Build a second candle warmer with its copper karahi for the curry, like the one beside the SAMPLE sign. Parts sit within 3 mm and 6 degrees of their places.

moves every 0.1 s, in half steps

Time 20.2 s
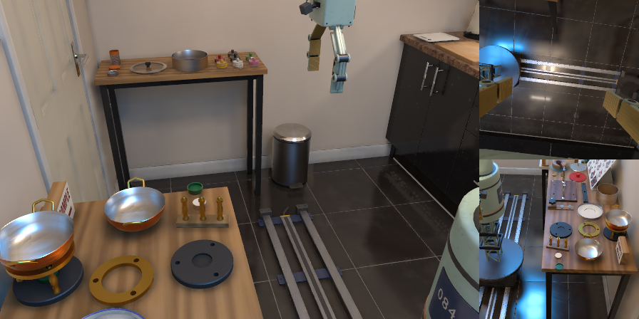C530 R561599526500600500483500599176e590425453

R500500500500500500460
R488502497500502500460
R472504491500506500460
R445510482500512500460
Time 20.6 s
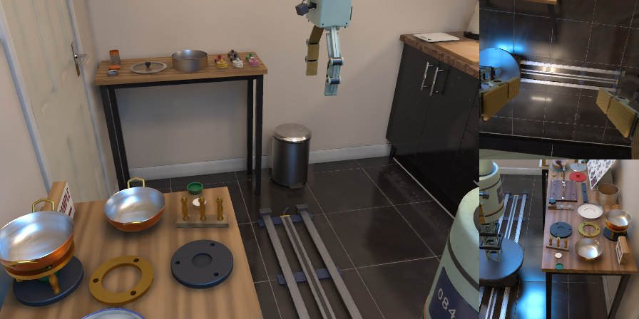C530 R557599525500600500486500599148e589426453

R419514475500520500460
R399516468500528500460
R391516467500534500460
R390516465500538502460
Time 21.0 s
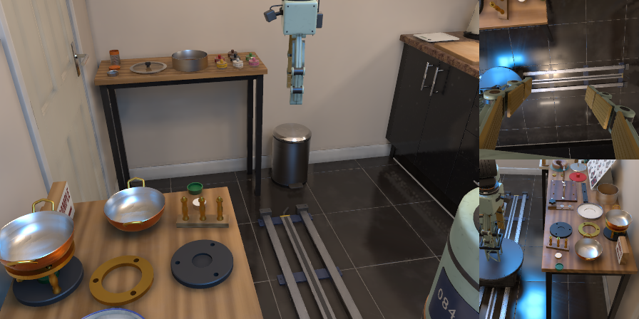C530 R537602518502600500507500600106e577428452

R392518464500540504460
R390520465500544504465
R390520465500546504500
R391522467498548504500
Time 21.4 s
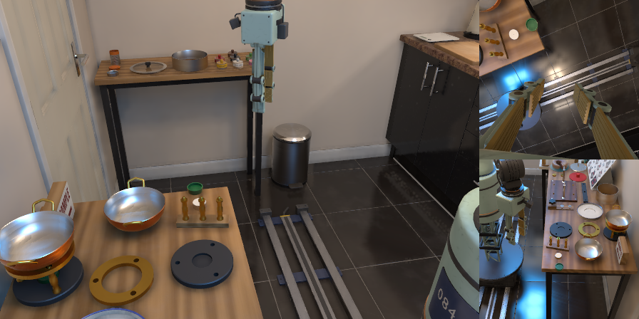C530 R515606511502600501538499592064e563432450

R393526466498548504500
R395534468500548504500
R397544468500548504500
R401552470500548504500
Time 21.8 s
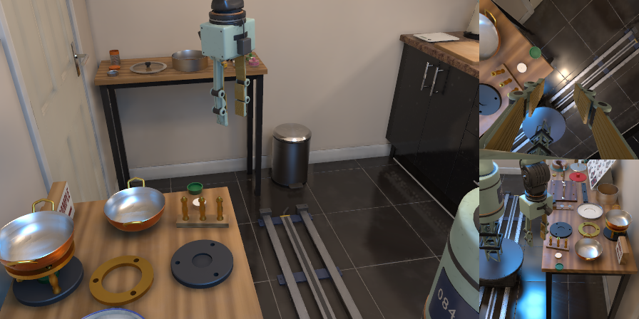C530 R493614504502600500568498574064e549439449

R407562470500546504500
R413572474500544506500
R421582477500542506500
R435592481500538506500
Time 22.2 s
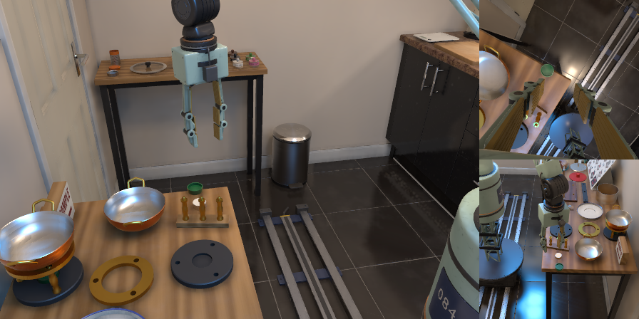C530 R476629499502600500587498549064e533451450

R445602484500532504500
R462606490500526504500
R474610493500518504500
R486594497500510504500
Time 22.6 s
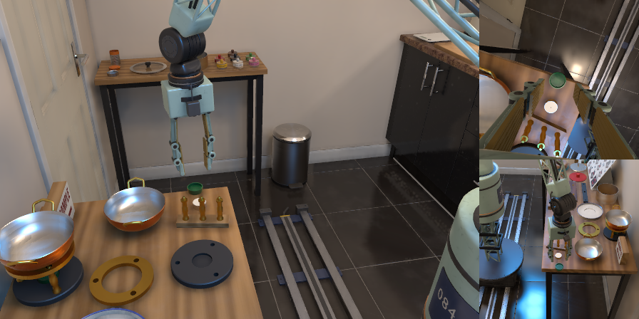C530 R469651496502600499594498534064e520466455

R494568498
R500538502
R502516500502500504500
hold
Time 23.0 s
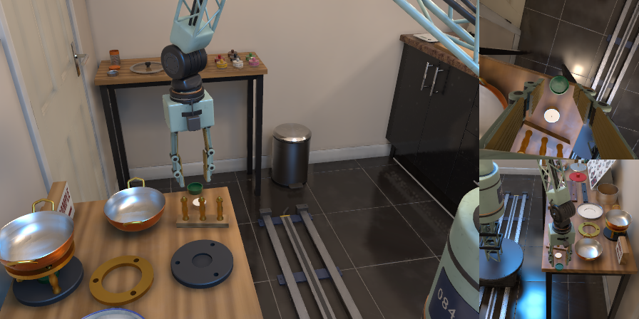C530 R468658496500600500594500533064e516473458

hold
R500502502
R500514502
R500524500
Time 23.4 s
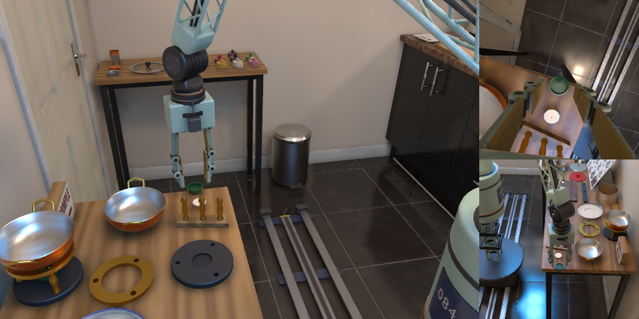C530 R468659496500600500594500533064e516473458

R500532500
R500528500
R500518500
hold
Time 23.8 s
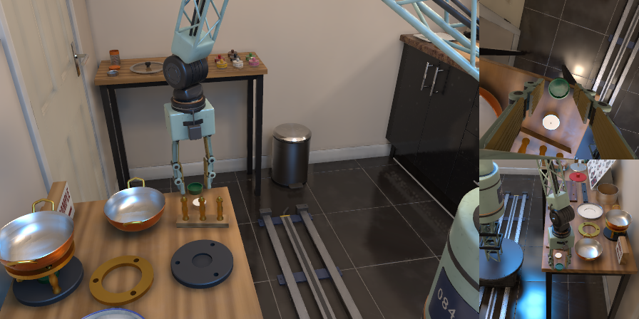C530 R468664496500600500594500533064e514477460

hold
hold
hold
R500500500500500500476
hold
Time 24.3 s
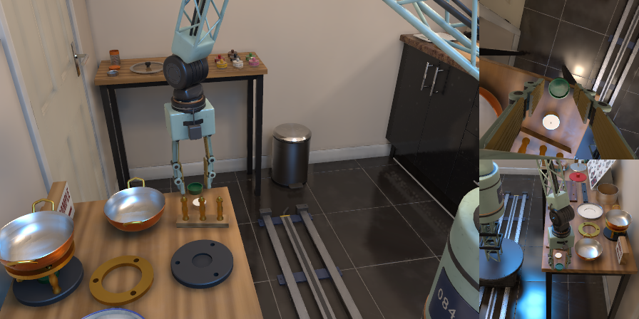C530 R468664496500600500594500533062e514477460

hold
hold
hold
hold
R500490500500500500492
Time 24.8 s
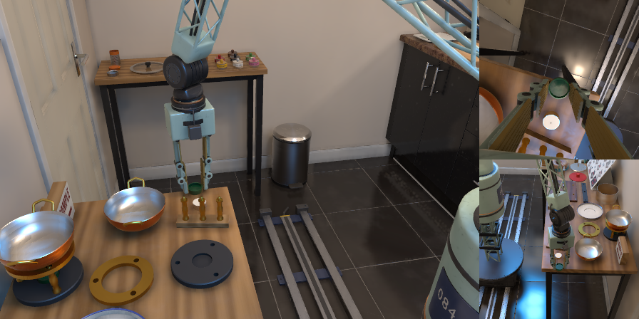C530 R468664496500600500594500533045e514477460

R500470500
R502440494
R503412484
R505398466
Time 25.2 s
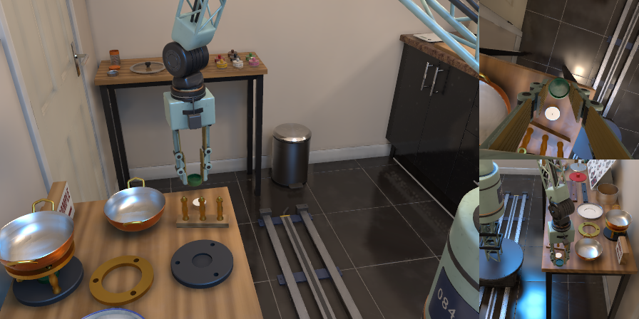C530 R468653495499600501594501533044e518468456

R508402442
R511424417
R514452397
R517478385
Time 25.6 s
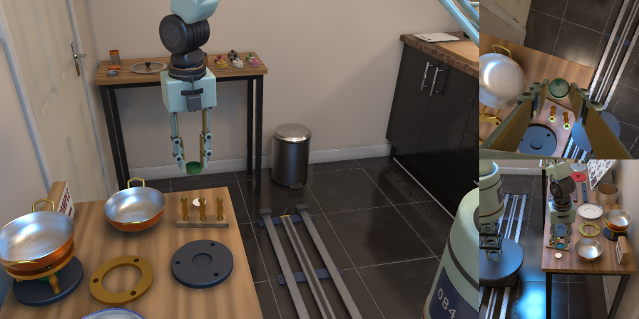C530 R470637480499600501594501533044e524453442

R517496381
R517504379
R517506379
R517506377
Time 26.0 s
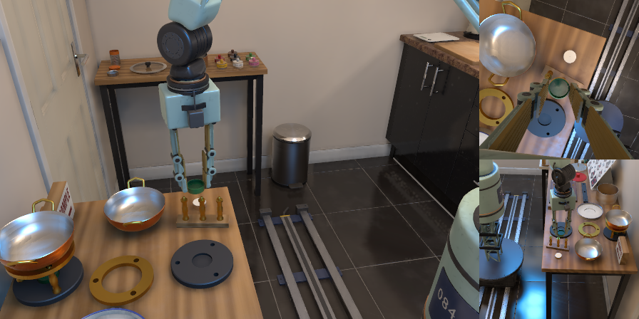C530 R474636456499600502594500533044e522447428

R517508379
R517520383
R517538389
R514564405
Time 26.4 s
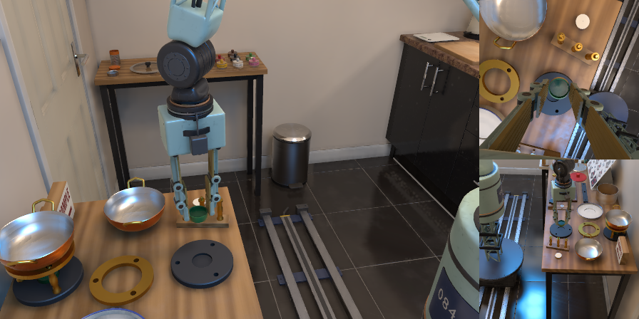C530 R477640432499600502594500533044e518446415

R509586430
R506590458
R503576480
R502546494
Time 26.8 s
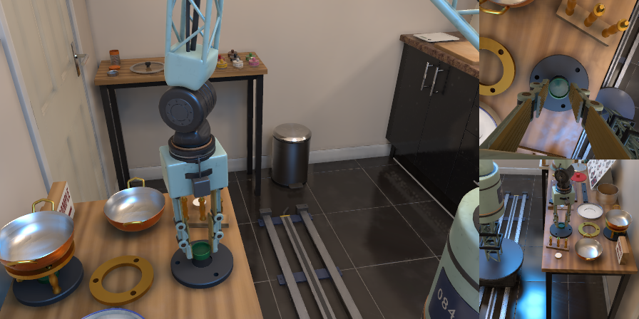C530 R479657422501600501594499533044e505457412

hold
hold
hold
hold
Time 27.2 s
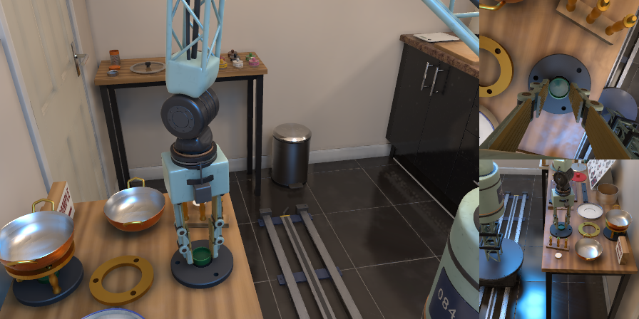C530 R479659421500600500594500533044e504459413

R500504500
R502506500
R502508502
R502510502
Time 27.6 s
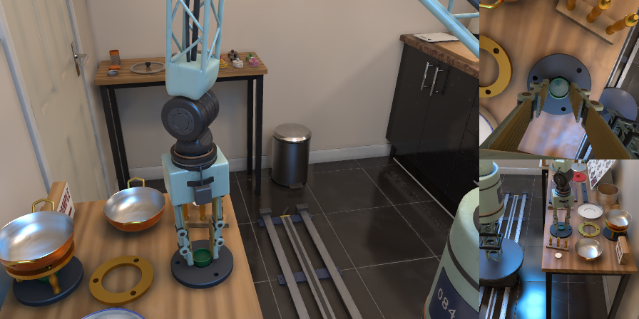C530 R479660421500600500594500533044e503460414

R500510500
R498510500
hold
hold
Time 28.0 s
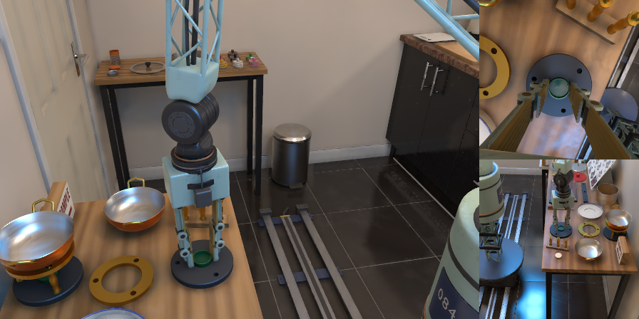C530 R479661422500600500594500533044e502461414

R500502500500498500513
hold
hold
hold
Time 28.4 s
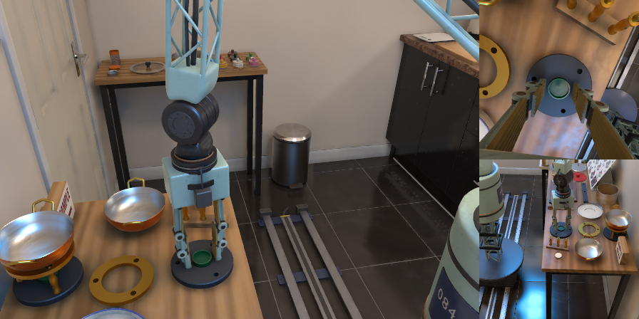C530 R479662422500600500594500534058e502461414

hold
hold
R500488502
R498470508
R497450526
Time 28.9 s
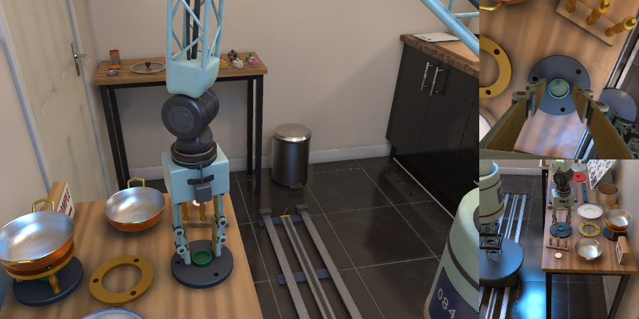C530 R479658423500600500594500534058e503459414

R494434554500496500500
R491430580500492500500
R490436596500490500500
R488446607500488500500
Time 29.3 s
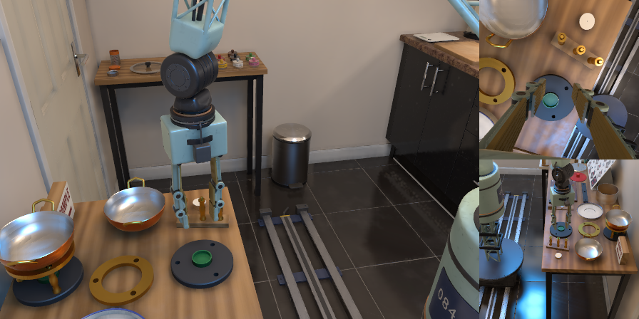C530 R477644439499600500592501539058e515450420

R489454611500486498500
R489460613502486498500
R487470615502488500500
R489492611502488500500
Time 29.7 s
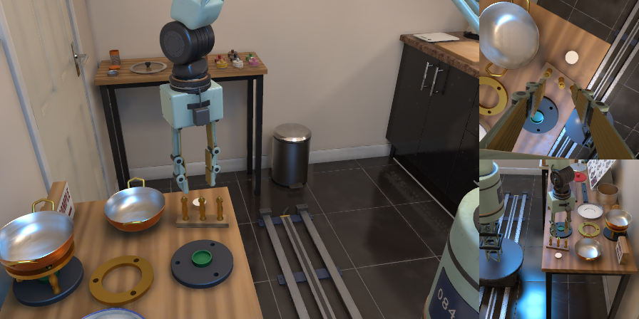C530 R475636463500600498588501548058e523448432

R490520602504490500500
R491556578504492500500
R494588548
R497594524504498502500
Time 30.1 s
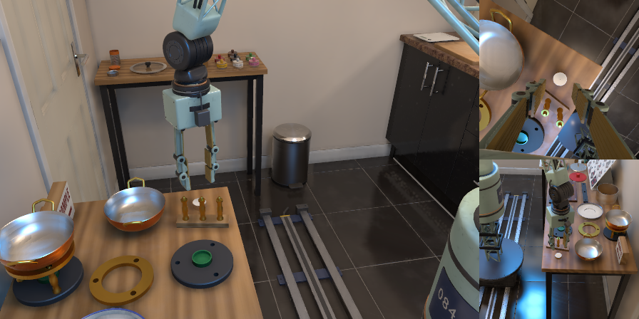C530 R473649477501600498585501552058e520458445

R498578506
R502546500
hold
R500506498
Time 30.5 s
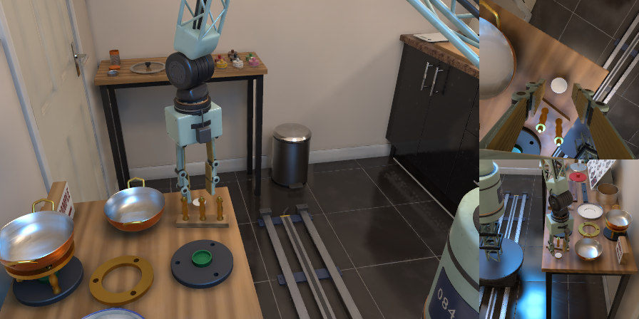C530 R473657477500600499585500552058e515466449

hold
hold
hold
R500512500
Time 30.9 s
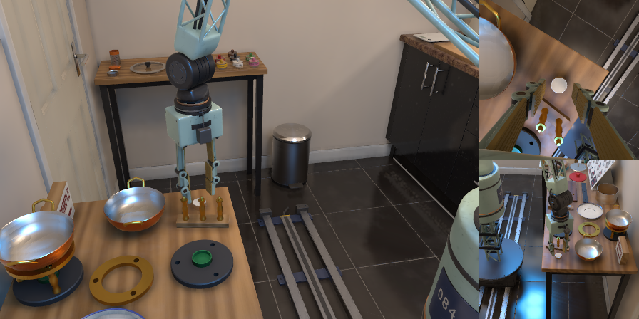C530 R473657477500600500585500552058e515466448

R500526500
R500534500
R500530500
R500516500
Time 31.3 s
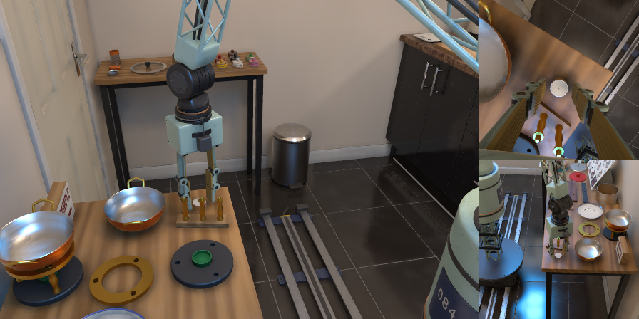C530 R473663477500600500585500552058e512470450

R500506500
hold
hold
R500500500500500500475
hold
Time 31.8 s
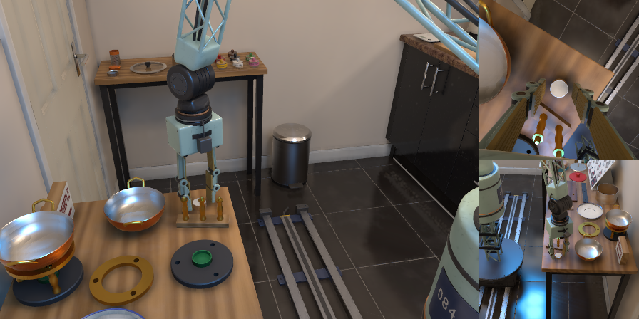C530 R473664477500600500585500552058e512471450

hold
hold
hold
hold
R500498500
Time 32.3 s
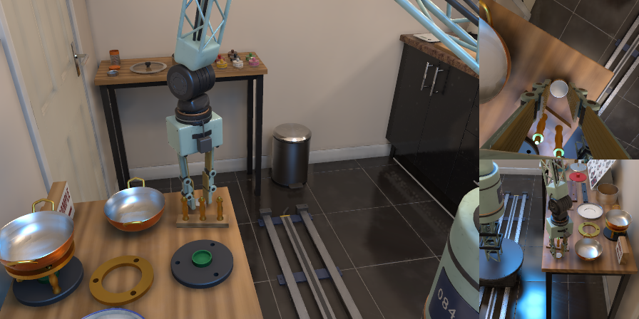C530 R473663477500600500585500552036e512471450

R500482500500500500495
R500458498
R500424494
R500400488500496498500
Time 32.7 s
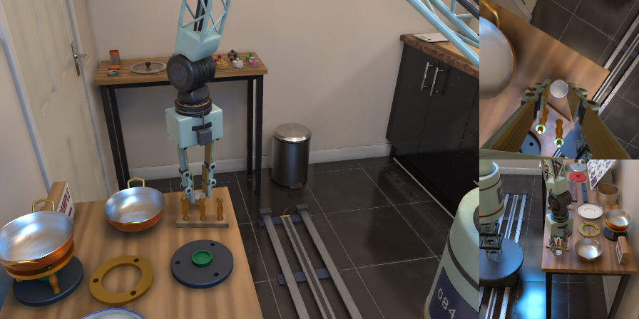C530 R473655477499600500585501552036e516464447

R503390474500488498500
R506396458500482498500
R507414434498474498500
R508440412498470496500
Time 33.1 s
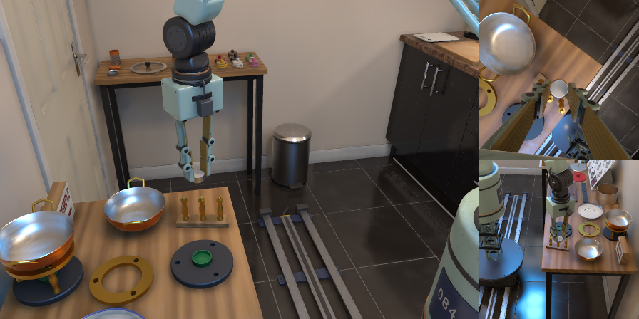C530 R474634469499600501578500562036e525448436

R510476394498466496500
R511506383498464498500
R511524383496462498500
R513530383496464498500
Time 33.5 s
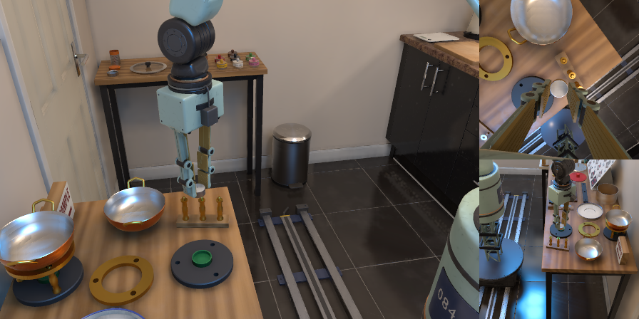C530 R476632449500600502563499577036e524443422

R513538387496466498500
R512554395496470500500
R509576418496476500500
R506588442496482500500
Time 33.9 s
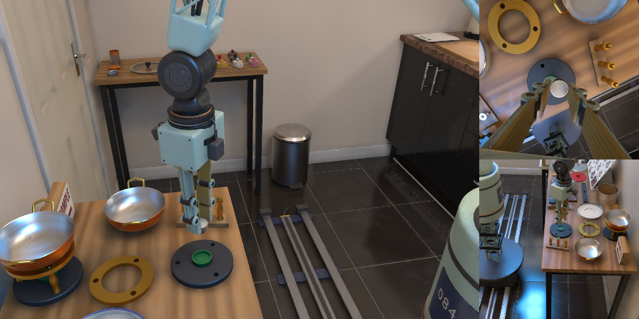C530 R479643426500600502542499591036e515447412

R503580470496490500500
R501558488
R502530498
hold
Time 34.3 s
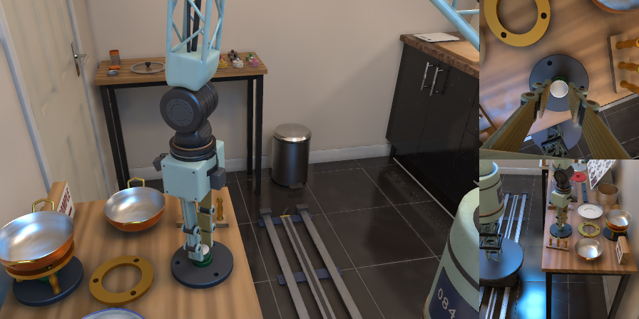C530 R479656422500600500538500592036e505457413

hold
hold
R500506500
R500512500
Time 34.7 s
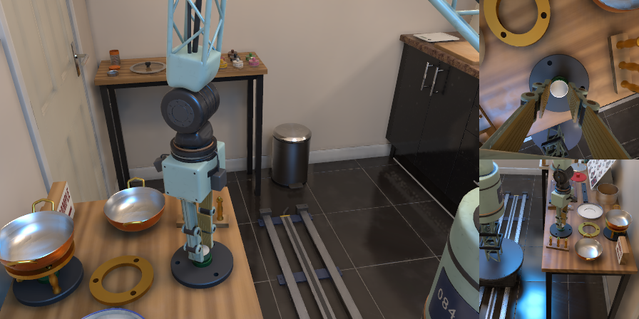C530 R479656422500600500538500592036e505457413

R500514500
R500512500
R500508500
hold
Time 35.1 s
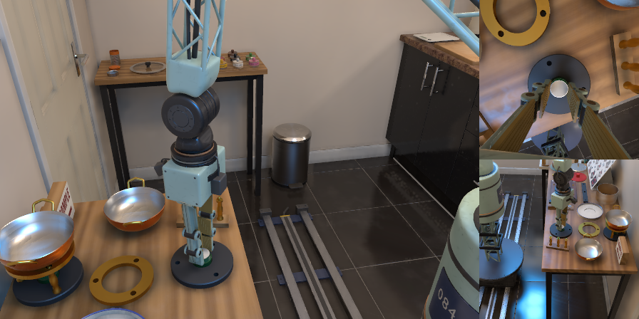C530 R479659422500600500538500592036e504459414

hold
hold
R500500500500498500513
hold
hold
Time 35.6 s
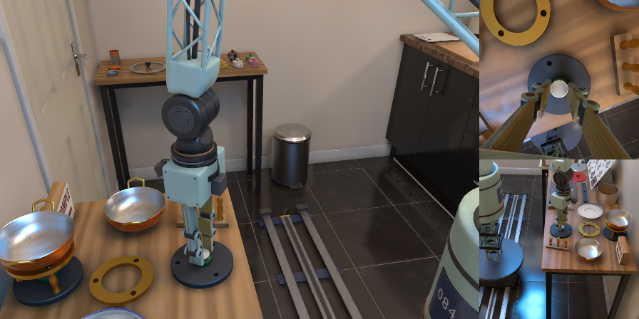C530 R479659422500600500538500593038e504459414

hold
hold
hold
R500498500
R502482502
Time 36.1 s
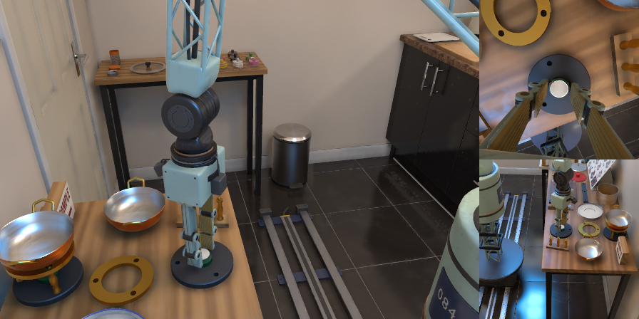C530 R479659422500600500538500593049e504459414

R502460508
R507436528
R512422552
R519428577
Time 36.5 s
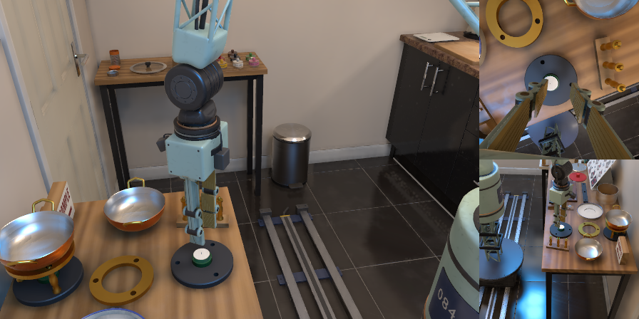C530 R481645429499600500538500593049e513450415

R522442593
R524456605
R526464607
R524480595
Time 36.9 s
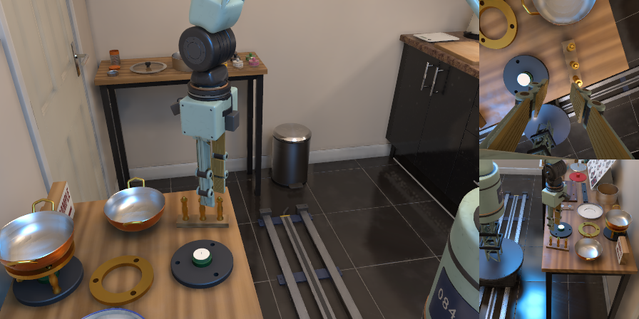C530 R486636450499600499538502593049e526443426

R517500577
R512522548
R507534524
R502528506
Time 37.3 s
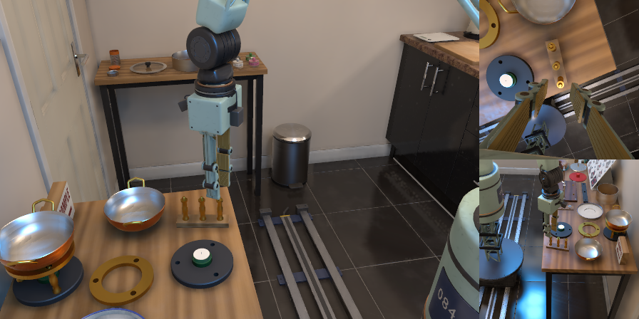C530 R488640458499600498538502593049e527446435

hold
R502500500
hold
hold
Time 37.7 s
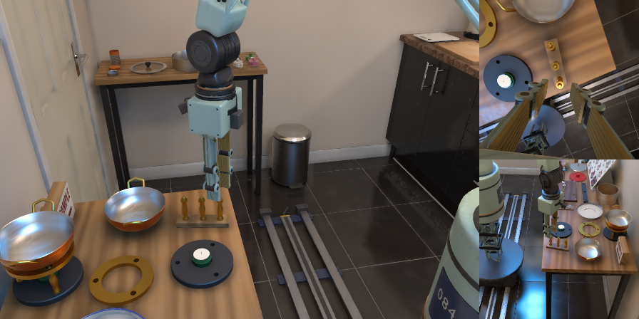C530 R488641459500600500538500593049e526447435

hold
R500514502500500500491
R500530502
R500550502
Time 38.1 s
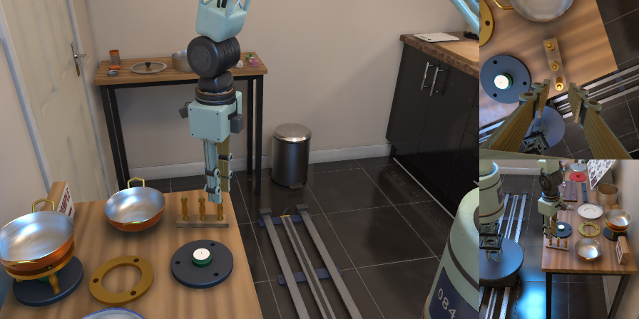C530 R488645459500600500538500593040e524449436

R500560500
R500554500
R500538500
R500518500
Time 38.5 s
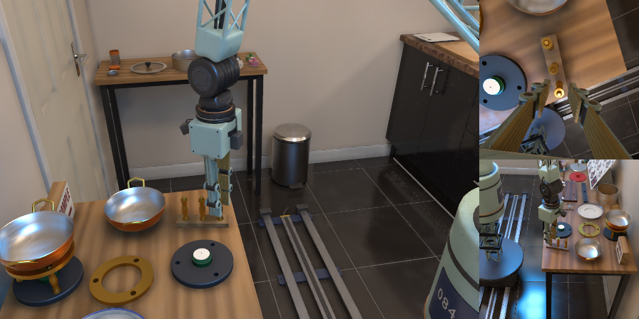C530 R488654459500600499538500593040e518457440

hold
R500500500
hold
R500500500500500500460
R500500500
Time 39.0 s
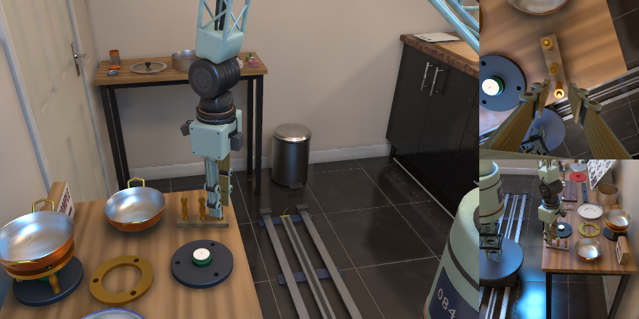C530 R488655459500600500538500593040e518458440

hold
hold
hold
hold
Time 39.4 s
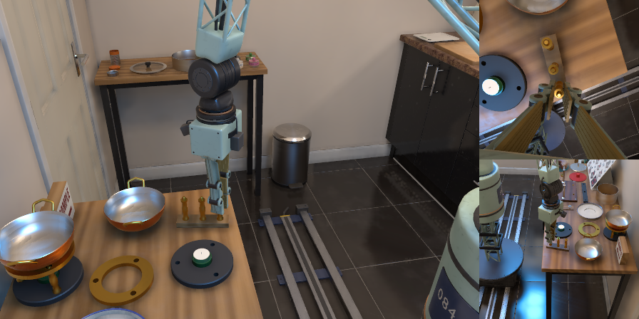C530 R488655459500600500538500593015e518458440

R500498500
R500484500
R500466496
R501448474
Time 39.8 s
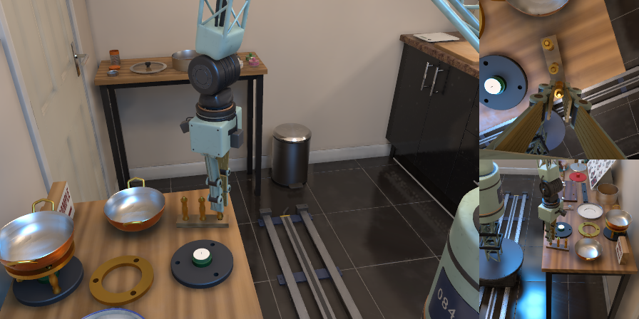C530 R488653459500600500538500593015e520455439

R500442446
R497448416
R498460394500500498500
R497472384
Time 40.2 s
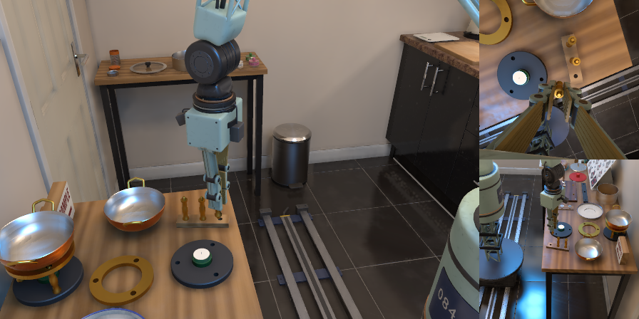C530 R488641444499600501538499593015e522445425

R499476382
R501488384
R497504388
R498536408
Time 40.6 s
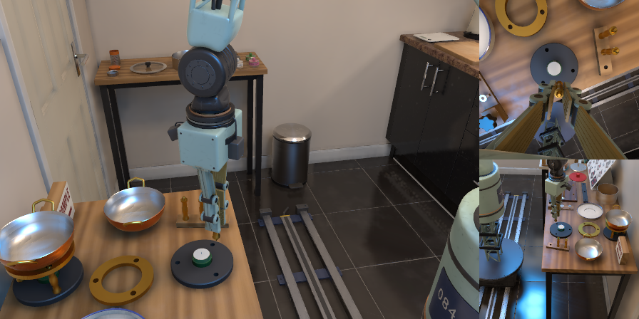C530 R488639420500600502538498593015e520441407

R499562434
R501568466
R499556486
R502530498
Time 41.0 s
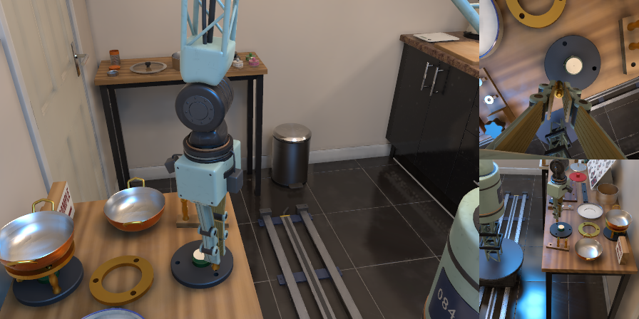C530 R488649410501600501538499593015e509450404

hold
hold
R500500500
hold
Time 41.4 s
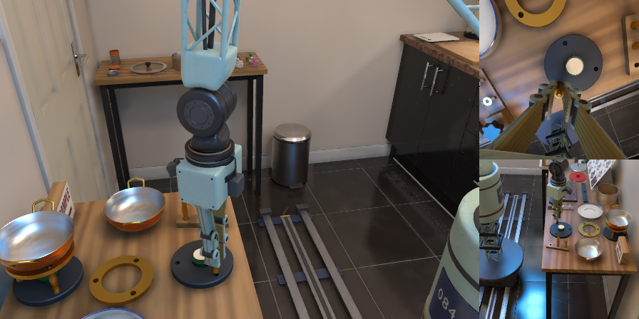C530 R488652410500600500538500593015e508451405

hold
R500500500
R500504500
R500508500
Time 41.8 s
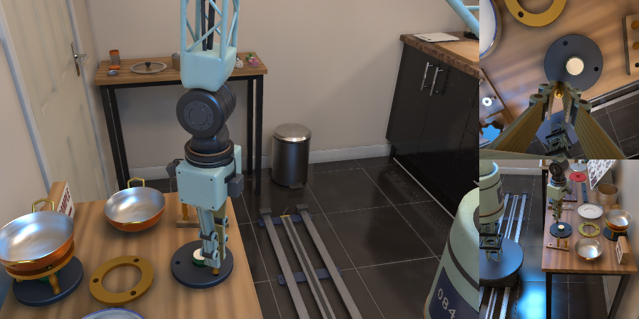C530 R488652410500600500538500593015e508452405

R500510500
R500510500
R500510500
R500510500
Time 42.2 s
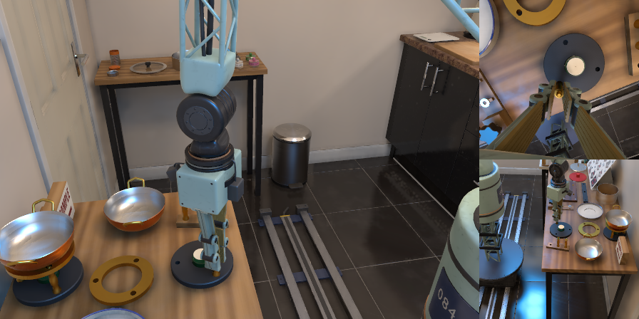C530 R488654410500600500538500593015e506454405

hold
R500500500
hold
hold
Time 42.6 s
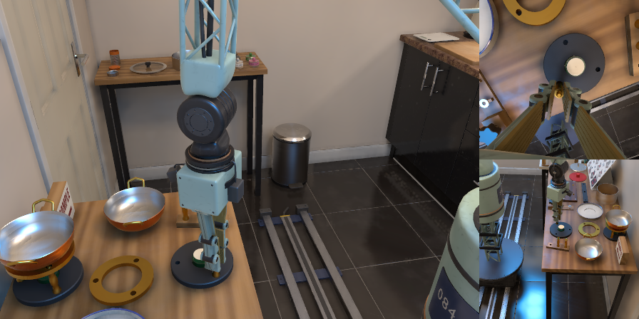C530 R488655410500600500538500593015e506454405

hold
hold
hold
R500500500500500500525
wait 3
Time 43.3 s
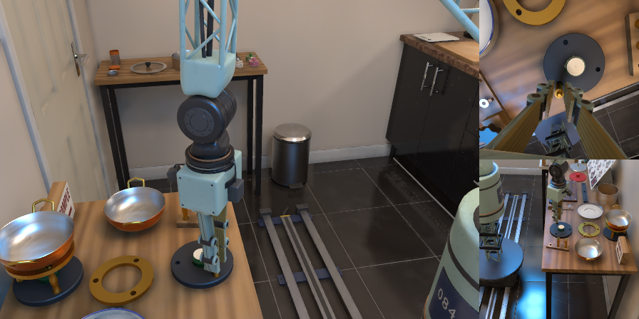C530 R488655410500600500538500593028e506454405

hold
hold
R500496500
R500480500
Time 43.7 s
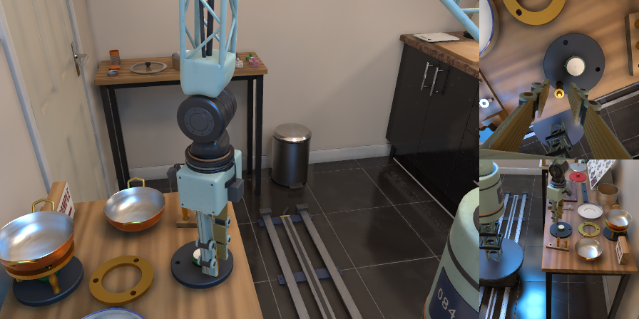C530 R488654410500600500538500593040e506454405

R498458502
R498428508
R497410520
R490422546
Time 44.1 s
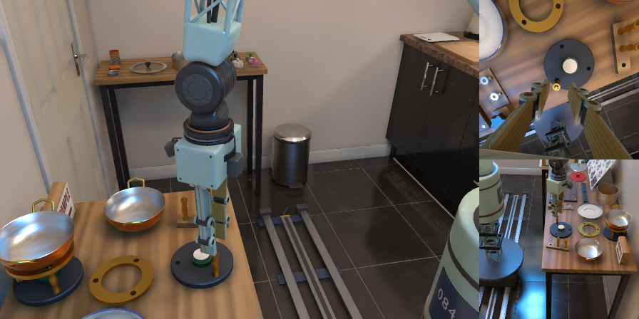C530 R487642412500600500538500593040e517443404

R483448575
R478484599
R475500613
R475512619
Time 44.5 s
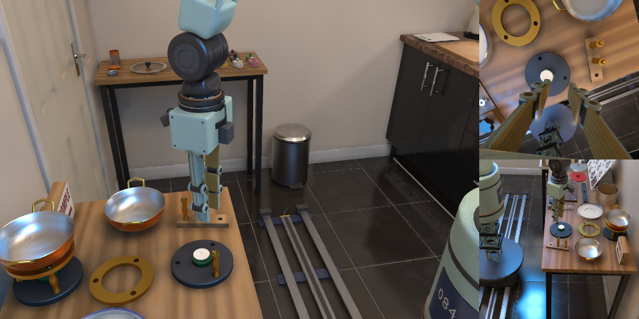C530 R482636433500600499538501593040e523441415

R475514617
R477512613
R476512603
R483520577
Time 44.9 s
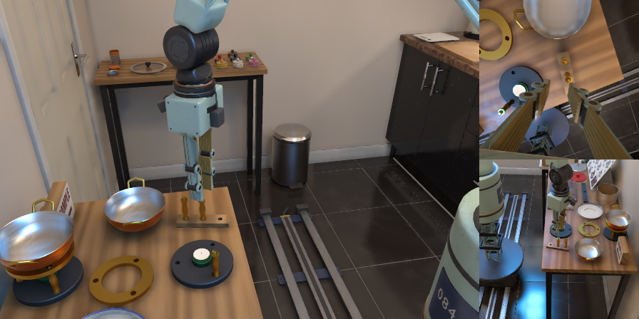C530 R477638455500600498538502593040e523447429

R492522544
R497518516
hold
hold
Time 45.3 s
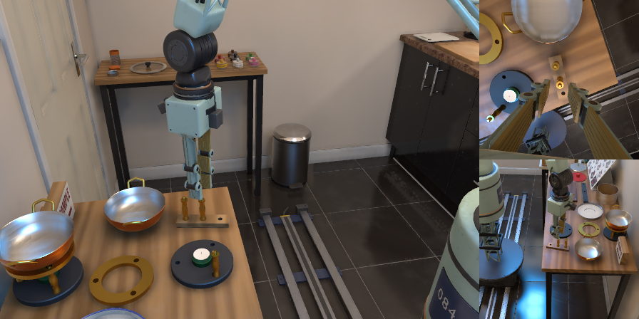C530 R477641459500600499538501593040e521450433

R500500500
R500502502
R500514502
R500530500
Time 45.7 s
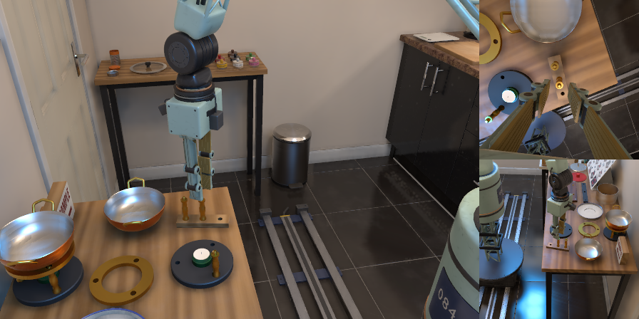C530 R477642459500600500538500593040e521451433

R500550500
R502560500
R500554502
R500538500
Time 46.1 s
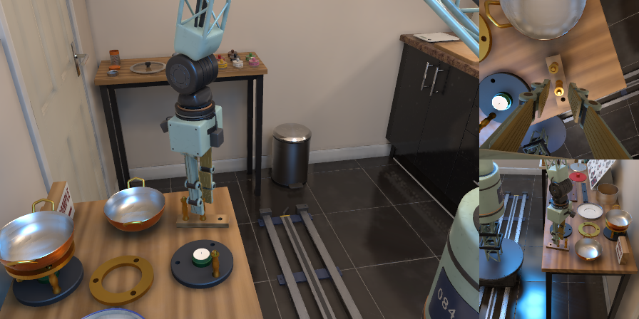C530 R477654459500600500538500593040e515459437

R500518500
hold
hold
hold
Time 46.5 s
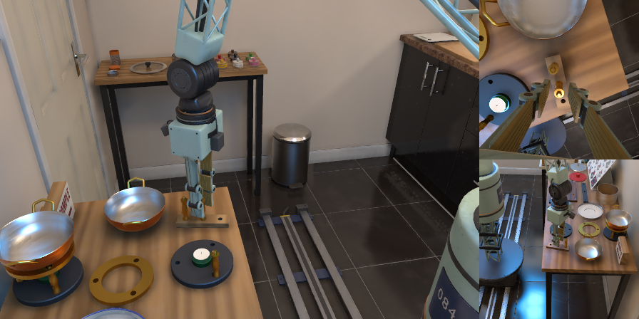C530 R477655459500600500538500593040e513460438

hold
R500500500500500500460
hold
hold
hold
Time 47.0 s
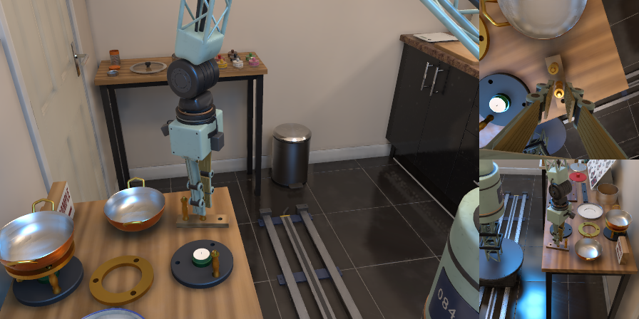C530 R477655459500600500538500593023e514460438

hold
hold
R500498500
R500484500
R500468496
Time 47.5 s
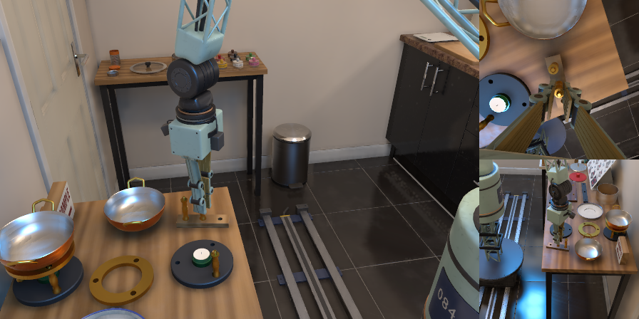C530 R477655459500600500538500593015e514459437

R507452478
R514448453
R523456423
R528474405
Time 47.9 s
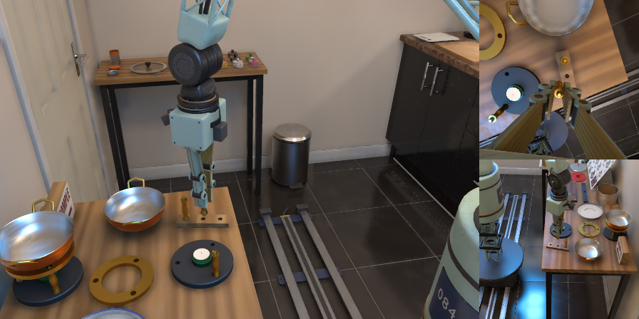C530 R480644451499600501538500593015e519450429

R528504407
R523528425
R514544457
R507546482
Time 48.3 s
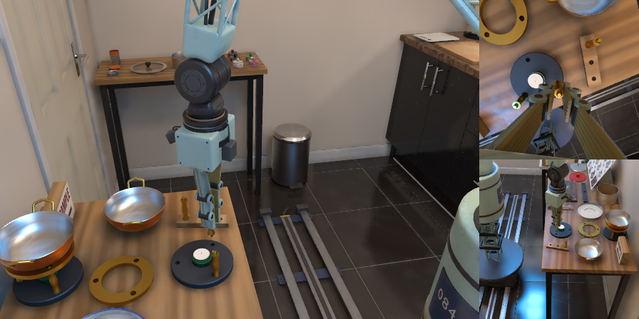C530 R484648435500600501538499593015e515450421

R502526496
R500510500
hold
hold
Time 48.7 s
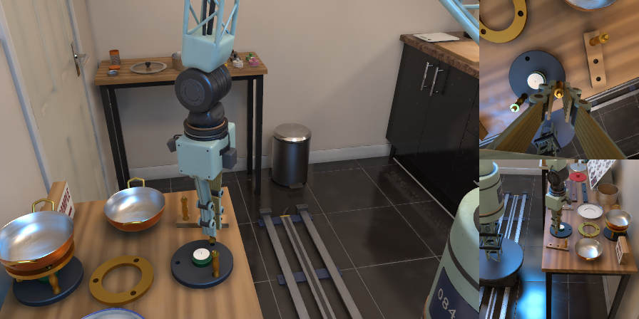C530 R485652434500600500538500593015e513453422

R500502500
R500504500
R500506500
R500508500
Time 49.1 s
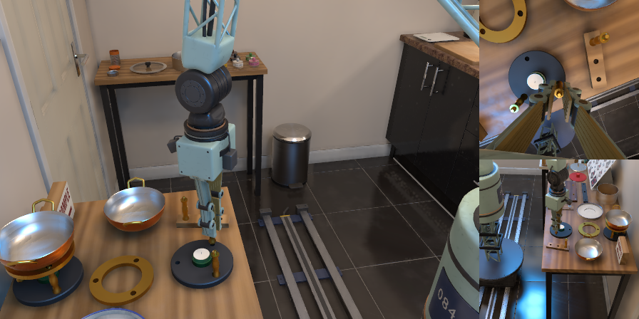C530 R485653434500600500538500593015e512454422

R500510500
R500512500
R500512500
hold
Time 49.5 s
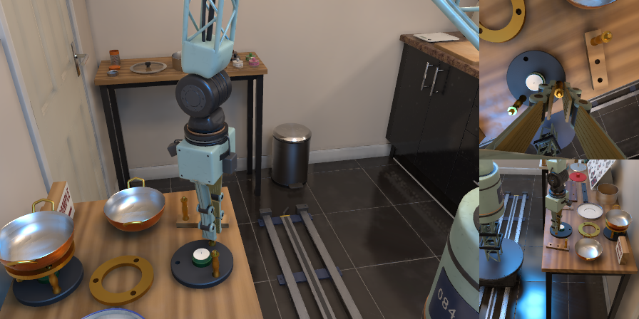C530 R485655435500600500538500593015e510456423

R500502500
R500500500
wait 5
R500500500500500500525
hold
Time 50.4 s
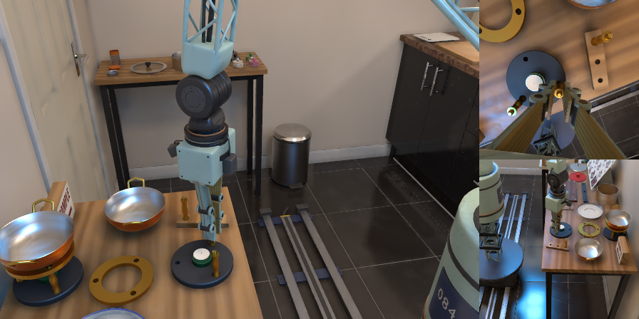C530 R484655435500600500538500593015e510456423

hold
hold
hold
hold
R500494500
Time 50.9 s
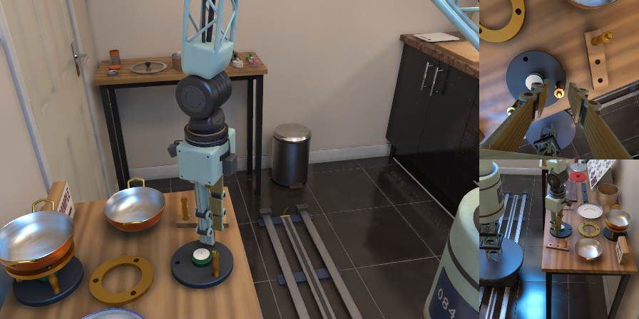C530 R484655434500600500538500593040e510456423

R500478500
R500456502
R496428504500502500500
R489414514500504500500
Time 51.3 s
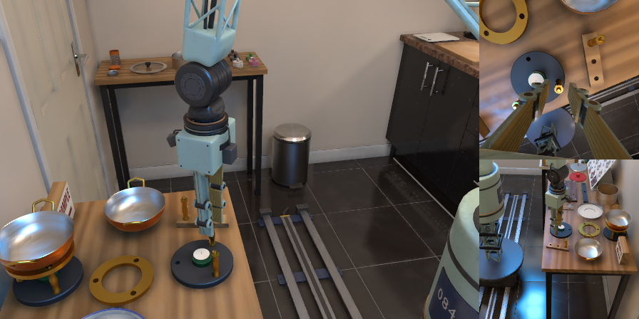C530 R484647435500600500538500592040e516449421

R473422535500506500500
R456448556500510498500
R441478575500512498500
R435500583500514498500
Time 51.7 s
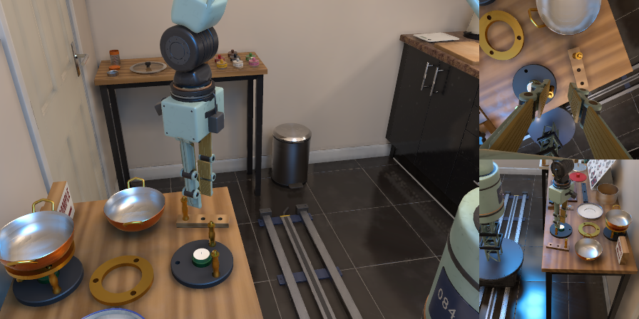C530 R476634445500600500544500590040e523444422

R439514583500512500500
R449520568502510502500
R468528541502506502500
R483532519
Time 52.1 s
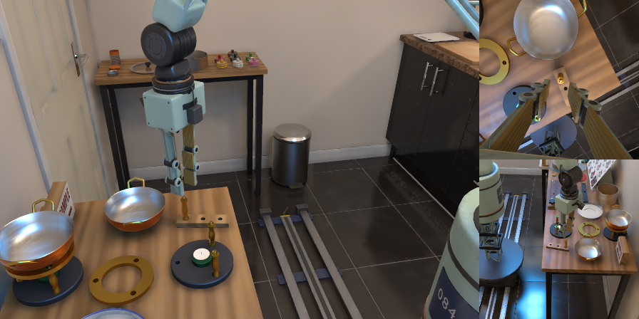C530 R466638458501600499550500587040e518452430

R494524506
hold
hold
R500502500502502502500
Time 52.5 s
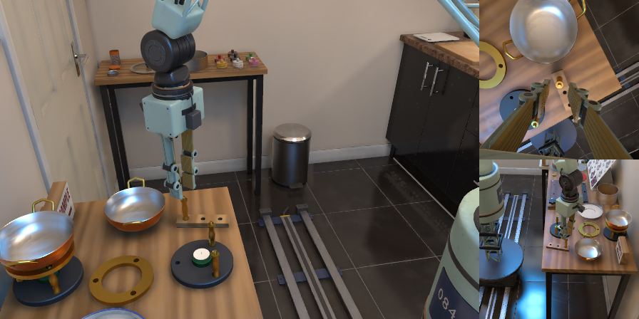C530 R465641459501600500550500586040e516454431

hold
hold
R500512500
R500528500
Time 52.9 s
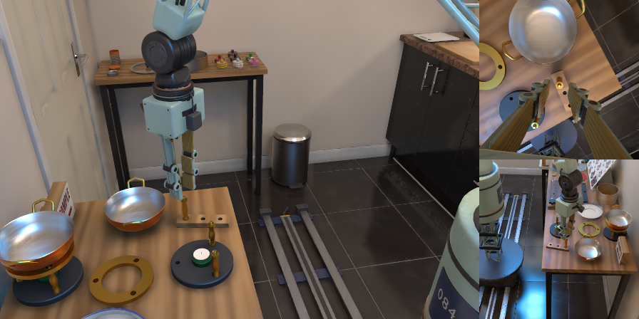C530 R465641459500600500551500586040e516454431

R500550502
R500562502
R500554500
R502538500
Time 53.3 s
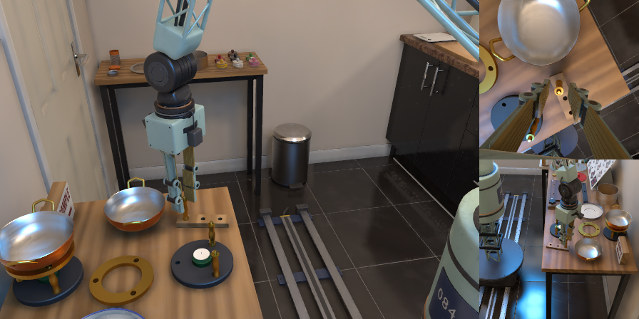C530 R466653459501600500551500586040e510462435

R500518500
hold
hold
hold
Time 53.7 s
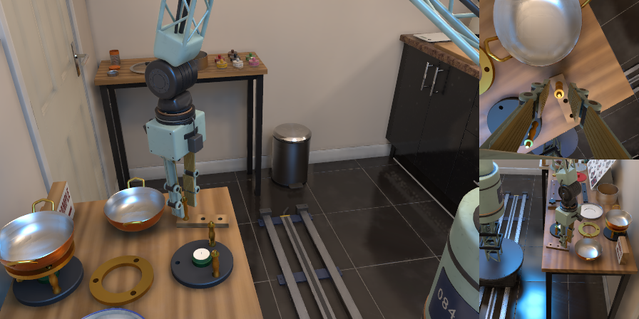C530 R466655459500600500551500586040e509463435

R500500500500498500460
hold
R502500500500500500500
hold
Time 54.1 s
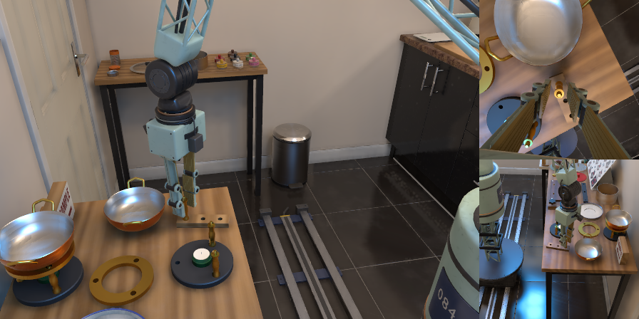C530 R466655459500600500550500586030e509463435

R500500500
hold
R500496500
R500484500
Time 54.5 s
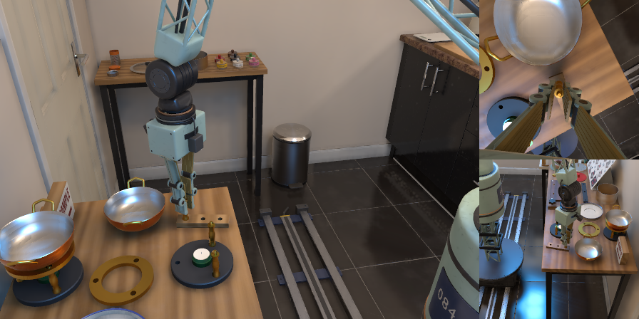C530 R466655459500600500551500586015e509463435

R500468496
R499454476
R498452452
R499464418
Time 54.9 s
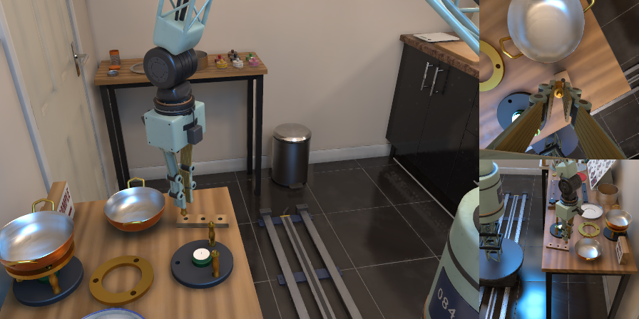C530 R465647455499600500551500586015e513457430

R498482396
R497494384
R497500384
R500510396
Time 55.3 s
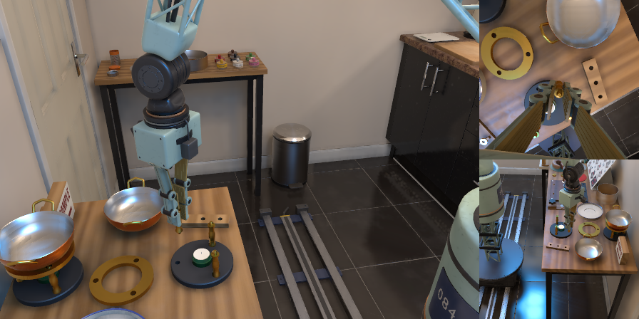C530 R465645432500600502551498586015e510452414

R500522414
R500534448
R499538476
R500528494
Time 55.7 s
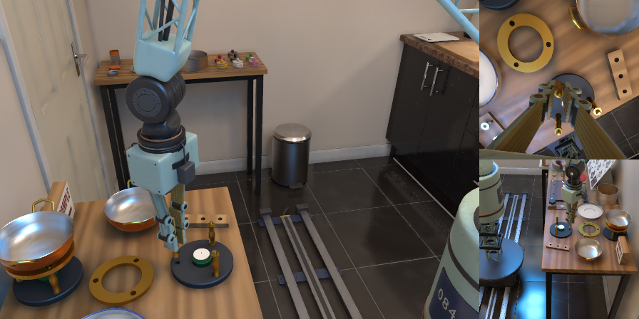C530 R465649420500600502550498586015e505455407

hold
hold
hold
hold
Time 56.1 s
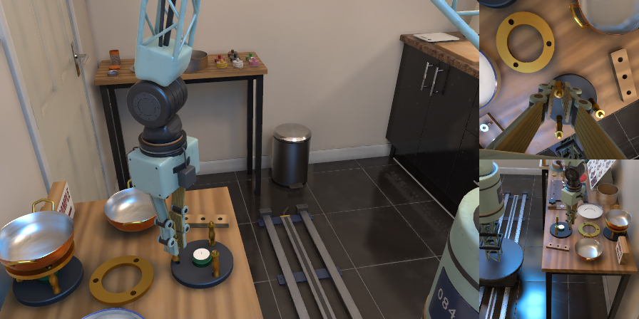C530 R465652420500600500551500586015e504456408

R502502500
R502506500
R502510500
R500510500
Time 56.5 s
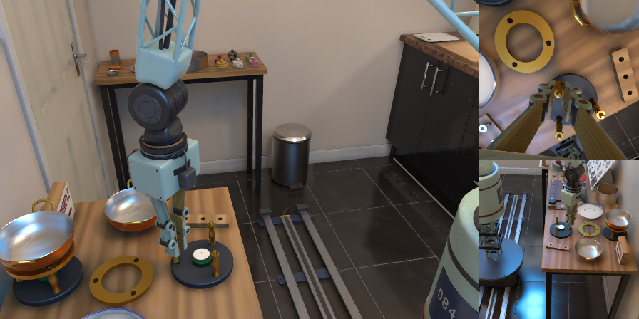C530 R465653420500600500551500586015e503457408

R500510500
R500512500
hold
hold
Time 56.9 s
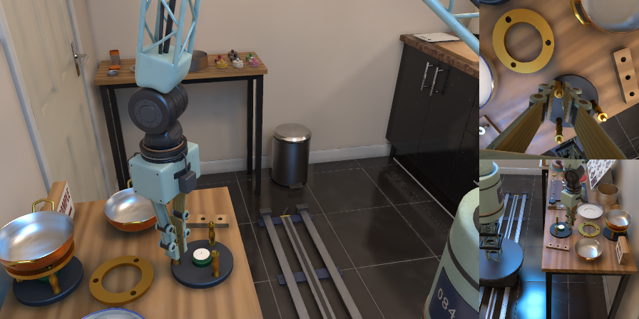C530 R465655420500600500551500586015e502459409

R500500500
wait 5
R500500500500500500517
hold
hold
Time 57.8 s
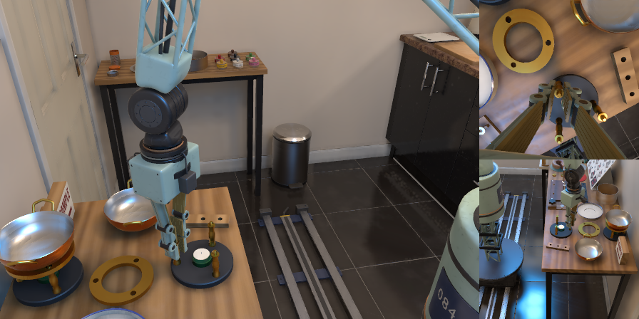C530 R465655420500600500551500586020e502459409

hold
hold
hold
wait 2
R500480500500500500540
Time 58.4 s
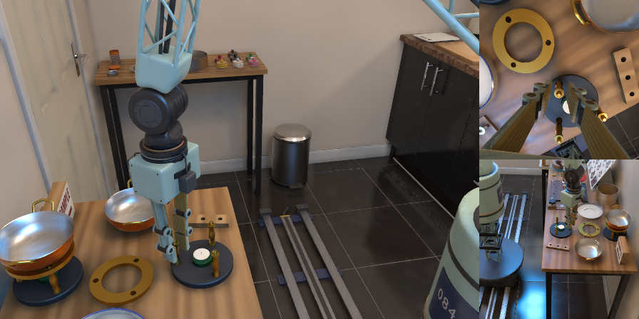C530 R465655420500600500551500586033e502459409

R500458498500500500540
R496428496500500500540
R484412495500500500540
R457424488500502500540
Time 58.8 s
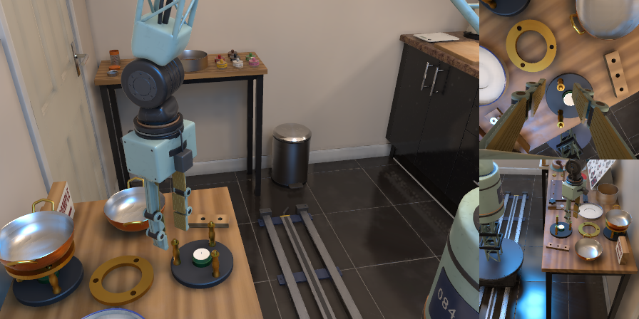C530 R463640419499600501551500586066e510450406

R431452479500504498540
R407492472498506498540
R399522468498506498540
R407554470500506500540
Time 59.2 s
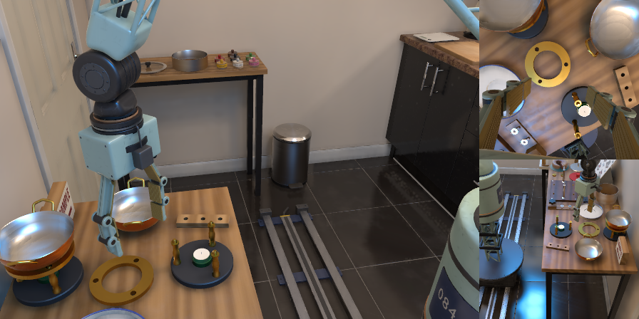C530 R445639413501600500554499584123e506452400

R421582475500506502538
R449600484
R470604491500502506500
R488588495
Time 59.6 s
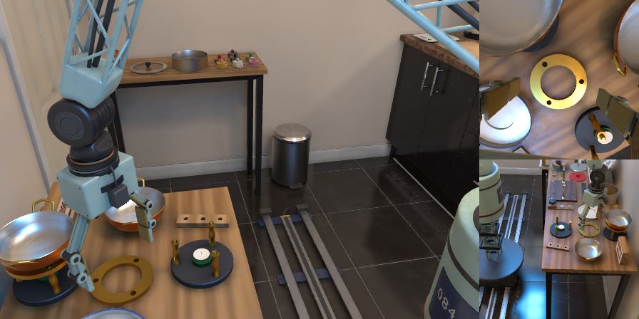C530 R436656410502600500556498583154e492469399

R496560498
R502530500
R500512500
hold
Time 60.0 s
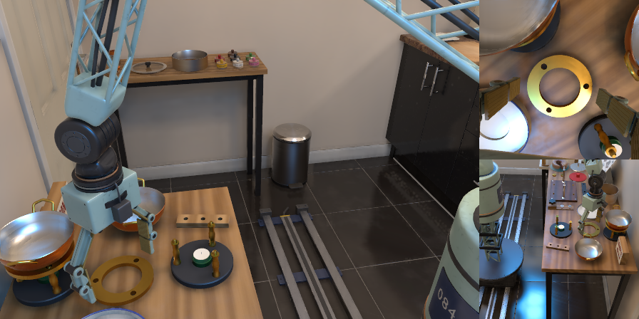C530 R435664410500600501556499583154e488474399

hold
R500510502
R502516502
R502522502
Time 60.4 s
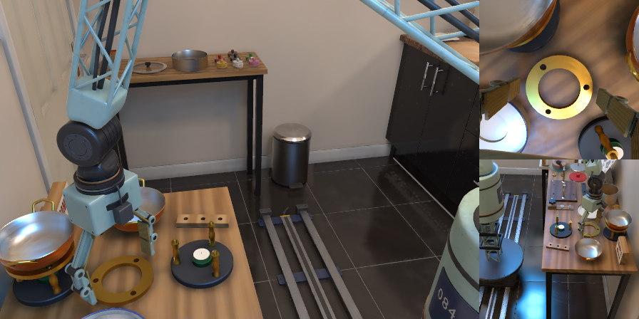C530 R435666410500600500556500583154e487475400

R502518500
R500512500
hold
hold
hold
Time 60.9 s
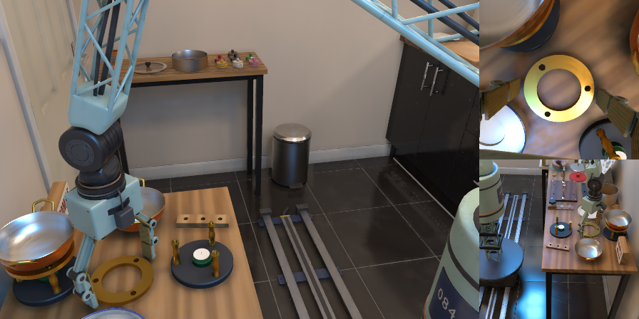C530 R436668410500600500556500583154e486477400

R500500500500500500460
R500500500500500500460
R500500500500500500460
R500500500500500500460
R500500500500500500460
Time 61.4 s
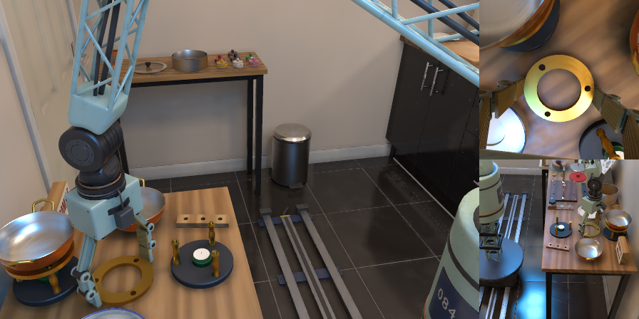C530 R436668410500600500556500583137e486477400

R500500500500500500490
R500488500500500500490
R500470500500500500490
R504440502
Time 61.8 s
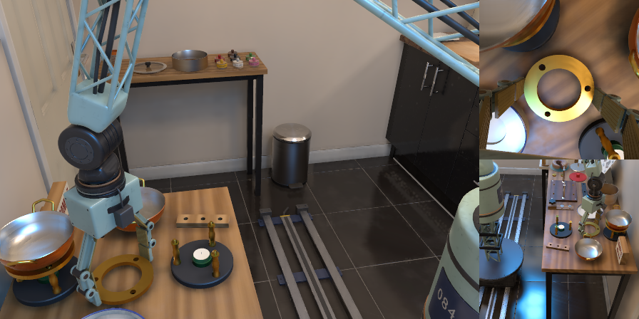C530 R436666410500600500556500583137e487476400

R512410503
R526390507
R544388510498502498500
R567410517
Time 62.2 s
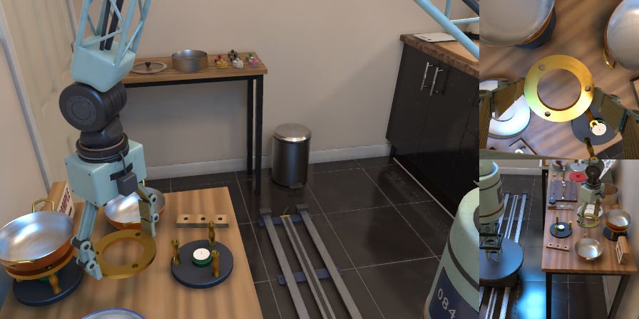C530 R439649411499600501556500583137e499460399

R589442524
R605474528
R613498529
R611512527
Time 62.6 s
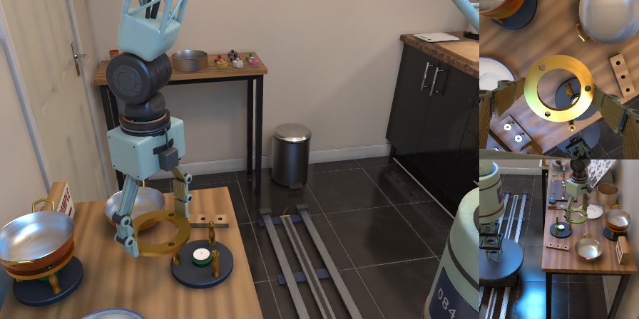C530 R461640417498600500557501582137e511448404

R605516526
R585518520
R557522514502502496500
R526520505
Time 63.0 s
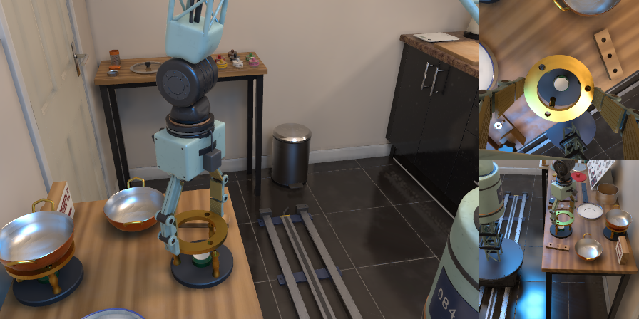C530 R478644421498600500557501582137e514447410

R508510500
hold
hold
hold
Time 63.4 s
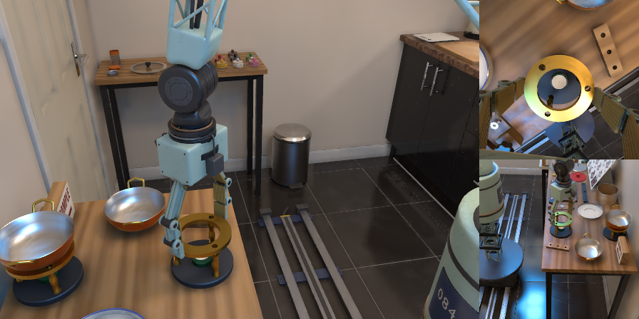C530 R479646421500600500557500582137e513448410

R500498502
R500502502
R498504502
R498506500
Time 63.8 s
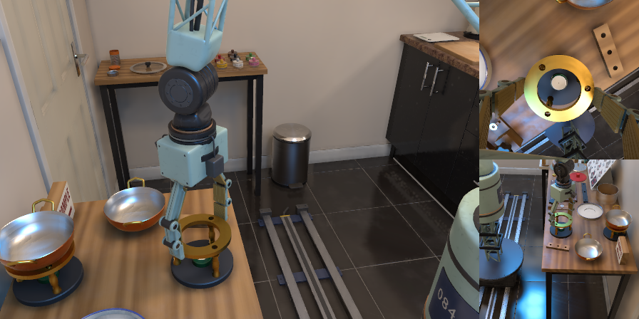C530 R479647422500600500557500582137e512449410

R500508500
R500510500
R500506500
hold
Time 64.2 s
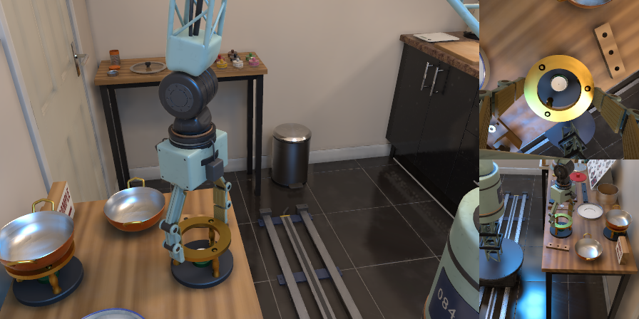C530 R479649422500600500557500582137e511451411

hold
R502502500500500500539
hold
hold
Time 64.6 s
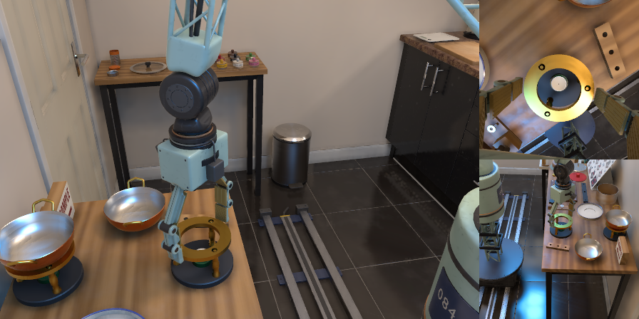C530 R479649422500600500557500582153e510451411

hold
hold
hold
R496494502
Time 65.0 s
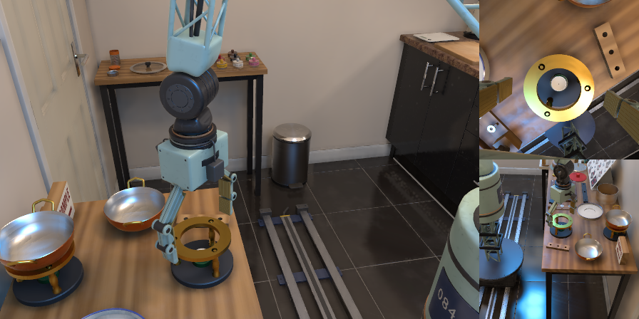C530 R479649422500600500557500582176e510451411

R490480508
R473470523
R448474546
R427486565
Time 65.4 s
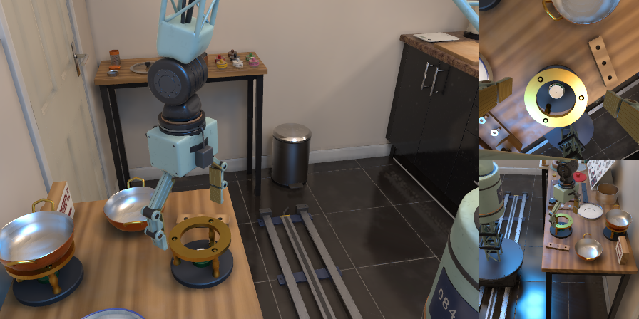C530 R472644428500600500557500582176e513449412

R415500576
R411508578
R411514578500500502500
R413514576
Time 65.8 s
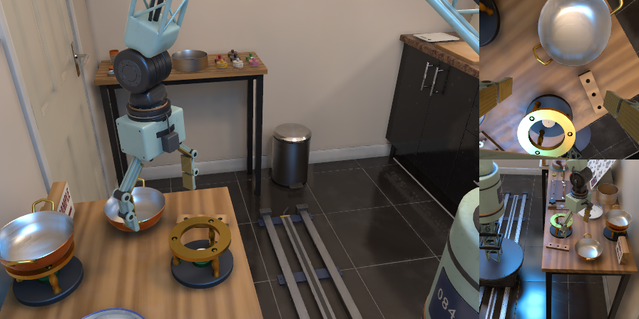C530 R454645444501600499557500582176e508457421

R413514578
R415514576
R419514571
R432516561
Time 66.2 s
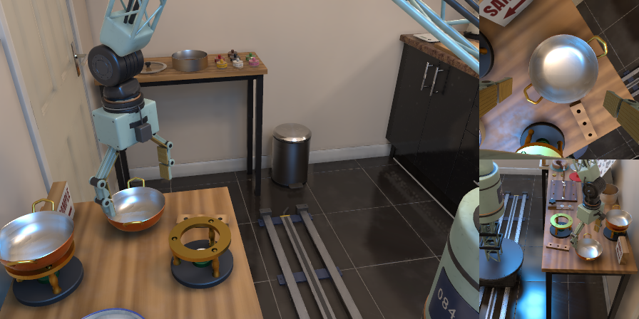C530 R437648459502600498557500582176e502468429

R456524538
R477522519
R492514506
hold
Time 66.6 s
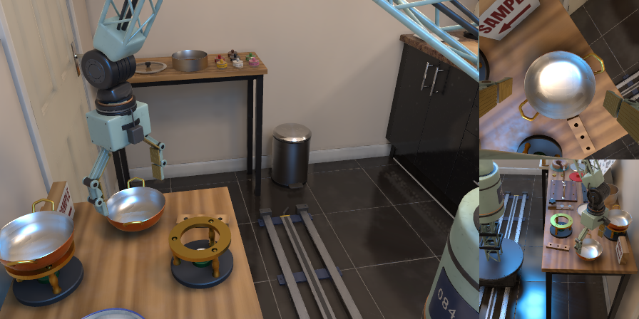C530 R432651463501600499557500582176e499475432

hold
hold
R500508500
R502520502
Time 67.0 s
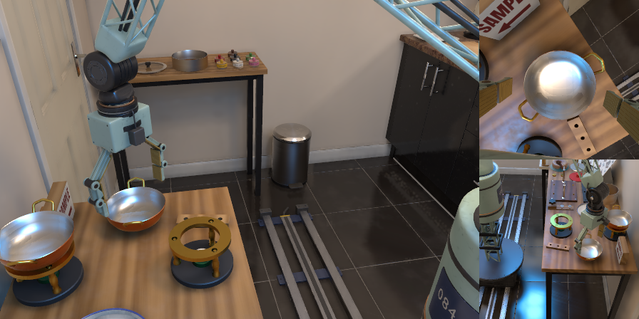C530 R433652463500600500557500582176e499474432

R502536502
R502542500
R500538500
R500526500
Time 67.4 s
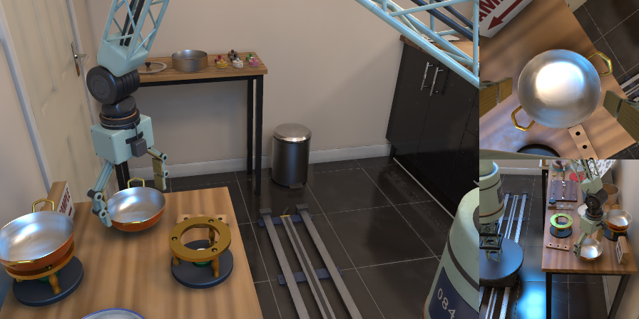C530 R433660463500600500557500582176e496479433

R500514500
hold
hold
hold
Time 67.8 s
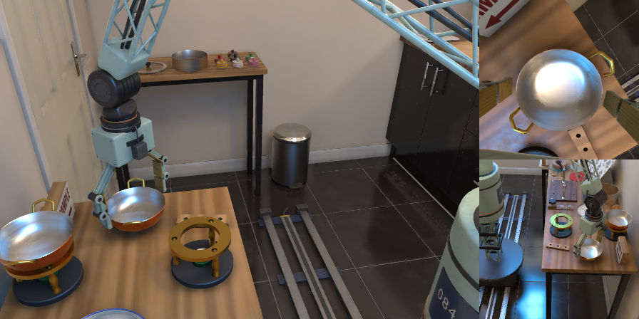C530 R433661463500600500557500582176e495481434

R500500500500500500460
R500500500500500500460
R500500500500500500460
R500500500500500500460
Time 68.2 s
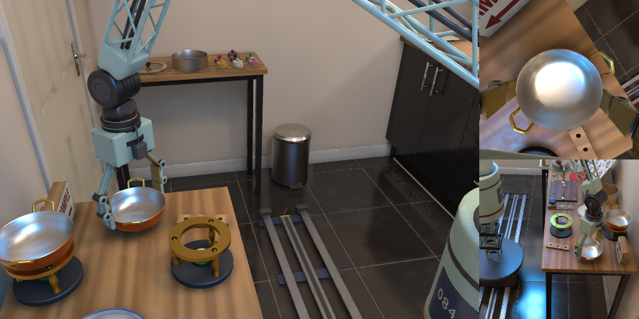C530 R433661463500600500557500582157e495481434

R500500500500500500460
R500500500500500500490
R500490500500500500490
R502474500500500500490
R506446496
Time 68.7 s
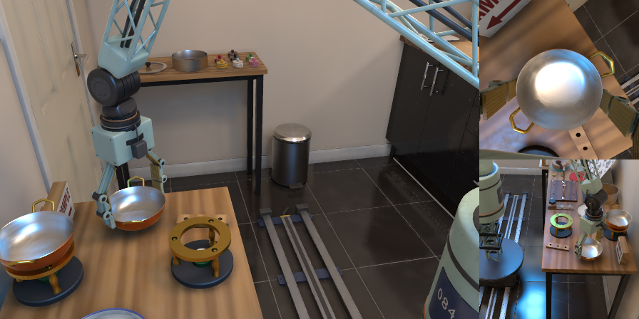C530 R433659463500600500557500582156e496479433

R512418490
R523400477
R539402464
R554420450500502498500
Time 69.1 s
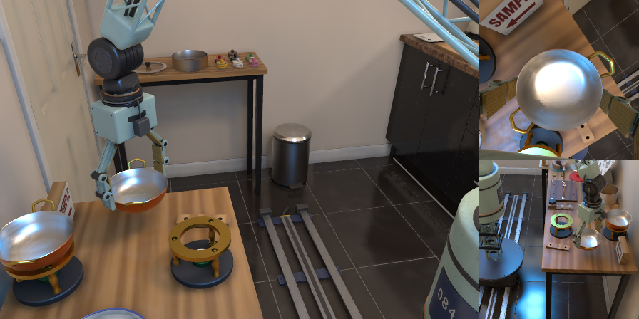C530 R438642459499600500557500582156e505464428

R568440439
R577460431498502496500
R583474426498502496500
R585484424
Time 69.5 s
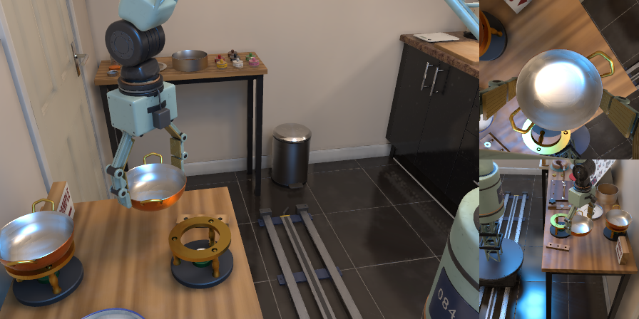C530 R452633445498600501559500581156e515450419

R585486424498502496500
R585484424
R583486426496502494500
R575498433
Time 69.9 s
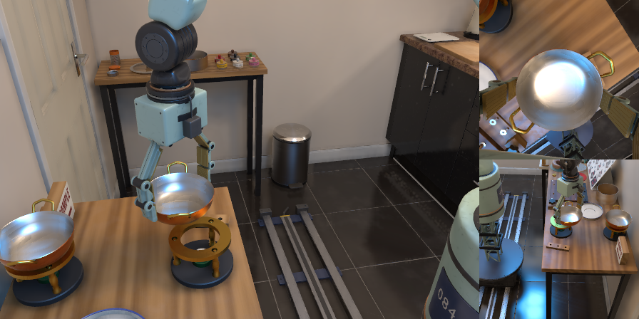C530 R470630430498600501560500580156e522440410

R562520445
R540538462498502496500
R521544481
R508532494
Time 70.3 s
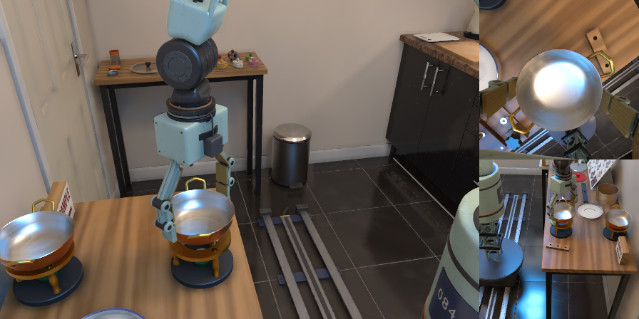C530 R479636422499600501561500579156e520441408

R502514500
R500500500
hold
hold
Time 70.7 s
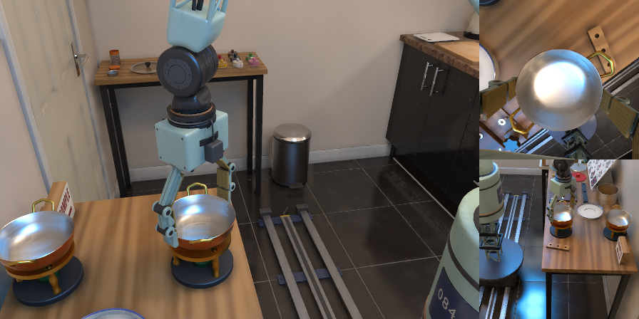C530 R479638422500600500561500579156e518443408

R500500500
R500502500
R498506500
R500508500
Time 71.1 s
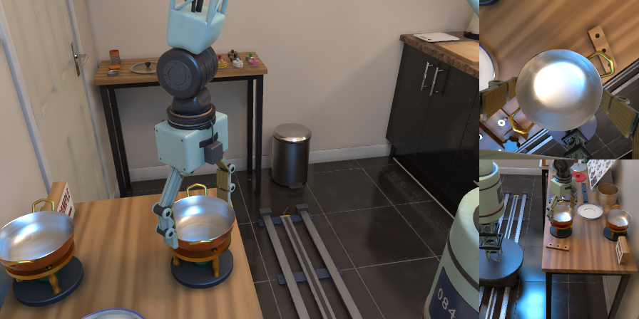C530 R479639422500600500561500579156e517444409

R500508500
R502508500
hold
hold
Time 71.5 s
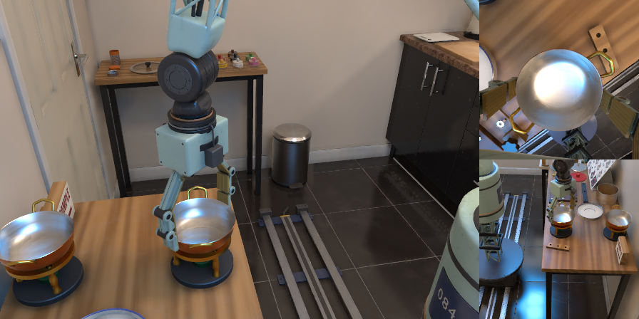C530 R479641422500600500561500579156e516445409

hold
R500502500500500500520
hold
hold
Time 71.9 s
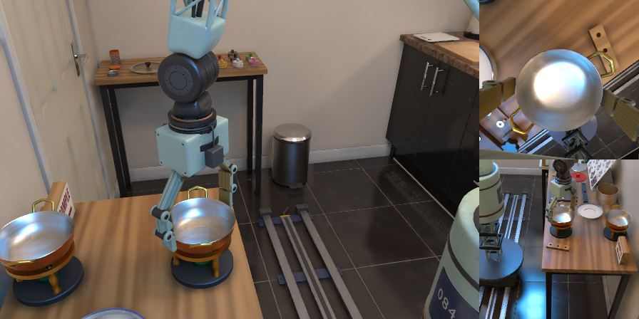C530 R479641422500600500561500579174e516445409

hold
R500498500
R498486500
R500466500
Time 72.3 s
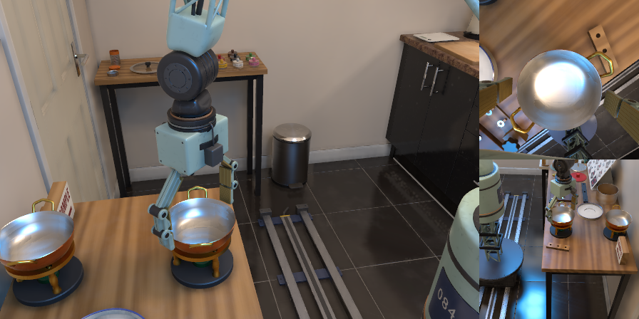C530 R479639422500600500561500579176e517444409

R502440500
R506420498
R518410493
R532410489
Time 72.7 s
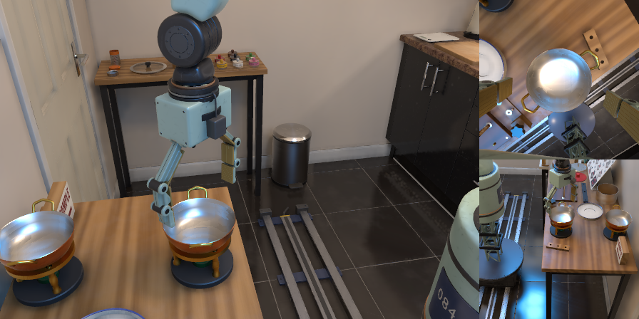C530 R481623421499600500561500579176e529434405

R543418486
R549430484
R541450486
R528468491
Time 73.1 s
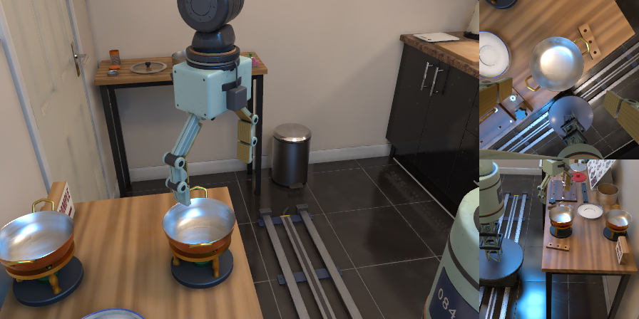C530 R489611418498600501561501579176e545423400

R512486496
hold
R500500500
R500500500
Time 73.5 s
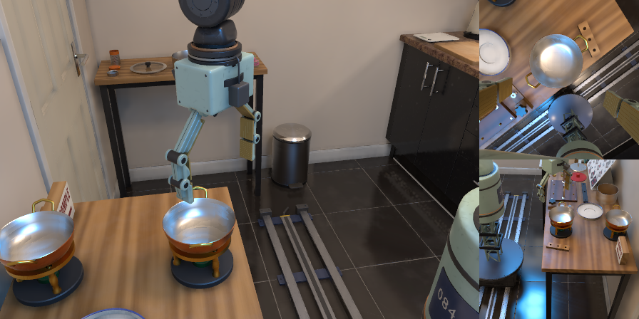C530 R491609418499600500561500579176e547422399

hold
hold
hold
hold
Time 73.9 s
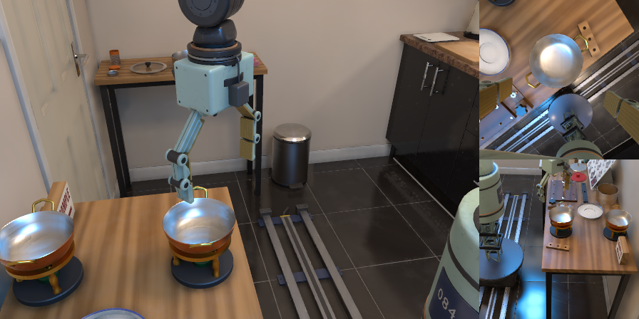C530 R491609418500600500561500579176e547422399

hold
hold
hold
hold
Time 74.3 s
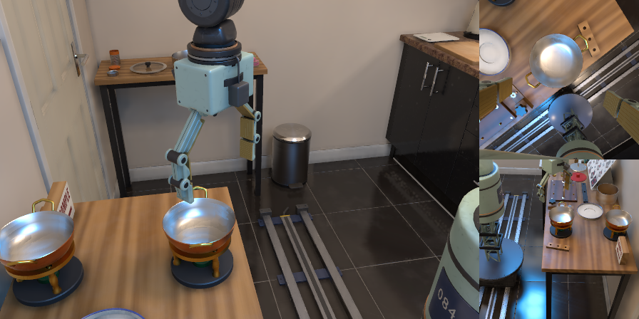C530 R491609418500600500561500579176e547422399

done
